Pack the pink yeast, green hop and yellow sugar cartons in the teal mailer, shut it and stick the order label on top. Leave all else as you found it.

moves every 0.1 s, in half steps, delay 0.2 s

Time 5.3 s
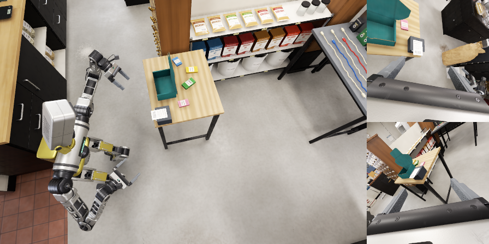C567 R430793299558531575566536434110e362827221 L417753418564568464496457410110e351778455

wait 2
L502502501
L504506502500502500500
L506508501500504500500
L509510499500506500500
L511514500500506500500
L513520501501508498500e510518498
L516522498501510498500e510520498
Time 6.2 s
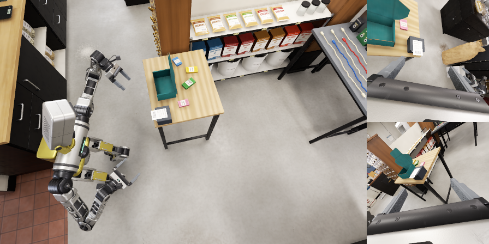C567 R430793299558531575566536434110e362827221 L419755418562568462493457410110e351780455

L518524495501512498500e510522498
L521528492501514498500e512522497
L524528489499516497500e515522496
L526530485501518498500e515520496
L526534481502520496500e518522495
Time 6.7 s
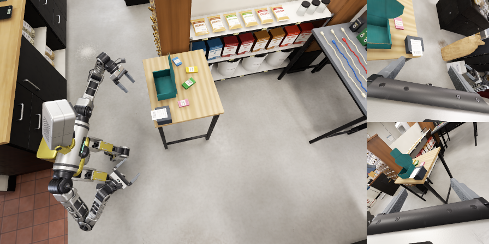C567 R430793299558531575566536434110e362827221 L424762417559568456482458411110e354785454

L529534473502520494500e523524492
L531532468502522494500e530520491
L532532461502526494500e533518490
L532532457503528493500e533520488
L532530451504528491500e536518487
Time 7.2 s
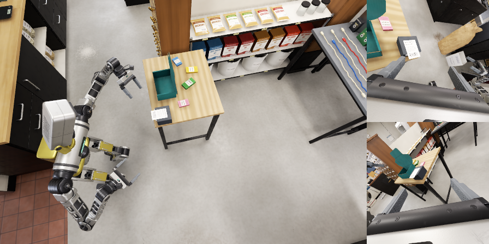C567 R430793299558531575566536434110e362827221 L432771410551567446463460416110e361791452

L530528445506528492500e539514486
L528528440506530492500
L525526437507530490500
L522524438509530489500e539500484
L519522436509530489500e533492488
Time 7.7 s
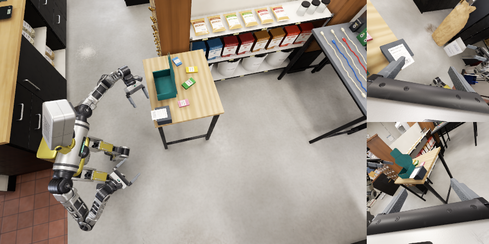C567 R430793299558531575566536434110e362827221 L440779395540566436438468428110e372794447

L516520437509530489500e537490485
L515518441511528490500e538490484
L511518444511526490500e535486485
L508518447511524490500e530486487
L505516452511524490500e527484488
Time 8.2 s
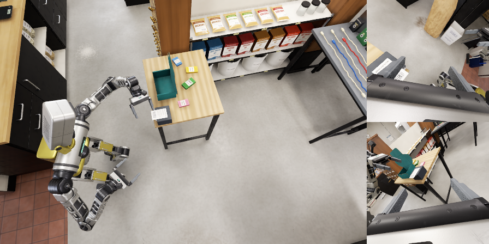C567 R430793299558531575566536434110e362827221 L445785378528569434417482447110e382792443

L505514459510522491500e525486487
L502512464510518491500e523486488
L503512468510516491500e517486492
L502510475508514492500e514486493
L502508481506510496500e511486494
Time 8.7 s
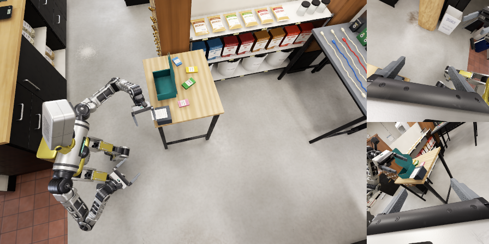C567 R430793299558531575566536434110e362827221 L446789366521574436407495464110e389787440

L499506487505508498500
L500504489503506497500
hold
hold
hold
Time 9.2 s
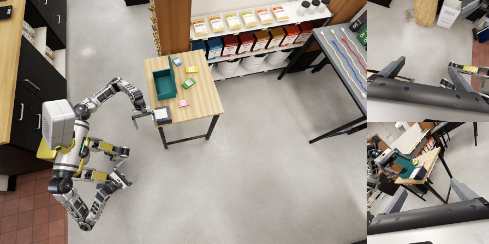C567 R430793299558531575566536434110e362827221 L447791361518577438404500472110e392786438

B501500498
B505500490
B512500475
L501502498 B520499460
L502502496 B526499447
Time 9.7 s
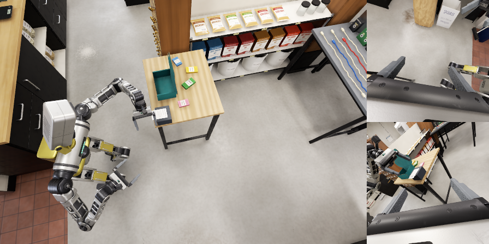C567 R431793295561531573564536432110e361827220 L450791357516576438403500475110e398786436

R501500498 B530498438
R499500497 L501500498 B533498432
B534498431
B533498433
B530498438
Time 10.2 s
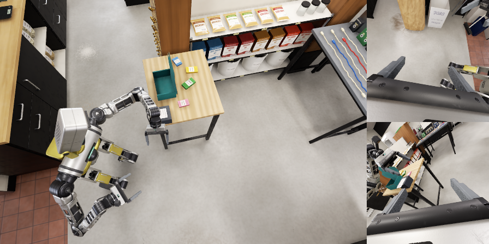C567 R438793269576531557546536419110e351827212 L470791325501576436400500498110e438786414

R500500500 B525499447
B519499460
B512499475
L499498502 B505500490
R501498503 L500498504 B503500500
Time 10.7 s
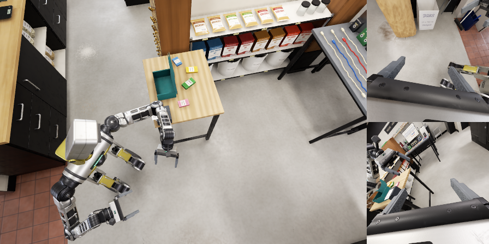C567 R438794248585531542531537412110e343827208 L481791298489577437401500516110e465786391

B505500505
B510500506
B515500508
B520500510
B525501512
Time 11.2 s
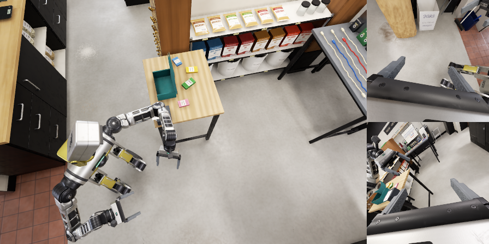C567 R443793248585531544532536412110e348827206 L484791298491576436401500515110e467786391

R500502500 B529501514
B532500517
B536500519
B540501520
R502500501 B544501522
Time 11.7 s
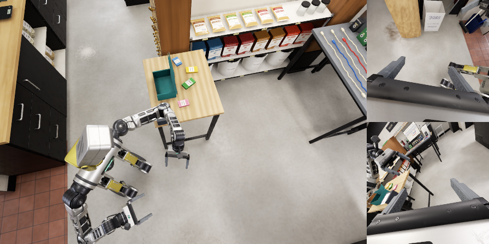C567 R461793245582530549537536415110e369827198 L500791298494576436400500509110e477786389

B547501525
B550501527
B553502528
B556502529
B559502531
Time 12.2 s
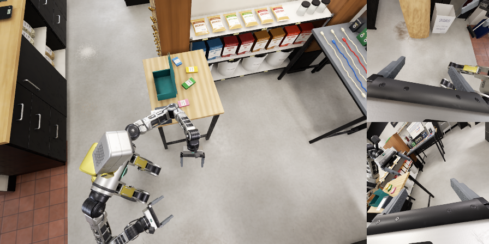C567 R492793244577531556545536419110e405827187 L525791299501576436400500499110e493786388

B562502533
B565502534
B567502534
B568502535
B569502537
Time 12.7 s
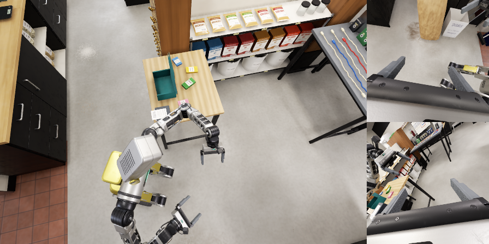C567 R531793246569531565555536425110e452827179 L557791305509576436401500487110e515786389

L499500502 B571502538
B573502538
B574503538
B574503538
B574503539
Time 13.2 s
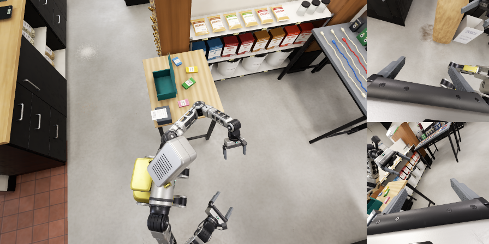C567 R575793254559531575565536434110e507827177 L592791317518577438404500472110e538786394

B574503539
B574503539
B574502539
B573502538
B572502538
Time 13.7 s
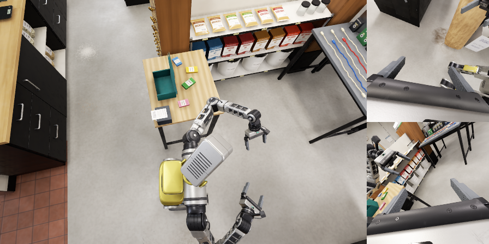C567 R619793270547531583574536444110e563827183 L627791334527576441409500458110e562786402

B571503537
B569503536
B567502535
B566502535
R500500500 B564502533
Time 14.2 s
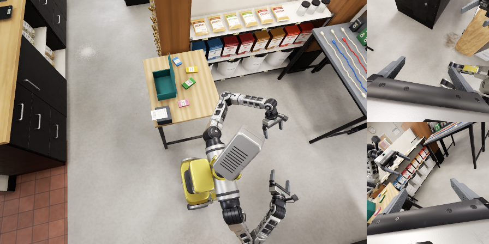C567 R659793290535531589582536455110e615827196 L657791355535576446416500446110e583786413

B561502532
B558501531
B555501529
B552501527
B549501526
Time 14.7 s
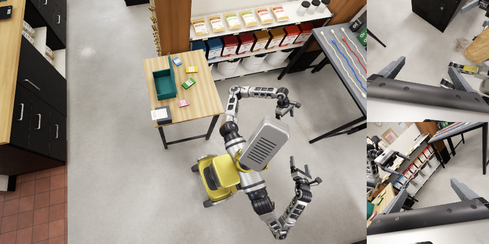C567 R690793312524531592586536465110e658827213 L680791376541576450423500436110e599786425

B546501524
B543501522
B539501520
B534501518
L501500498 B530501516
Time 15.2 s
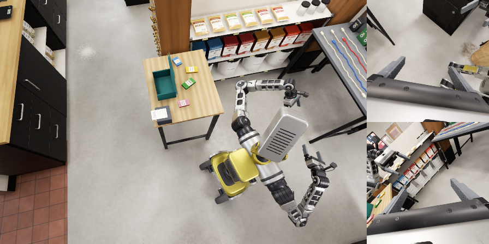C567 R711793331516531594589536473110e688827229 L695791394545576454429500429110e610786435

B527500514
B523500512
B518500509
B513500507
B509500505
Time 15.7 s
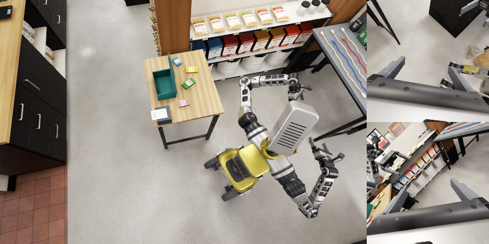C567 R721794341511531595590537478110e702827238 L703791403547577457433500426110e616786440

B505500503
B503500502
B506500506
B512500514
B520500522
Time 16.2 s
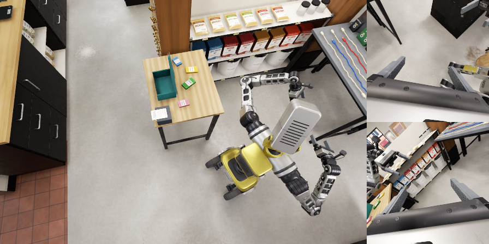C567 R724793344510531595591536479110e707827242 L705791406548576457434500425110e618786442

B526501529
B532501536
L499500502 B538501543
B544502549
L499502502 B549503554
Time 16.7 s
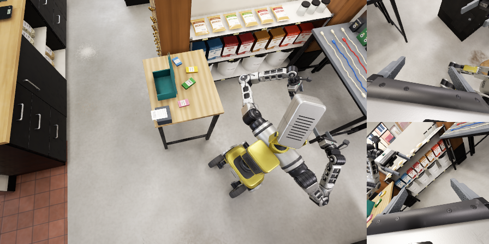C567 R733793365498531595593536490110e729827261 L706791424553576464444500417110e615786448

R499500502 B553503559
R499500502 B557503564
B561504569
B565504572
B567505575
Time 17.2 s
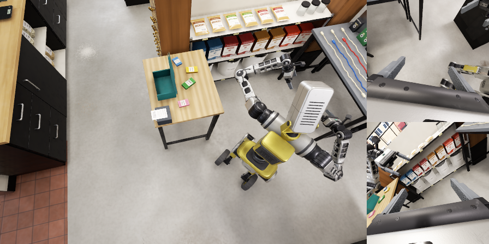C567 R743793406476530592592536512110e763827304 L703791457560577477464500407110e608786460

L500500500 B569505577
B570505579
B571505580
B572505580
B571505580
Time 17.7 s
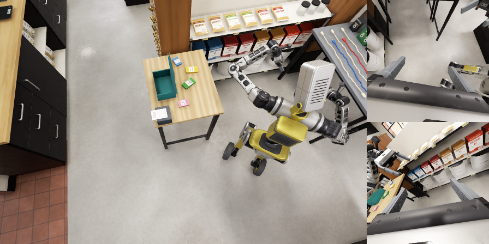C567 R741793460450531581585536539110e790827369 L688791496564577496494500400110e597786472

B570505579
B568505577
B566505574
B563505571
B560504567
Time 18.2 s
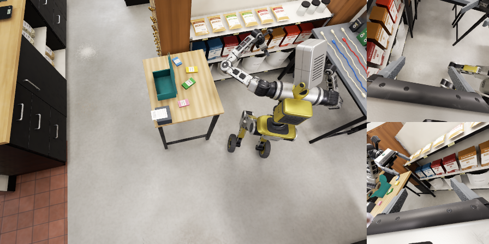C567 R723793511428531562569537562110e797827438 L661791530563576515523500403110e582786479

B556503563
B552502558
B547502552
B541502546
B535501540
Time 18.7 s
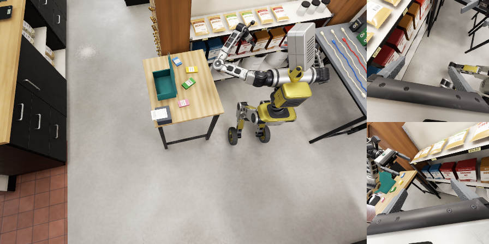C567 R701793543416531545554536576110e791827484 L637791549558576528544500410110e571786482

B530501534
B524501527
L502500501 B517500519
B510500511
R504500500 B504500505
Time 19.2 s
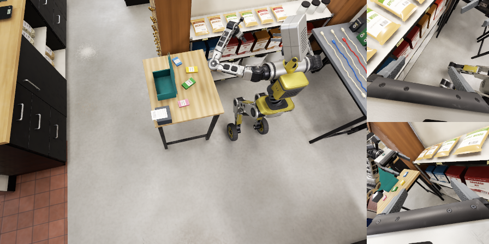C567 R684793561411531533543536582110e779827519 L619791558554576536556500417110e562786482

R503500499 B501500505
B501500512
B502500521
R497500501 B504500530
B505500538
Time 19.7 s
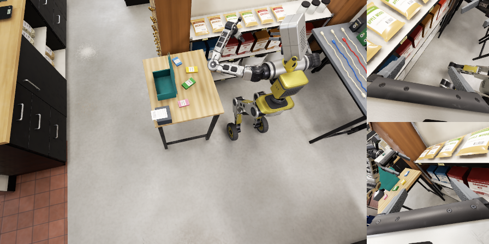C567 R681793562410531530541536584110e777827522 L616791557552577538558500419110e562786481

L498500499 B505500546
B505500553
B506500559
R498500499 B507500564
B507501569
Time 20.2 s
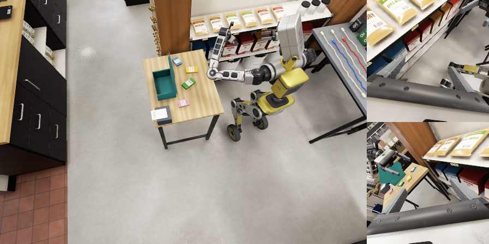C567 R662793561406531515526536589110e765827537 L599791545545576546571500430110e559786463

B508501574
B508501577
B508500579
B508500580
B508501581
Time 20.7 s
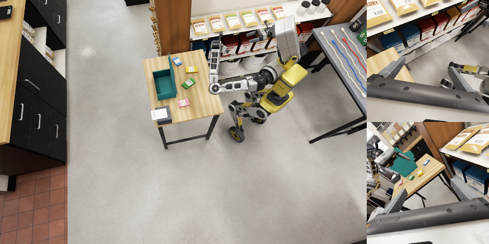C567 R633793554406531488500536593110e739827559 L577791521531576557588500452110e561786432

L498500499 B508501580
B508501579
B508500576
B508500573
B507500568
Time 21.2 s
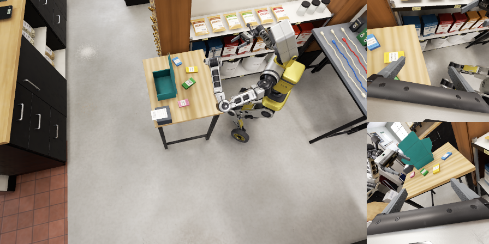C567 R602793535415531458469536588110e697827575 L560791485510576564599500484110e576786393

B506501563
L502500501 B506501557
B506500551
B505500544
R501500503 B503500536
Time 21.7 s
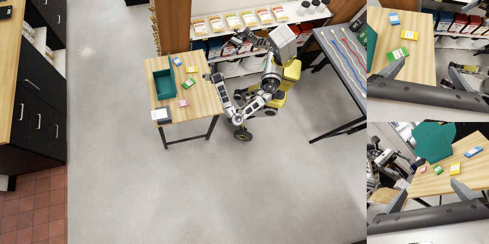C567 R585793516427531439450536578110e669827578 L556791458495576564600500507110e593786372

L500500500 B502500528
L499500502 B502500519
B502500510
R501500503 L499500502
hold
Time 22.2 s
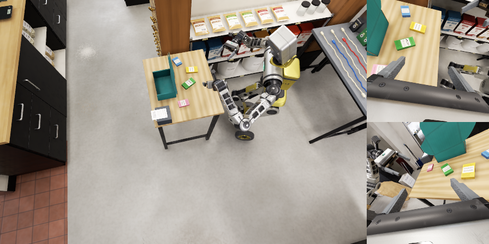C567 R580793507433531432443536573110e657827577 L556791447489576564599500517110e601786365

hold
L500500500
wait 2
R472516488512496497500
R443532475525494493473
R423540467533492490500
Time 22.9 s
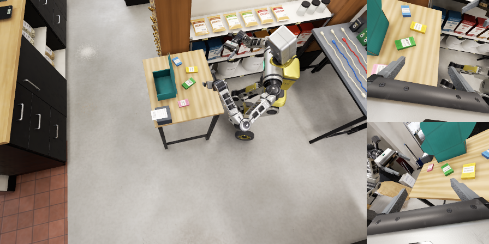C567 R578795507434534433442534574110e654826577 L556791448489576564599500517110e601786365

R413542465535492489500
R409540463534492491500
R408538460532492492500
R409538459529494493500
R409538459525494493500
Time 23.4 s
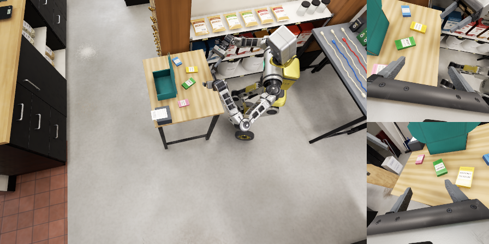C567 R554806497443558442439517577083e628817567 L556791448489577563599500517110e601786365

R409540459522494494500
R412544458521496496500
R414550456519496497500
R420554459517496496500
R436550466512498497500
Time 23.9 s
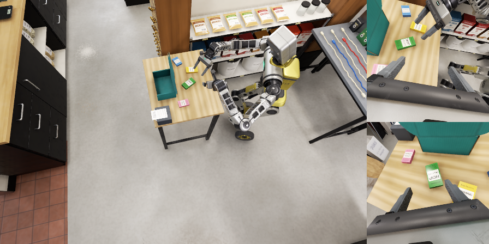C567 R530818485450573453435504576083e611808549 L556791448489577563599500517110e601786365

R455540474509500499500
R475522487
hold
hold
R500500500500500500500
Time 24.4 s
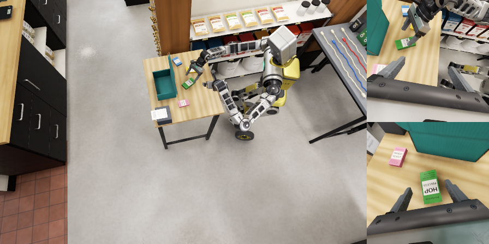C567 R520826480452577458434500575083e606803538 L556791448489577563599500517110e601786365

hold
R497504497
R485518489
R472532479
R470536474500502500500
R475534478
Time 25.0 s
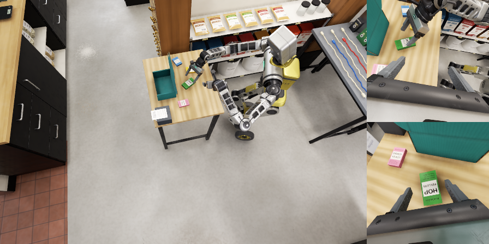C567 R518828479452577458434500575083e606803537 L556791448489576564599500517110e601786365

R480532485
R485528489
R489526491
R491524492500500500467
R493516495
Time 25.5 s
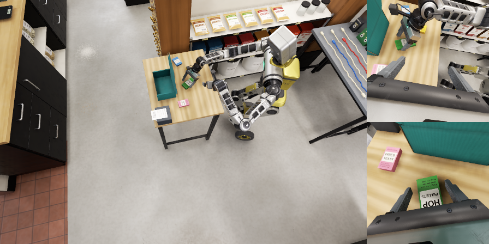C567 R511838474452577458435500576083e604800525 L556791448489577563599500517110e601786365

hold
hold
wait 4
R500496500
R503474499
R508450501499494502500
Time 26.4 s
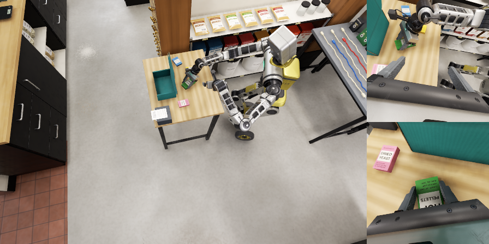C567 R510840473452577458435500576056e604800523 L556791448489576564599500517110e601786365

R538450508500476500500e506512542
R573468516500458500500
R594488525500450500500
R604498527500446500500 L498502504
R607502529499446497500 L486516522
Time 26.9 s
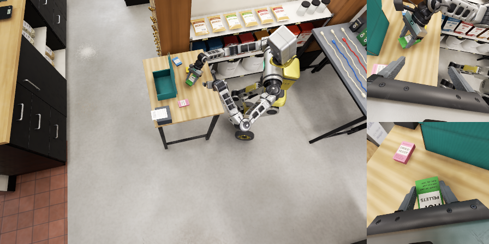C567 R521831475461576449420499560056e605803533 L556791448489576564599500517110e601786365

R607502531499446497500 L471532546498502499500
R601500533501444498500 L461544566
R599496534501444498500e525516539 L454544576497502501500
R596492535499444497500 L450544581
R593488538498444499500 L449542583500502500500
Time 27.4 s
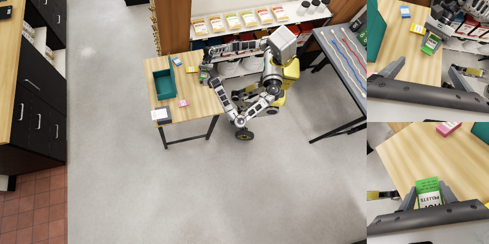C567 R552830484494577436400499509056e615812553 L548800461491577563599500515110e593789376

R587480540500444500500 L449540583500504500500
R581476539501446498500e507482529 L450542581497502501500
R564476534501456498500e502472531 L450544581497502501500
R545480526501466498500e499470528 L453546580
R524488515498480499500e498482514 L455554579499500502500
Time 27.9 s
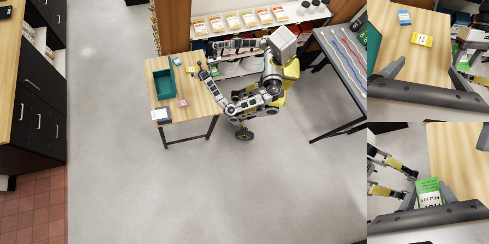C567 R574825494524577441407500462056e619810562 L534811483493578562599499512110e583792398

R507494503498494499500 L459556574499500502500
R500500500 L468550560
L478542541499500502500
L489524521
hold
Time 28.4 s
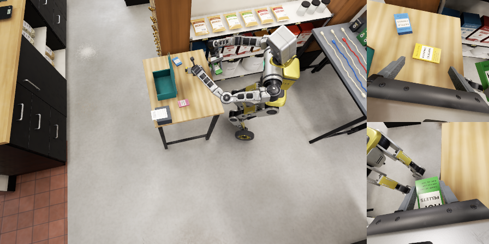C567 R577824496529576443411500454056e618807564 L525825501494579561599500511110e581793419

hold
hold
R508478517500516500500 L498518519
R514454532500532500500 L496534540
R518432538500542500500 L496538544
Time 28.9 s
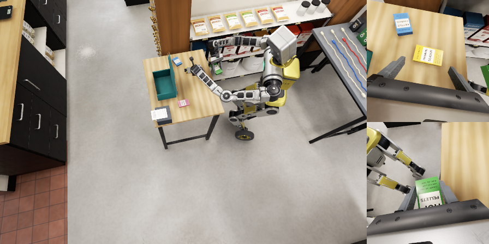C567 R578822497527577441409500459056e620807566 L524827503493579561599500511110e582793422

R519416532500546500500 L496536535
R516410524500550500500 L498534525
R511414516498550499500 L498530519
R506424507498550499500 L498528514
R501438503501552498500 L497526512500498500482
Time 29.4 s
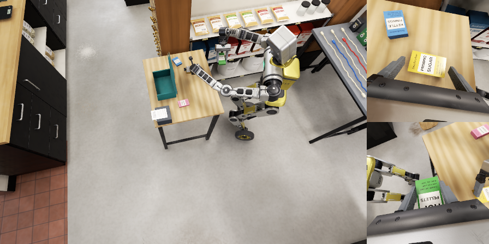C567 R582800505498577436400499502056e628800579 L524837512493579561599500511110e584794434

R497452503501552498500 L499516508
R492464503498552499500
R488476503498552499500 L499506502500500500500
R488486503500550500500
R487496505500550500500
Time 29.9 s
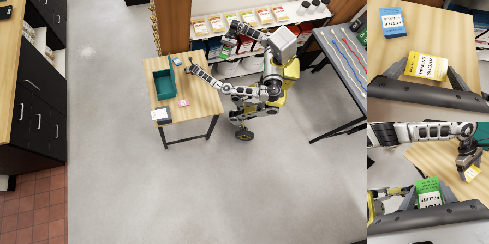C567 R581788506468576444413500549056e629792583 L523840514493579561599500512099e584794437

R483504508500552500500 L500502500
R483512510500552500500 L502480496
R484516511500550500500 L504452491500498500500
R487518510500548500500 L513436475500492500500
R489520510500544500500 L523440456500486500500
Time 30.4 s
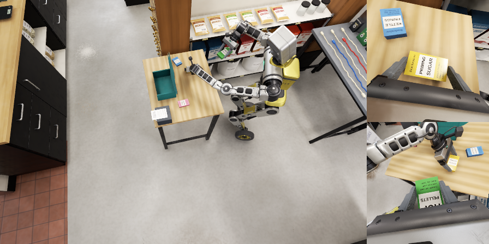C567 R577789508446576465446500584056e628789582 L524835513492579561599500512100e583793433

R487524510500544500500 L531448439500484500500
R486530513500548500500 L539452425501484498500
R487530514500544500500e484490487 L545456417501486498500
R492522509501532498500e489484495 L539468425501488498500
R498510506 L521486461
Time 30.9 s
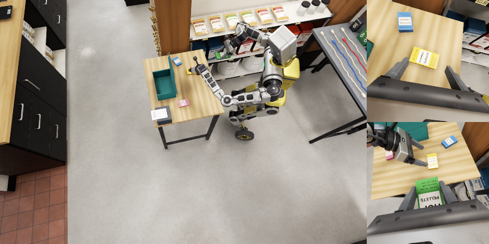C567 R574796511436576489483500599056e624789579 L531822498484579560597501525092e582794412

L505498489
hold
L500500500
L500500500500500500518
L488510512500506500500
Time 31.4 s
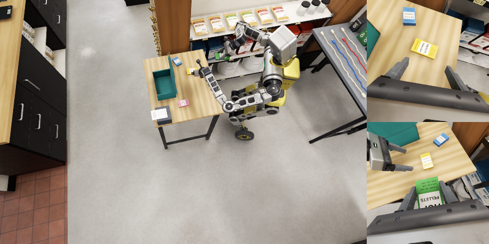C567 R573798512436577495493500600056e622787578 L535818491482579559596500529092e583794400

L473526532500516500500
L464540548500520500500
L464548554500520500500
L474552550499514502500
L486550542
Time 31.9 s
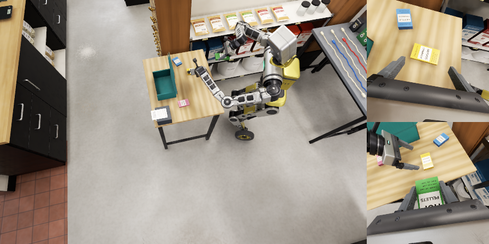C567 R573798512436577495493500600056e622787578 L529825498489579561598499518110e582794409

L493544532
L495538522
L497532516
L498530514
L498522510
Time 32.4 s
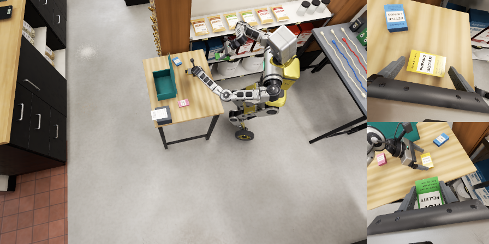C567 R573798512436577495493500600056e622787578 L526837508492579561599500514110e583797424

hold
hold
L500500500500500500479
L500500500
hold
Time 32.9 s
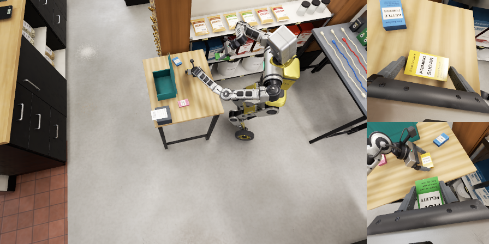C567 R573798512436577495493500600056e622787578 L526841509491579561599500514110e584798427

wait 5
L500492500
L501470498
L504446491500496500500
L515434470500490500500
L527434446500484500500
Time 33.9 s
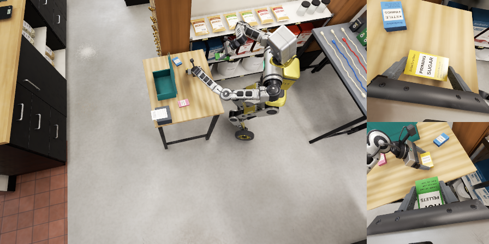C567 R573798512436577495493500600056e622787578 L526838509491579561599500514099e583797426

L536442431501482498500
L541450424501482498500
L544458419501484498500
L544466414499484497500
L542474412499484497500
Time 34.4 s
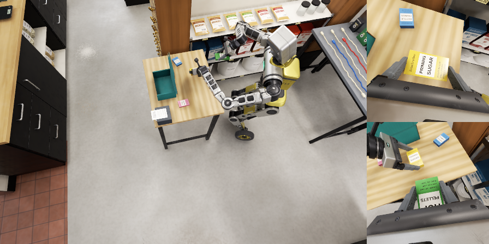C567 R573798512436577495492500600056e622787578 L533822495482579559596501528099e583794404

L543478410500484500500
L545478411500482500500
L545478411501480498500
L543478410501478498500
L541476409500476500500
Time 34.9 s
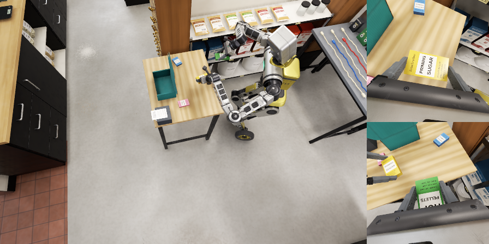C567 R573798512436577495492500600056e622787578 L547813468472578555589501545099e595791374

L542472412498474499500
L541470415499474497500
L532474431501476498500
L523480451500480500500
L511488474
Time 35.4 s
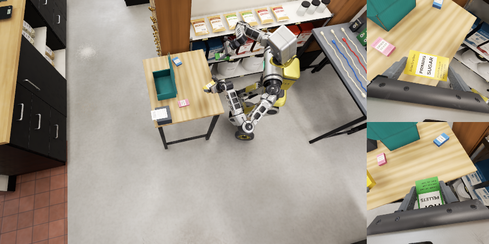C567 R573798512436577495492500600056e622787578 L557807447461579548578500563099e608786358

hold
hold
hold
L500500500500498500500
B500500503
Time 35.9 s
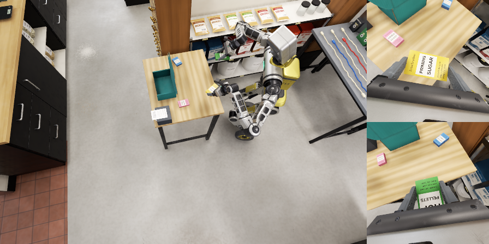C567 R573798512436577495493500600056e622787578 L560804440457579544572500570099e614783354

L500500500500500500500 B499500509
B498500515
B497500520
B497500526
B496500531
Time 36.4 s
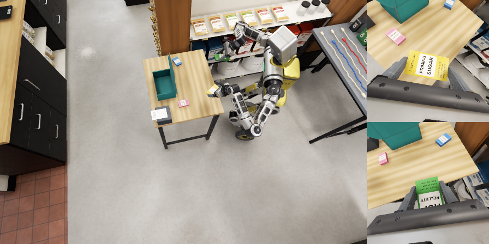C567 R572798509436577493489500599056e619787576 L562804436455579542569500572099e619783351

L501498498 B495500536
R501500498 L503498499 B495500542
B494499547
B493499551
B493500556
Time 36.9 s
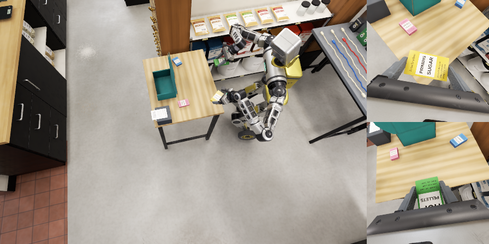C567 R570798494438577484476500597056e606787566 L570804420450579536558500581099e640783344

L501500498 B493500560
B492500564
R500498500 B491499568
B491499571
B491499574
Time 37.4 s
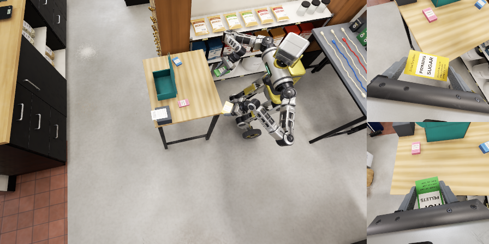C567 R571798471442577472457500590056e593787551 L585804399444579525541500591099e667783339

R500500500 B491500577
B490500579
B490499580
B489499582
B489499584
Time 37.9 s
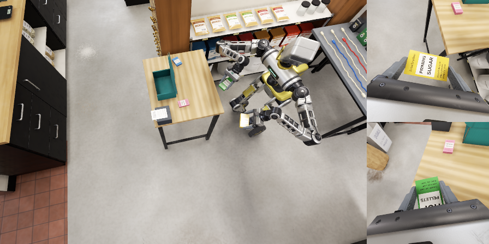C567 R581798438454577456431500572056e576787517 L618804374439579506510500599099e719783344

B489499584
B490499584
R500500500 B490499585
B490499584
B489499583
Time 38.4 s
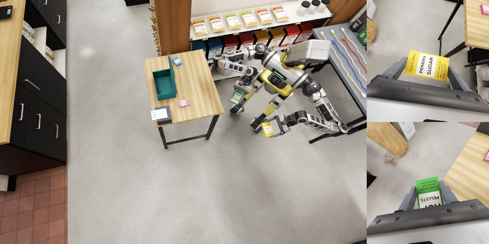C567 R602798409470577443411500546056e572787482 L657804361440579486478500598099e762783364

B489500582
B490500581
B491499578
B491499576
B490499573
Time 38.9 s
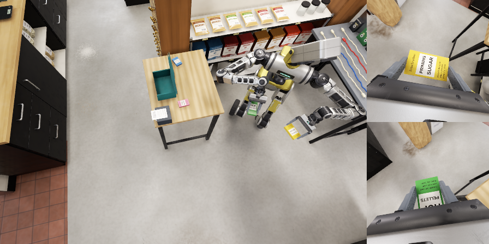C567 R630798389489577437401500516056e579787449 L698804360447579468449500586099e796783395

B491500570
B492500567
B492499564
B492499559
B493500555
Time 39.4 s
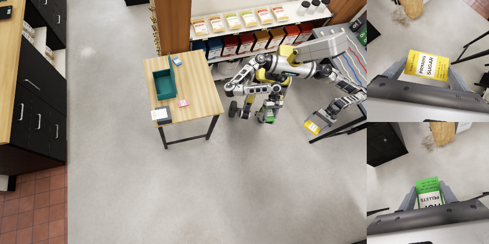C567 R658798379507577436401500489056e592787424 L731804369458579455427500569099e816783429

R497500501 B494500550
B494500545
B495500540
B496500536
L498500499 B496500531
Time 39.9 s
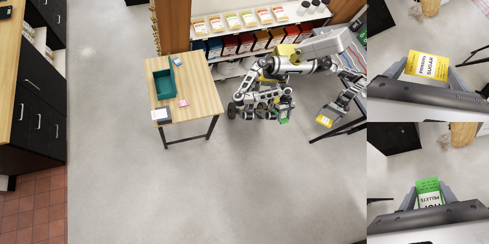C567 R679798377519577439405500470056e605787409 L753804382467579448415500553099e824783456

B497500525
B498500518
B498500513
R498500499 L499500497 B499500507
hold
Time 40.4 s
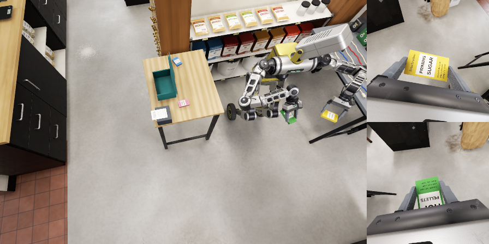C567 R690798378525577441408500461056e612787403 L763804389473579445411500545099e827783468

B503500498
B507500495
L500500500 B511500492
B515499489
B520499486
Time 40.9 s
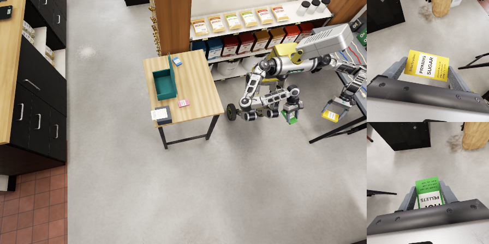C567 R690798377525577441408500461056e612787402 L763804388473579445411500545099e827783466

B524500483
B527500480
B530499477
B534499474
R498500499 B538499472
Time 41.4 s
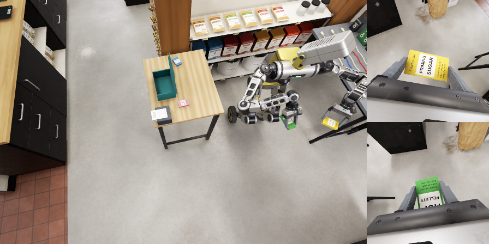C567 R685798366522577440406500466056e608787396 L758804373469579446413500550099e826783448

B542499469
B545499467
L498500499 B548498464
B551498462
B555498460
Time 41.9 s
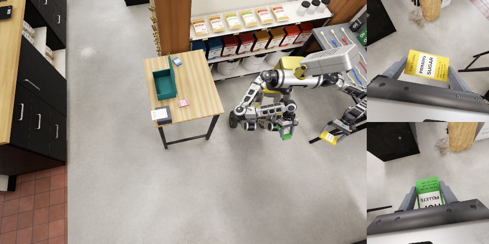C567 R672798344514577437402500478056e598787382 L745804342463579451420500560099e821783403

B557498458
R500500500 B559498456
B562497454
B564497453
B566497451
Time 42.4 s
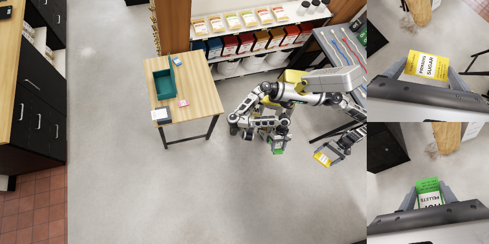C567 R651798319504577436400500494056e584787368 L723804305455579457431500572099e808783352

B568497450
B570497449
B571497448
B572496446
B573496445
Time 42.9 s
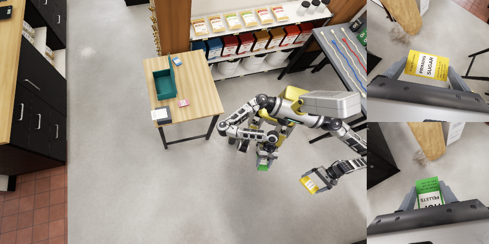C567 R621798294491577436401500513056e565787354 L689804266448579467446500584099e781783295

L497498501 B574496445
B574497445
B574496445
B574496445
B575496445
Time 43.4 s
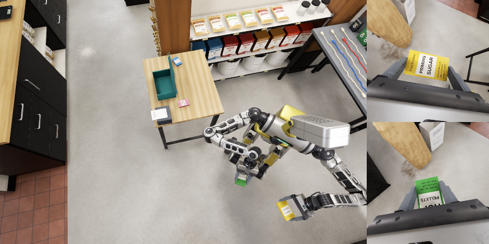C567 R588798275480577439405500532056e546787346 L649804235443579477463500593099e749783251

L500500500 B574497445
B573497446
B572496446
R499500502 B572496447
B571497448
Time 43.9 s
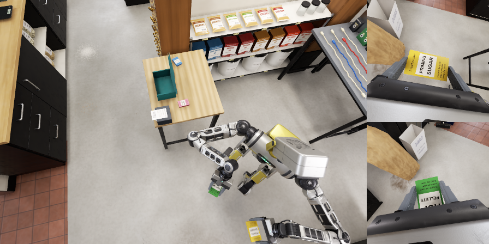C567 R543798261466577445415500553056e517787340 L594804208439579491485500599099e689783197

B569497449
B567497450
B565497452
B563497454
B561498455
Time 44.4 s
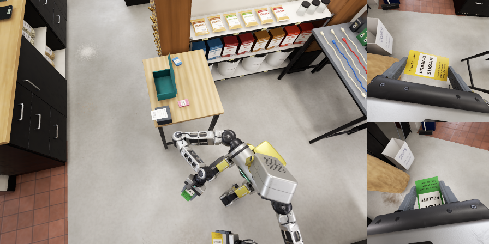C567 R503798258456577453427500568056e493787340 L543804196439579503505500600099e635783166

B558498456
B556498459
B553498461
B550498463
B546498465
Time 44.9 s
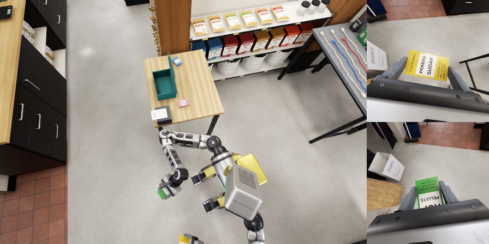C567 R470798261449577461439500580056e473787344 L498804193440579513522500598099e585783149

B543499468
B540499470
B537499473
B533499476
R501498498 L503498499 B529500479
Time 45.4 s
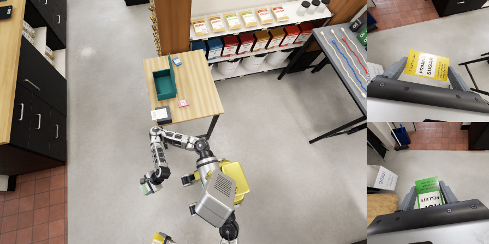C567 R445798267444577468450500587056e460787349 L465804197442579521534500594099e547783142

B525500481
B522500484
B518500487
B513500490
B509500493
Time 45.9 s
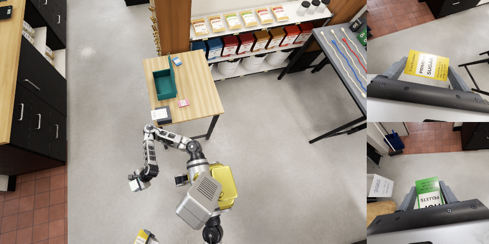C567 R431798272442577472456500590056e452787352 L445804200444579525541500591099e525783140

B505500496
B503500498
B504500498
B507500495
B512500491
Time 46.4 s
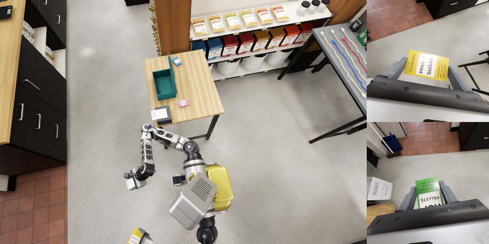C567 R427798273442577473458500591056e450787352 L440804201444579526542500591099e520783139

B517500488
B522499485
B526499482
B530499479
B534500477
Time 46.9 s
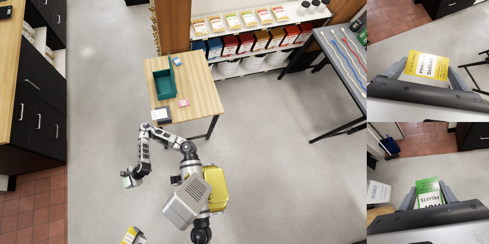C567 R420798276441577475462500592056e446787355 L431804204445579528546500589099e509783139

B537500474
B541499471
B545498468
R499502502 B549498466
B552498464
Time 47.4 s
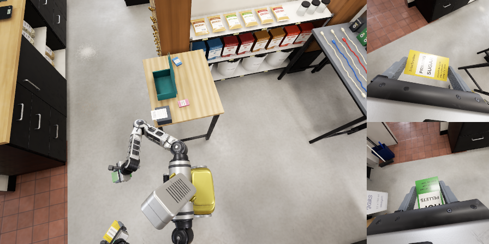C567 R403798285439577481470500596056e436787360 L406804212448579533554500584099e477783140

B555498461
L499500502 B558498459
B561498457
B563498456
B565497454
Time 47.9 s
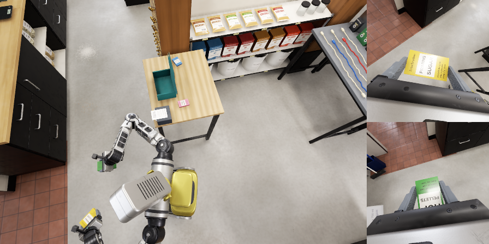C567 R377798302436577490484500599056e421787372 L370804229453579540565500576099e430783148

B568497453
B570497451
B571497450
B571496450
B572496449
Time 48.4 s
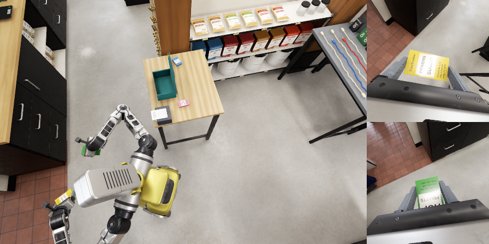C567 R346798330436577503504500600056e401787392 L325804260462579549579500561099e362783171

B574497448
B575497448
B574496448
B574496448
B574497448
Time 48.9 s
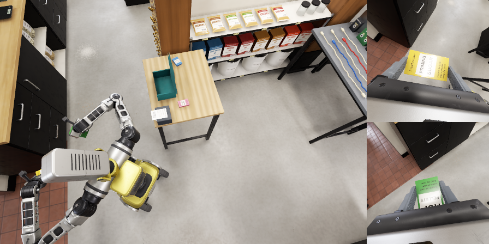C567 R321798364438577515524500597056e388787414 L287804299473579555590500545099e306783205

B573497449
B572497449
B571496450
B569497451
B568497453
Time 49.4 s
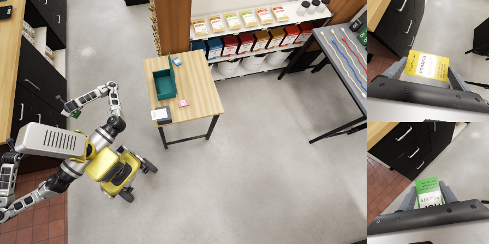C567 R304798402442577527543500591056e379787438 L258804346484579559597500526099e257783249

B566497454
B564497455
B561498457
B558498459
B555498461
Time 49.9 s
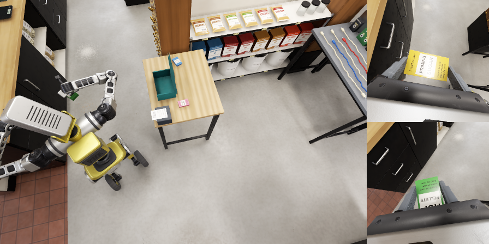C567 R296798436447577536557500582056e376787456 L241804387494579561599500510099e228783287

B552498463
B549499466
B546499468
B542499470
B538499473
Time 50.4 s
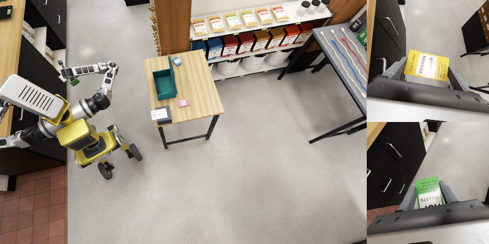C567 R293798469454577544569500572056e375787478 L231804430503579561600500494099e201783337

B535499476
B531499479
B526500482
R499498497 L499498497 B521500485
R499498497 B517500488
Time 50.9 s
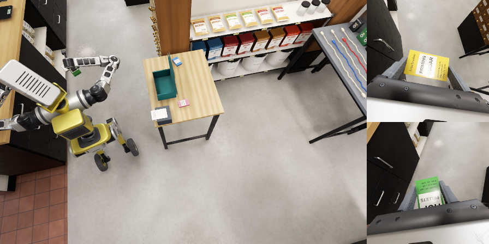C567 R294798488458577548575500566056e376787488 L228804455509579561599500485099e192783360

B513500491
B509500494
B504500497
B501500496
B501500490
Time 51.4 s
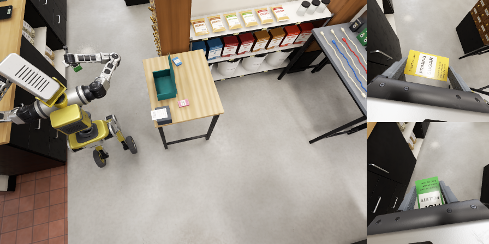C567 R294798497460577550578500563056e377787494 L228804466512579560598500481099e187783374

B502500480
B503500471
R502500501 L502500501 B503500462
B504500454
B505499447
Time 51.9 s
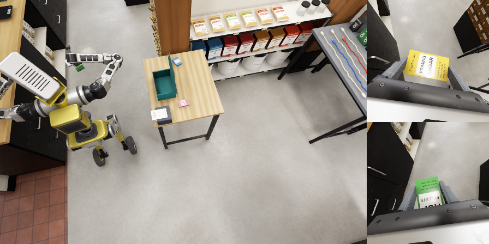C567 R302798499463577553582500557056e385787489 L233804473516579560597500474099e186783386

B506499440
L502500501 B506500434
B506500429
R501498498500502500500 B506500425
R503500499 B507499423
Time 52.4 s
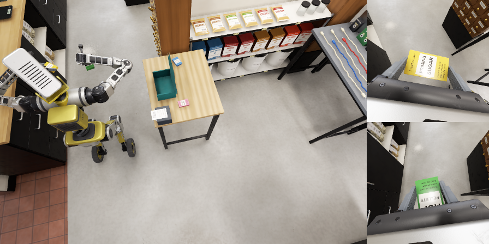C567 R324798502474577559592500540056e402787477 L251804491527579555590500456099e188783412

L500498500 B507499421
B507499420
B507500420
B507500422
L500500500 B506500425
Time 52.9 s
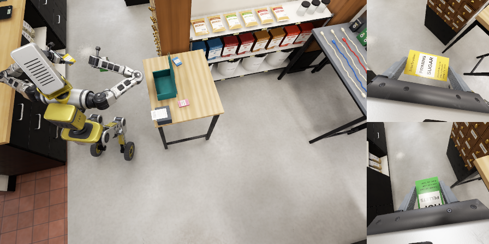C567 R360798498495577564600500507056e427787446 L287804511544579543570500429099e204783461

B506499429
R500498500 B506499433
B506500439
B505500446
B504500453
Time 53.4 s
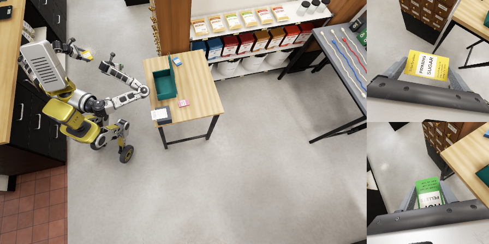C567 R385798487512577563598500482056e437787423 L318804517553579531550500414099e222783487

L498498499 B503500461
B503500470
R497500501 B502500479
B501500488
R497500501500498500500 L497500501
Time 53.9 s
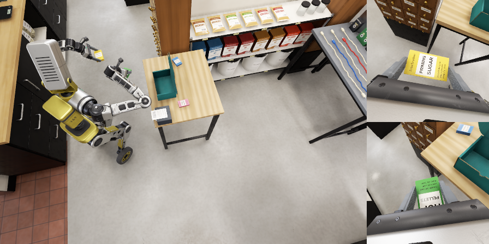C567 R400798476522577560594500466056e440787404 L339804517558579522535500406099e239783503

hold
hold
hold
hold
B502500495
B507500484
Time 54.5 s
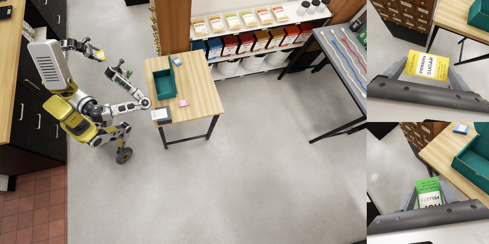C567 R401798475523577560594500465056e440787402 L342804517558579521533500406099e241783505

B514500470
B520499458
R503500499 L504500500 B524499448
B528498439
B531498432
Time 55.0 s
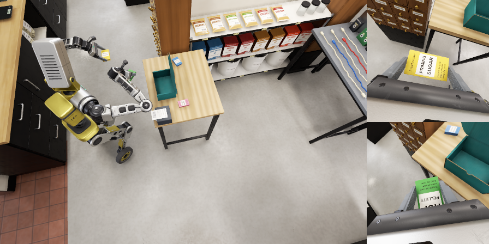C567 R411798472528577558590500457056e443787396 L354804519560579516525500403099e253783515

B533498427
B533498426
B533498427
B532498430
B529498435
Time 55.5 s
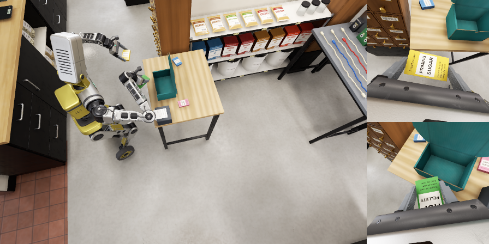C567 R441798456543577548574500433056e451787372 L400804517562579498497500400099e308783545

B525498443
B521499453
B516499465
L497500501 B510500477
R497500501
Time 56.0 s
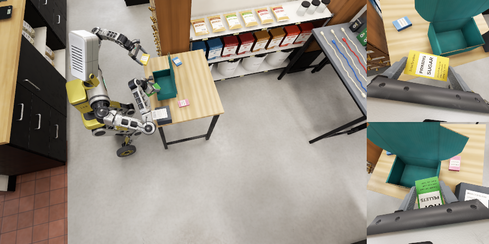C567 R460798439552577537558500418056e451787356 L434804507560579485475500403099e346783554

L497498503
hold
hold
hold
R511510524500502500500
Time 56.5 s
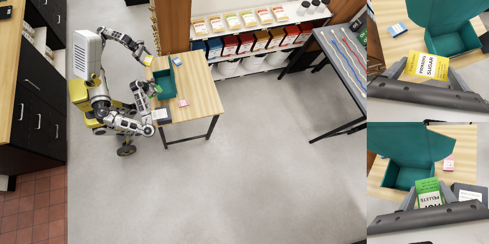C567 R461798436553577536556500417056e451787355 L437804506559579483473500404099e348783554

R524518550500506500500
R532524568500510500500
R531524579500512500500
R531524585501516498500
R528526586501520498500e503488589
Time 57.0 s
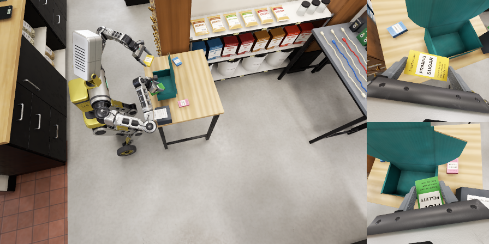C567 R466802448555577533551500414056e453789368 L437804506559579483473500404099e348783554

R525530583500526500500e499478589
R522536575500530500500e492476588
R518540554501528498500e490482568
R513536530503524499500e491498542
R505522513503514499500e494502524
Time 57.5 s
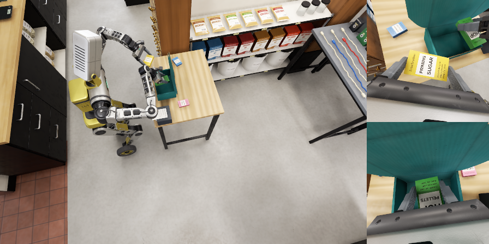C567 R474811470561577519530499405056e452785391 L437804506559579483472500404099e348783554

Re498500510
R500498500500500500500
hold
R501504498
R504524502
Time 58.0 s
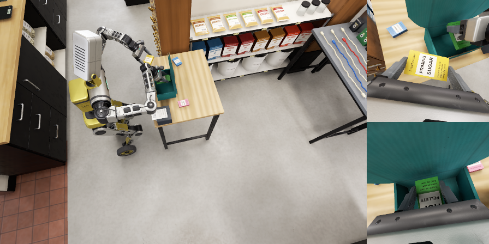C567 R475815472563576514522500402056e452785394 L437804506559579483472500404099e348783554

R506548501
R506564501
R508566501
R506558501
R504548500
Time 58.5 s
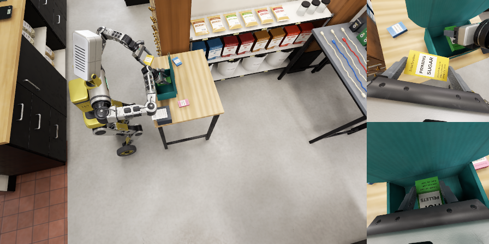C567 R476826472563577514522500402056e451791394 L437804506559579483472500404099e348783554

R504536500
R502530501
R503528499
R502526501
R502516501
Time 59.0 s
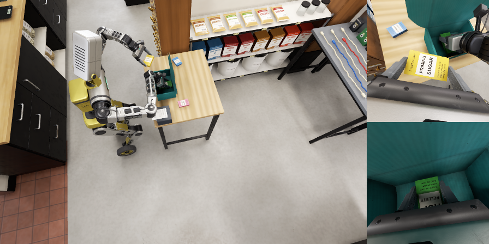C567 R477837473563576514522500402056e450795393 L437804506559579483472500404099e348783554

R500506500500500500518
hold
hold
R500498500
hold
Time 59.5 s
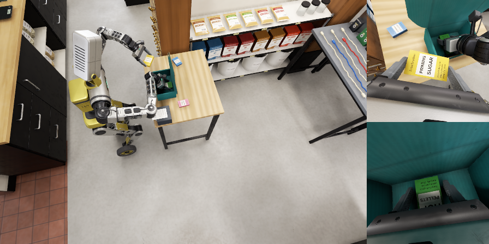C567 R478840473563576514522500402074e449797393 L437804506559579483472500404099e348783554

hold
R500492500
R496468498
R492440494500496500500
R480424481499484502500
R475418463499472502500 L503500497
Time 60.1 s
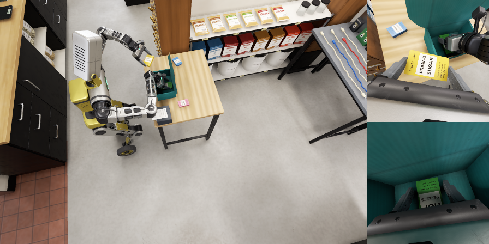C567 R477835472563576514522500403074e450796393 L437804506559579483472500404099e348783554

R476424444500464500500 L521504483500498500500
R483434427498458499536 L540510467500494500500
R493446414497454501500 L557514453500490500500
R502456409499454502500 L564514443500486500500
R514470406499452502500 L566514437500482500500
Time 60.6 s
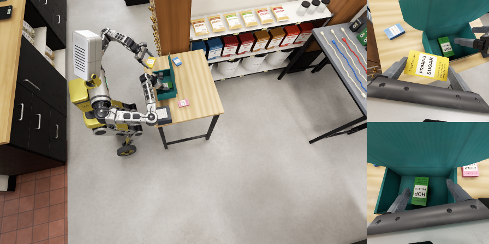C567 R472815458556577532551499414107e454787374 L443805501560579485475500403099e355786553

R525482406497448501500 L566514437500478500500
R534494410497446501500 L566514439501476498500
R545504417499446502500 L564514438501472498500
R555514428499446502500 L560516437500468500500
R561522439499446502500 L555518439500466500500
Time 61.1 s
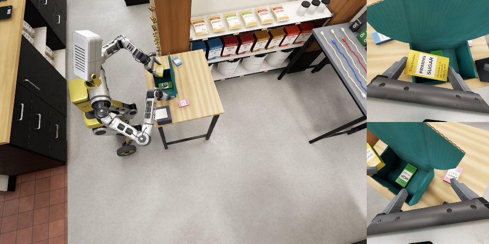C567 R479810431531578555588499452110e442784334 L463810482562579499498500400099e389791538

R567532457500444500500 L541522455500470500500
R572540470498444499500 L527524472500476500500
R568540488498450499500 L512514488500486500500
R565540500498456499500 L503504497
R560538506499460497500
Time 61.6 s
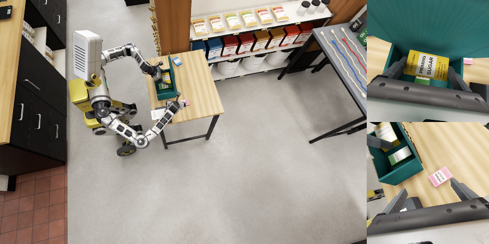C567 R496817420502578562600500496110e442787335 L473815472560579514522500402099e403792523

R552536510499466497500
R537528510498476499500
R517514505
L498500499
hold
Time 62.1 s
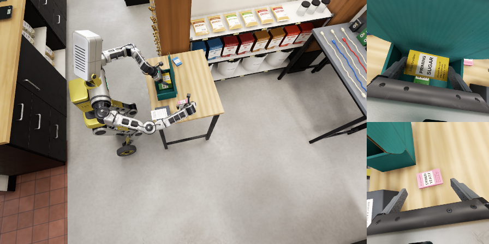C567 R509826422483578560596501526110e452788359 L473815472560579514522500403099e403792522

hold
R497518516500498500500 L504526500
R495536533 L508552501
R493542536500498500500 L510564502
R494536530 L509560499499498497500
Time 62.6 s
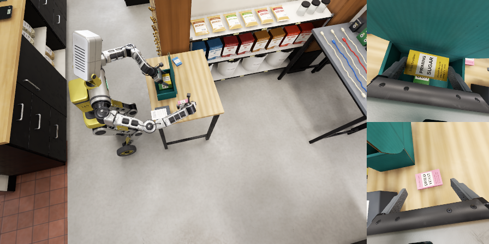C567 R508829424483579559596500527110e452788361 L474819471560579514522500402099e403794522

R495532522 L505548498
R497528518 L504536500500500500500
R496528514 L504530502
R497526512500500500467 L502528501
R498516506 L500516500
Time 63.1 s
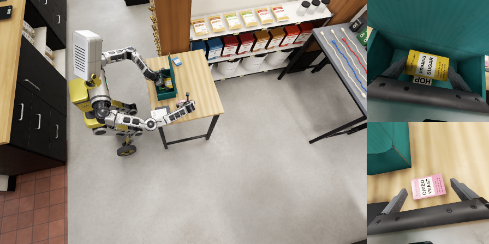C567 R507839432483579559596500528110e452793367 L476834472560579514523500403099e401801521

R499504502 L500504500
hold
L500502500499500502511
hold
hold
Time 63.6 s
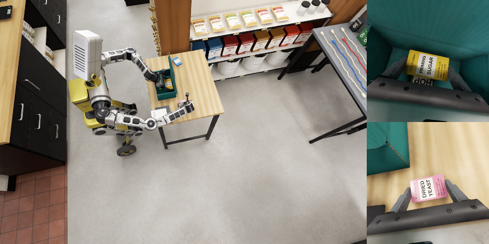C567 R507841432483579559596500528083e452794367 L476835472560579514523500403101e400802521

hold
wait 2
R500496500 L498494499
R500474496 L490470498501504498500
R499450487500506500500 L483442495501508498500
R491440466500520500500 L473422493499514497500e496462524
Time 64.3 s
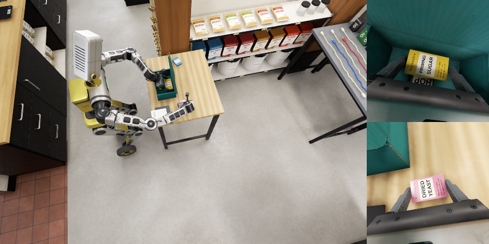C567 R507840432483579559596500528083e452794367 L475835472560579514522500403110e400802521

R483444445500534500500 L466414492498522499500
R468442443500544500500 L467408495499524497500
R453440452500548500500 L472406499499524497500
R438440473500550500500 L479402504501522498500
R425444496502552501500 L484398506501522498460
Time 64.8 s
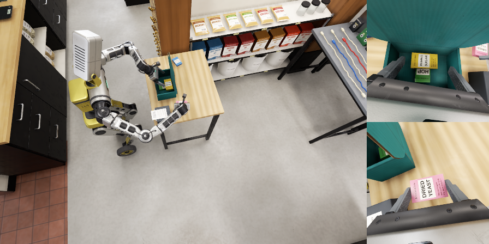C567 R500823420504579561600499494083e444789339 L467809470564577501503499400110e398790529

R421452522501550503500 L492396509498522499460
R422460545501550503500 L498396514498520499460
R430472561501548503500e520480524 L507398518499520497460
R438482573502548501500 L515398522499522497460
R449490583500548500500 L525402524499524497470
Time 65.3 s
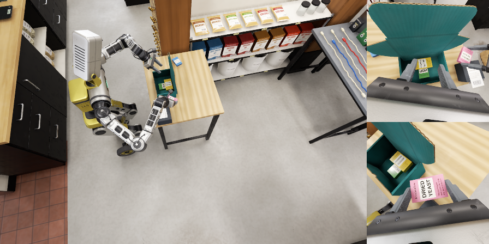C567 R480811427532579553586500449083e440782331 L465781473564576488483499402030e398777532

R459498589499548502500 L535406524499526497500
R471504592501548503500 L552424525500534496500
R483510595502548501500 L571446522499542493500
R493516597500548500500 L581490513499544493500
R501520594500548500500 L582534503499544493500
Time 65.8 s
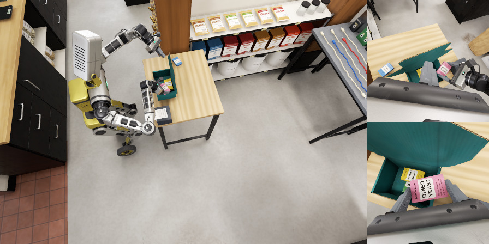C567 R470811451551579534555500417083e453782363 L477758480559574468454499411000e401766527

R506520581501542498500 L565556495500536496500
R508518562501532498500 L544554493500526496500
R506510537502520501500 L525536493501516498500
R503504514
L502502496501500498500
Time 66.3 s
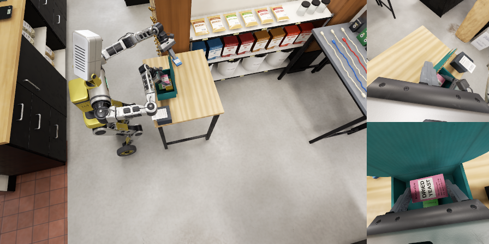C567 R472815471560579514523500403083e452782393 L492769479549572451430500429000e407769519

hold
L501502503
R500502500
R506522501
R513548501
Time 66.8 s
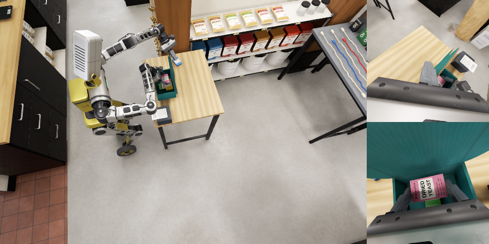C567 R472815471560579514523500403083e452783393 L493769479550572451429500429000e407770519

R514558502
R513550501
R506540501
R504534500
R502524501
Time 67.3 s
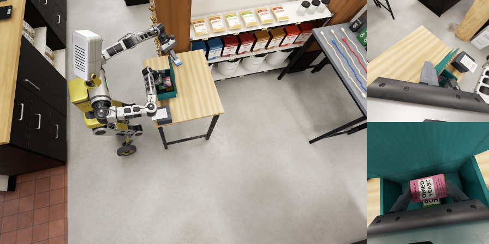C567 R475827471560579514523500403083e452788392 L493769479550572451430500429000e407770519

R502510501500502500518
hold
hold
hold
R498498499
R493478497498496499500
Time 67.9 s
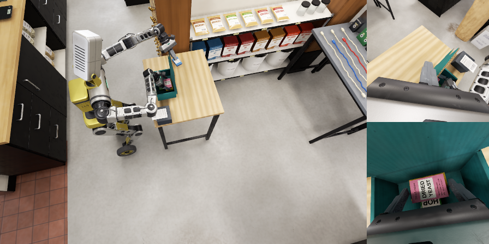C567 R475831471560579514522500402101e451790392 L493769479550572451430500429000e407770519

R485452494498490499500
R474432484495476502500e513460471
R465424474491460505500e515454450
R469418465491452507500e514452438
R481414457491450507460
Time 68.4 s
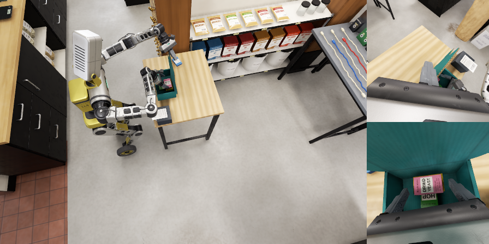C567 R471820469557580520535498407101e453785389 L493769479549572451429500429000e407770519

R496414448491454507460
R509416443491456505460
R523422442491458505500
R532428440491462505500
R542434438493464506500
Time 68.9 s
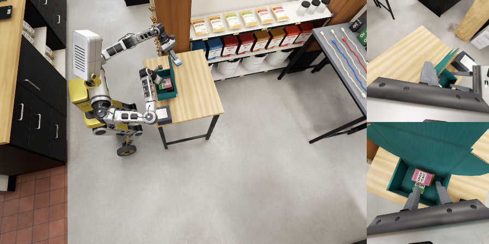C567 R470795454539585535575493434040e454772367 L493769479550572451430500429000e407770520

R551440437493462506500
R558450436491458505500
R564462436491456505500
R565482445491452505500
R560504456489450504500
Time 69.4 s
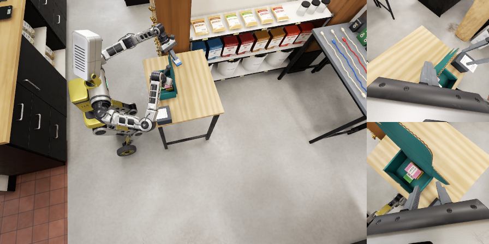C567 R484780436519590540594494467040e452767356 L493769479550572451430500429000e407770520

R547528472489448504500
R532548487489448504500
R518556499492456503500
R507550505493466501500
R502534505495478502500
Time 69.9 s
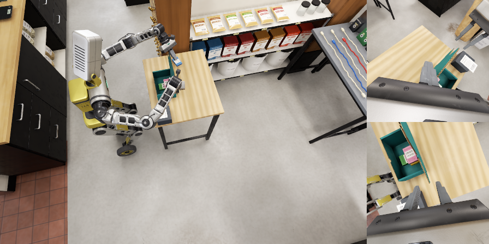C567 R495788430497593536599498513040e453769362 L493769479550572451430500429000e407770520

R501512503
hold
hold
R499522508
R497542516500502500500
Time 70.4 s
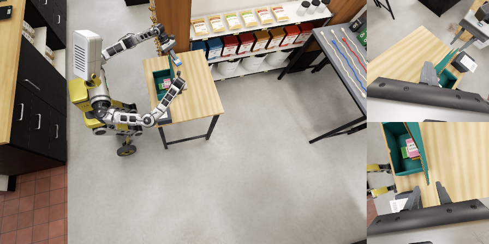C567 R495792430492594534597500523040e454770365 L493769479550572451430500429000e407770520

R497550518499502502500
R497542516499502502460
R498526510
hold
R500500500
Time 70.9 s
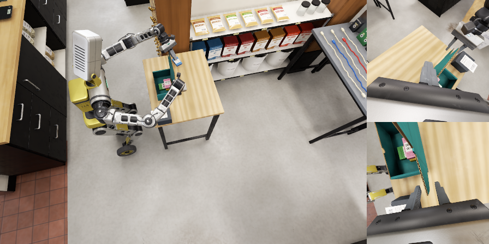C567 R495802434492594533598501522020e454775365 L493769479550572451430500429000e407770520

L497500497
L483502484
L467506471
L454512471
L446520479
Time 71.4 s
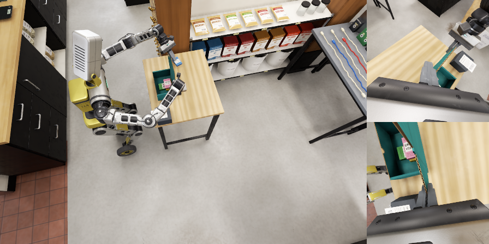C567 R494803435492594533598501522002e454775365 L489769476550572451430501429000e406772522

L448534484499500502500
L455550487
L464562487
L474566484
L487564486
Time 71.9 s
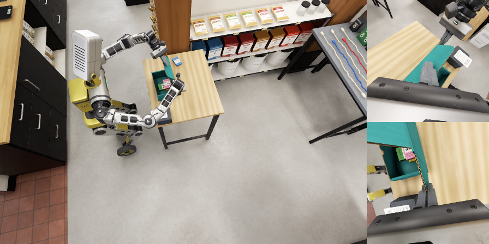C567 R494803434493594533598500522002e454775365 L476778471550571451430501429000e399781530

L495556487
L499536493
L499512497
L505482519
L510458543
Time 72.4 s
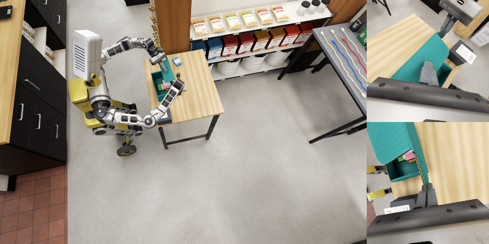C567 R495803434493594533598500522002e454775365 L474788469550571451430501429000e397787531

L512440568501502503500
L512436584506506502540
L505458594515520506500
L499488604525534513500
L495510607528542516500
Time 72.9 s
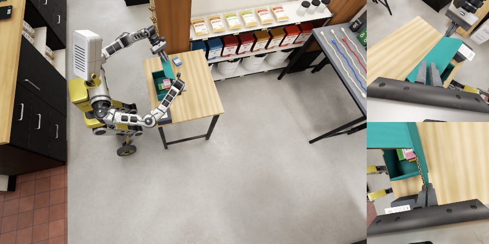C567 R494803435492594533598501522002e454775365 L476775485546574451427501432025e397779533

L494524604530544517500
L497550592530542517500
L500572576528540516500
L503574549521530511500
L502558525515518506500
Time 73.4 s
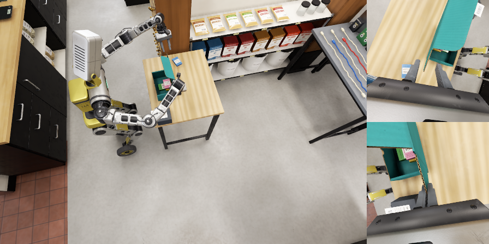C567 R494803435492594533598501522002e454775365 L475784514513591461405500469040e403764524

L502534510
hold
hold
hold
L498522495
L498544488499498502500
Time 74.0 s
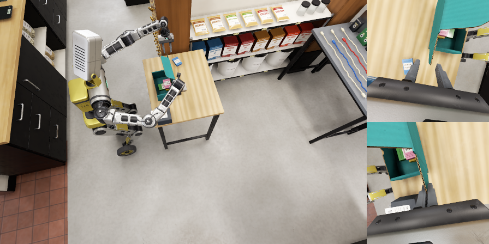C567 R494803434492594533598501522002e454775365 L475792517507594466403499477040e405765522

L499552487
L499544487500498500460
L499526493
hold
hold
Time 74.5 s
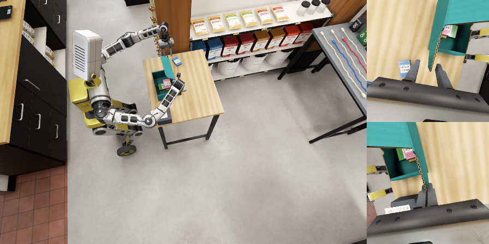C567 R495803434492594533598501522002e454775365 L475802514507594467403499476035e403773526

R500500500500502500500 L498500499500498500500
R494500499500514500500 L494500499499486502500
R487500499499528502500 L486500496499474502500
R481500498500540500500 L480500491500460500500e467530536
R476500500500548500500 L477500488500450500500e464532537
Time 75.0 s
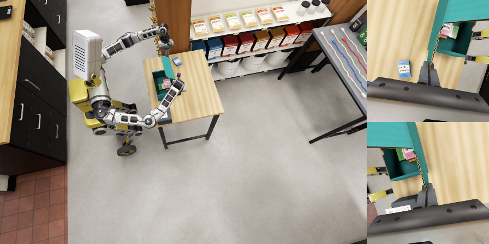C567 R494803434493594533599501517002e454775364 L474803514509594467404499471002e402774528

R472500503500552500500 L476500485499446502500e467526531
R473500506499552502500 L477500482499446502500
R475500509499552502500 L480498481501446503500
R474500510499552502500 L483498479501446503500
R475500513497552501500 L484500476499444502500
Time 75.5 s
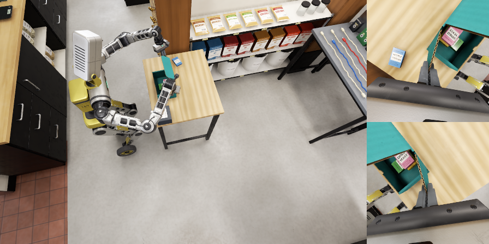C567 R488803435508594533596501473002e452777357 L468803511523594475426500432002e392782537

R478500516497552501500 L487500475499444502500
R479500517499552502500 L490500474499446502500
R481500518498552499500 L492500473499446502500
R482500521498552499500 L495500472500446500500
R484502521501552498500 L495502472501446498500
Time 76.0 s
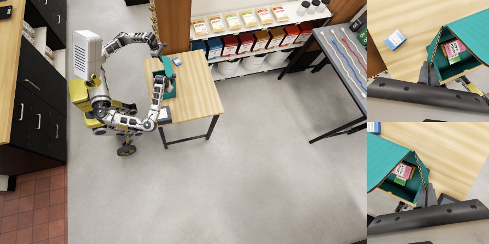C567 R481803439524594523568501427002e453775361 L464803503532594491475500403002e390783538

R482506523503552493500 L495504472501446492500
R480510522505550485500 L492510473502450486500e507500494
R475520513510540472500 L485518478504460471500e487504510
R472528505513526460500 L479528484507472459500e469520521
R473536497514512452500 L476536490510486452500e455536529
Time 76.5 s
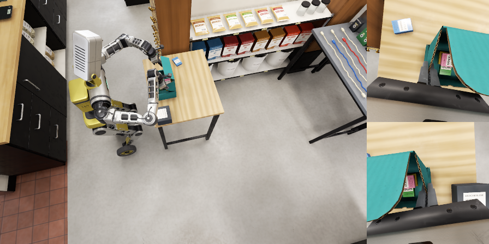C567 R476804445541591511526500404002e454774369 L462804496542590510523500403002e391783537

R476538494514504452500 L476538494512496453500
R483532493510498461500 L481530498512502462500
R490524493506496472500e499508491 L488522502509504473526
R495514496502498486500e501496498 L495512502506502487500
R499506497502500496500
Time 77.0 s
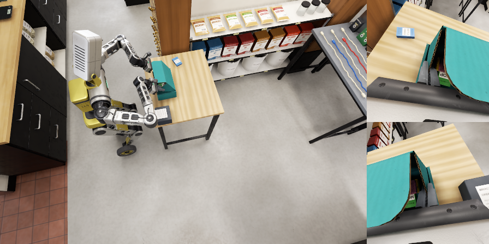C567 R469812444574565518521502402002e454779367 L457813493574564520529498404002e380793543

R500502500
L498500499498500504500
L482510497498502514500e497488503
L466516494495504526500
L461516494494504528500
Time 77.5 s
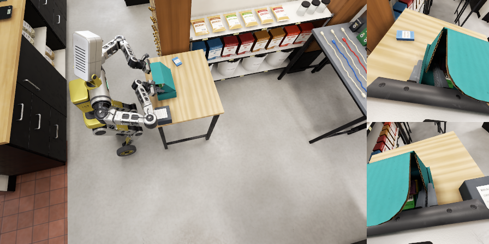C567 R469814444577561518522501402002e454778367 L456814493575563520528498404028e379793544

L469512502495504522500
L477500527500514511500
L486484548506528502500
L497458547511540500500
L508432532512546498500
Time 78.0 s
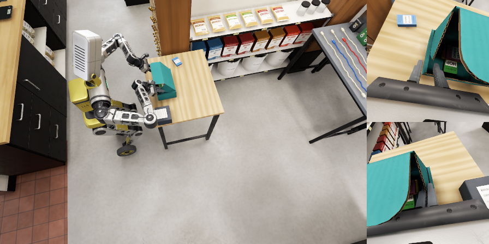C567 R469814444577561518522501402002e454778367 L447816496564576513519501402028e370789549

L517414516512548498500
L523404503512550498500
L525402498512550498500
L525406493513548499500
L526422476513550499500
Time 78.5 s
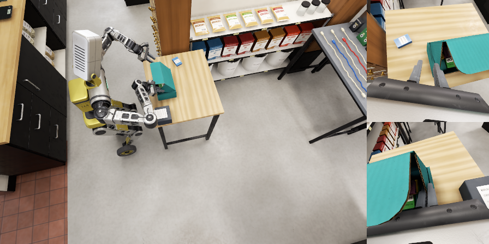C567 R469814444577561518522501402002e454778367 L450798502566575494480510403028e364781552

L529444454512550498535
L530472430512550497500
L532492411514550497500e564486467
L531502402512548498500
L530504400512544498500
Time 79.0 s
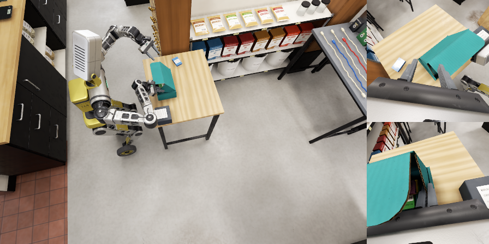C567 R469814444577561518522501402002e454778367 L458780490558576471434522428063e381773545

L529508402510536498500
L528512405505524498500
L521512422503512499500
L514508443
L508504471
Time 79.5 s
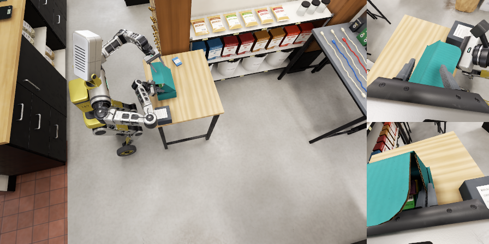C567 R469814444577561518522501402002e454778367 L466782463547579460415528455063e398772531

L504502491
L500500500
hold
hold
hold
L504514502500502500500
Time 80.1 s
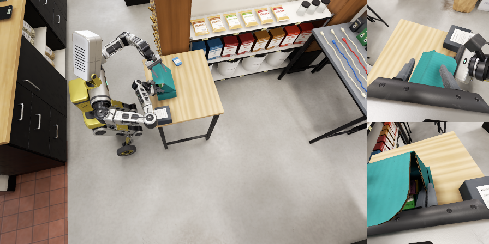C567 R469814444577561518522501402002e454778367 L467782458547579460415528456063e400771529

L507528503500504500500
L506522502500504500500
R500502500502500501526
hold
R500500500
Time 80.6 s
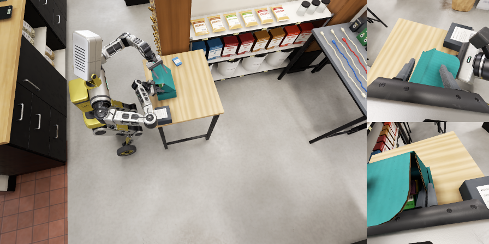C567 R469814444577561518522501402002e454778367 L468786458546579459414528458063e400774529

hold
R498500499498500504500
R484506497495500515500
R470512494492502529500
R470514489492500529500
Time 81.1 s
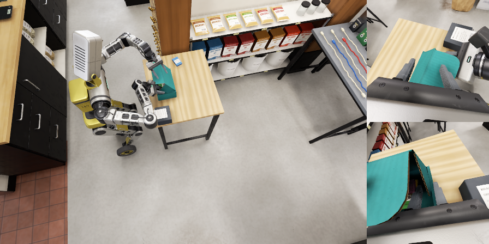C567 R468814444575564518522502402028e454778367 L468786458546579459414528458063e400774529

R477510483494498524500
R492504462505490519500
R513498445514482519500
R544500454521474522500
R571504481526468526472
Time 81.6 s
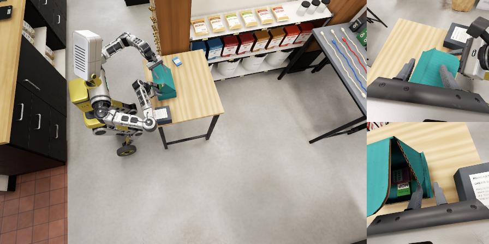C567 R464816435555580523528508404028e451780354 L468786458546579459414528458063e400774530

R589506506526466526500
R597508522526468524500
R599510534526470524500
R593512542526468524500
R571520563527468523500
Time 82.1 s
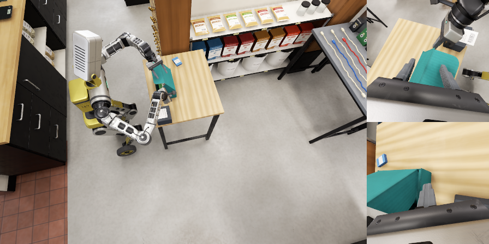C567 R487818437524581554549539422000e446785342 L468786458546579459414528458063e400774529

R544530584527468523500 L498502499
R512536594520474519500 L488514497
R488534588512484512500 L478528495
R473524562507492505500 L474536495
R471512531 L475538493
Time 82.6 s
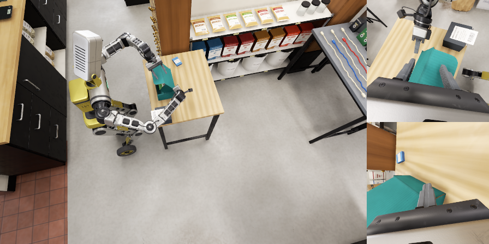C567 R497825457494569572556562445000e452793365 L466789458546579459414528458063e399775531

R482506512 L479538493
R492502503 L483540495
L492542499
L501542503
L511534505
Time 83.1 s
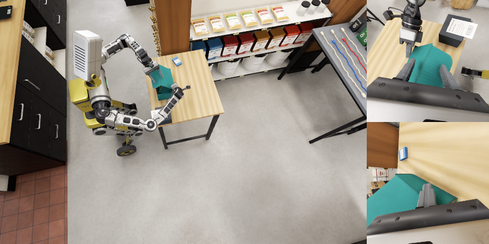C567 R493827461493568573556563447000e452795366 L461798456546579459414528458063e396780533

L520524509
L525518513
L525514513
L517508507
L507504503
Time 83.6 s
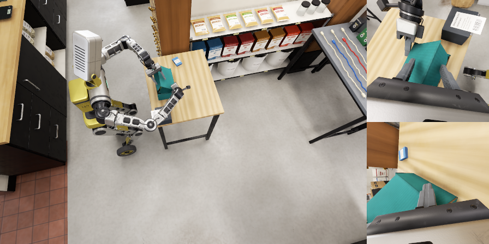C567 R493826461493568573556563447000e452795366 L465806458546579459414528458064e396784533

hold
hold
L501510503
L497520503
L495526502
L495526502
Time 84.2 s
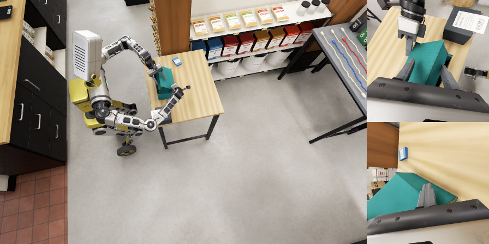C567 R493826461493568573556563447000e452795366 L465807459546579459414528458063e395786534

L495532502
L497532503
L495526502
L494520499498498504508
L492514499
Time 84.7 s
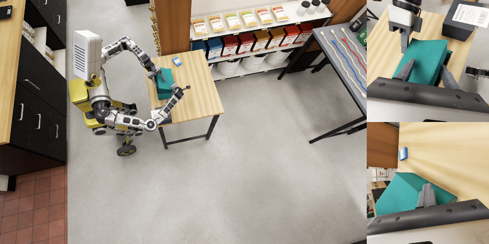C567 R493827461493568573556563447000e452795366 L464813459547578459414529458064e393788535

L491510496499500502508
R500502500 L487512494
R502498501 L485514494499500502509
R514484502497498497500 L489518495
R523470501493494491500 L493520497
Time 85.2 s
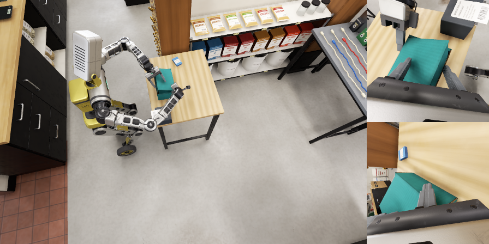C567 R493827461492568573556563447000e452795366 L461816458546578459414529458081e392790535

R514468493486486477500 L493524497
R500470485478478464500 L493528497501500503500
R487472475475476461500 L494530498
R480476465474476460500 L495528496
R473480456474476460500 L497518497
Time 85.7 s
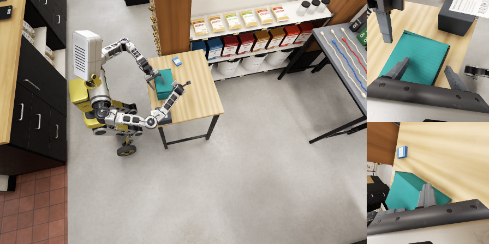C567 R496820460497576565571547447000e453788368 L459821457546579459414529458090e391793536

R469484452474476460540e495464456 L497504497
R465488446475474461540e491468450 L496482498
R460490441475474461540e489472450 L499458502
R458492441474476460521 L507448520497500503500
R459490443473476462500 L511452544493498506460
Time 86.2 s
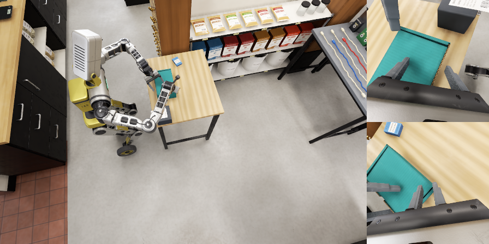C567 R487815446518588544593499463049e452777354 L458822457546579459414528458090e390792536

R460488446475474463500 L518460569489496510460
R462490447475474461500 L524468586486496512460
R465490450474476460500 L525472594486498513460
R466490453474476460500 L524472595487498514460
R469488456473476462500 L525472594488496512483
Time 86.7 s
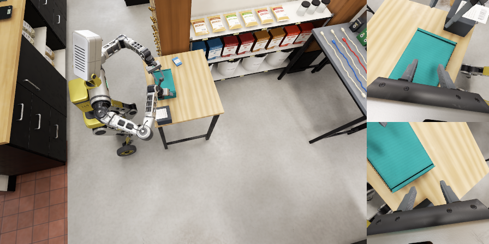C567 R477812432541586531591461487060e448773344 L462811471542578454413519454048e386788540

R474486460475476463500 L523472588488496512500
R480488470479480469500 L518478573489498510500
R485490478484486476500 L514484554492498508500
R491496490492492488500 L508492527
L503498508
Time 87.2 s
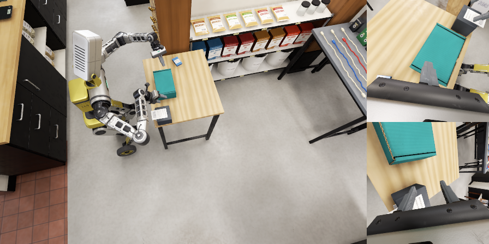C567 R468808421565572524570431520060e444770336 L469804497533577445413501450000e384785542

R500500500 L500500500500500500500
hold
B499500499
B490500491
B475500477
R497498497 L497498497 B462501464
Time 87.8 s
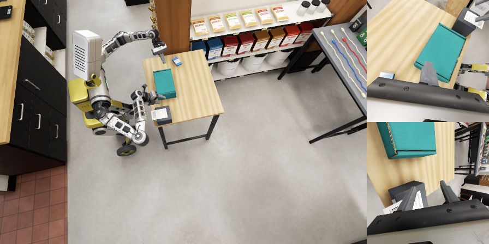C567 R468808420567571524567429523060e443770336 L469803499532576444413500450000e385784542

B456502459
L501500498 B460502463
R500500500 L502500501 B472501475
R502502501 B489500489
L502504505
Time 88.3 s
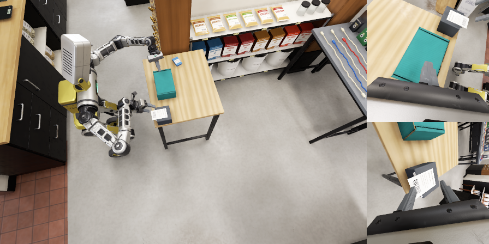C567 R446808399569571515569429514060e409770318 L458803477525577441407500462000e380784530

hold
hold
hold
hold
R502504501 L500502504
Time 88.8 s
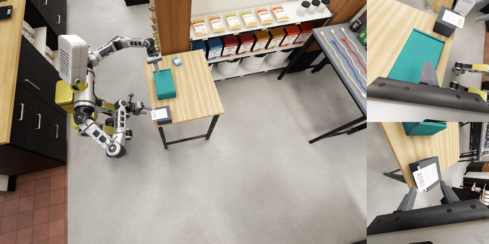C567 R445808398569571514569429514060e409770318 L458803476524577440407500463000e380785531

R505526498 L504504526
R512550497 L507508549
R522554499 L509512560
R527546503 L510514563
R526534505500498500500 L510514563
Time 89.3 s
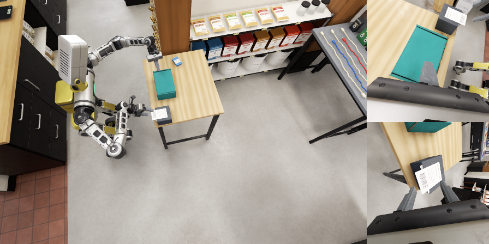C567 R447815397569571514570429514060e409773317 L459804483524576440407500463000e379785531

R520524504500498500460 L511512561
R510510502500500500460 L508510558
R502498501500500500460 L507508549
R498474499 L505506528
R496452500500500500460 L502502510
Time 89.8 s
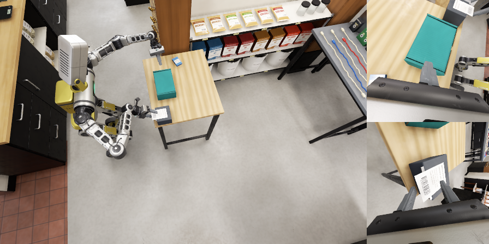C567 R452822398569571514569429514049e410777318 L462808501524576440407500463000e379784532

R502442510501496498480
R501444522500490500500
R507448544500474500500e507468509 L498500499500498500500
R515458565500456500500e507476509
R519462578500448500500
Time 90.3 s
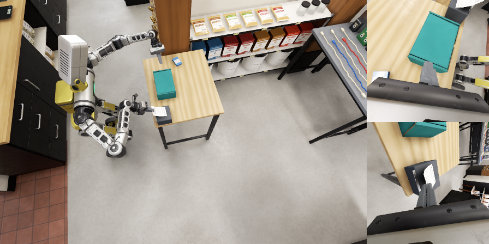C567 R452808403567571521568429521000e411771320 L462808502524576440407500462000e379784532

R518464584500446500500
R519468587500446500500
R519476587500446500500
R521482588503446499500
R519490587503446499500
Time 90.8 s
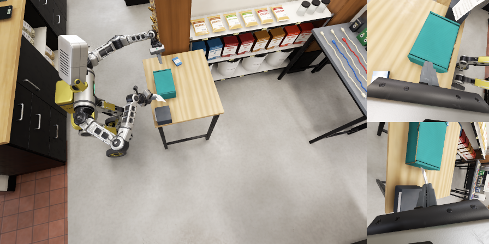C567 R457799424551571548552430549000e415768326 L462808502524576440407500462000e379784532

R519496587500446500500
R518500589500446500500
R518502589501444498500
R518504584501446498500
R519502578501450498500
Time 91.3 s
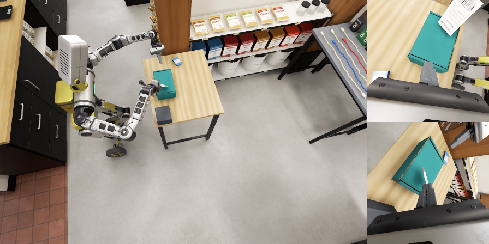C567 R463797450517571569518429569000e424772348 L462808502524577440407500462000e379784532

R517502573501454498500
R514502563501460498500
R515502552501466498500
R510500533501478498500
R503502512498492499500
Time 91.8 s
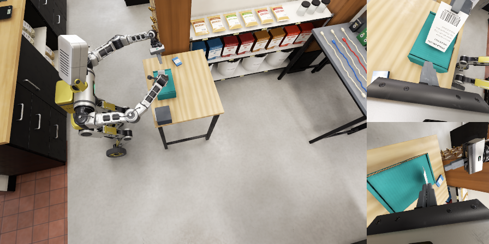C567 R467798469487570570488429569000e425773379 L462808502524577440407500462000e379784532

hold
R503500499
hold
hold
hold
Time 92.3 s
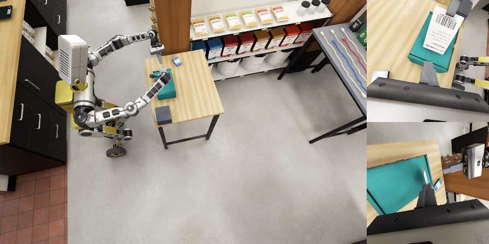C567 R468798471485571569485429569000e424772384 L462808502524576440407500462000e379784532

R502522490
R503544482500502500500 L502504494
R507548475 L511512470
R506542470 L520520443500502500500
R506540470 L527526422
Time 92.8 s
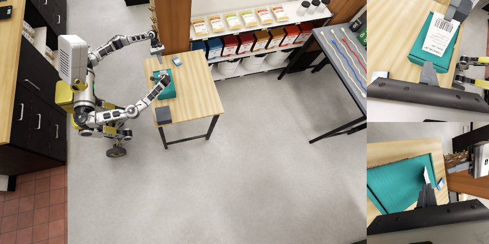C567 R468804468486571569486430570000e425775381 L462809501524576440407500462000e379784532

R507538475 L530530415
R504536480 L524534430
R502532486 L515534454500502500500
R501520492 L507536479
R501506498500500500518 L501536492500500500500
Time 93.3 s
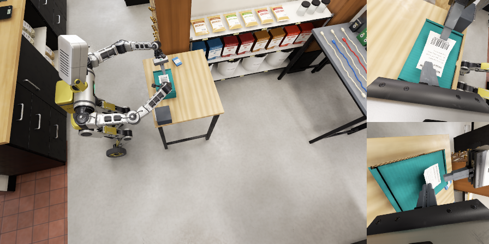C567 R470815461486571569486429569000e426783373 L469817481523577440407500464000e386789524

R500500500 L500522500
hold
L499516502
R502498496
R503490488
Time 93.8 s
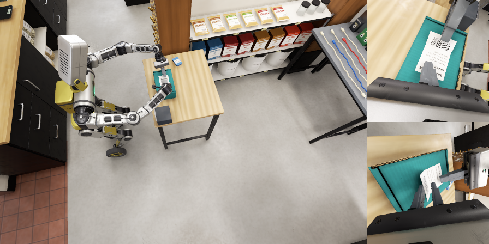C567 R470816461486571569486429569018e426784373 L469820480524576439407500464000e386790523

R505484483
R507482479
R505484485
R492494518
R480504552500500500482
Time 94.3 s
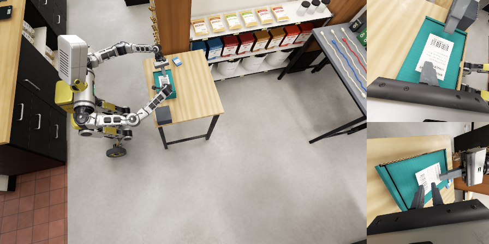C567 R470813457486571569486429569018e426782370 L469820480524576439407501464000e386791523

R474516576
R477526579
R483532560
R493534532
R502528505
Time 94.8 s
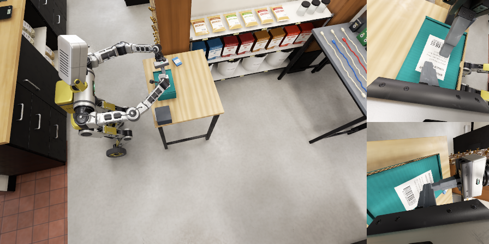C567 R464817474486571569486429569000e424783382 L469820480524576439407500464000e386791523

R506522487
R509512469
R511512455
R515512445
R515512445
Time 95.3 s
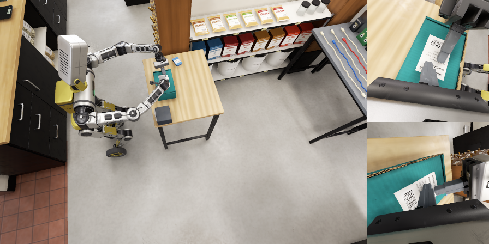C567 R465820470486570570485428568000e425786378 L469820480524576439407501464000e386791523

R514510447
R514506454
R510488467
R506464481497502501540e506470485 L499512502
R507448473498500499540e507462479 L498492504
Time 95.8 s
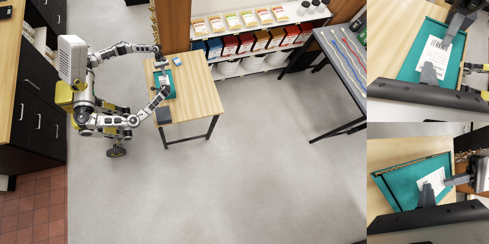C567 R467820460486570570486428568000e426787370 L469820480524576439407501464000e386791523

R511448450498500499540e504474465 L497468507502500501540
R515448430499500502513e500480454 L490448528500500500540
R515448424e497476451 L477444553500500500540
R513460434e495482456 L468450573500500500516
R509470449 L466452579
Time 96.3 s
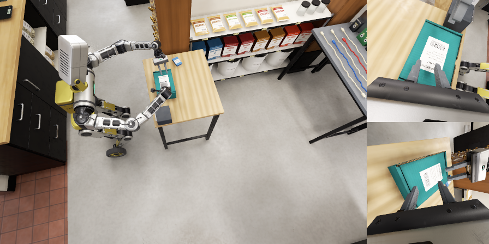C567 R471805445486571569486429569050e426779358 L467812486524576440407500464043e384786526

R505484474 L471460568
L478470551
L486486527
L496496509
hold
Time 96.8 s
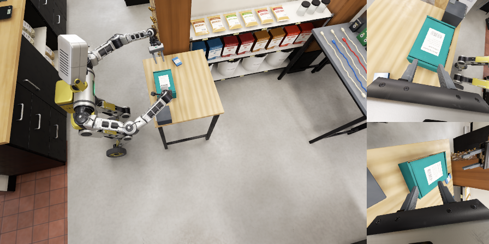C567 R472801438486571569486429569050e426777354 L460802502524576440407500464050e378782532

L501500498
R500500500
hold
hold
hold
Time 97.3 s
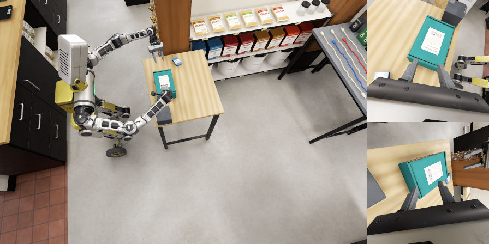C567 R472801438486571569486429569050e426777354 L460802502523576440407500464050e378782532

hold
hold
hold
hold
hold
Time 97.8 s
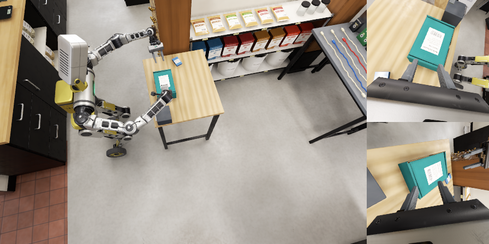C567 R472801438486571569486429569050e426777354 L460802502523576440407500464050e378782532

done
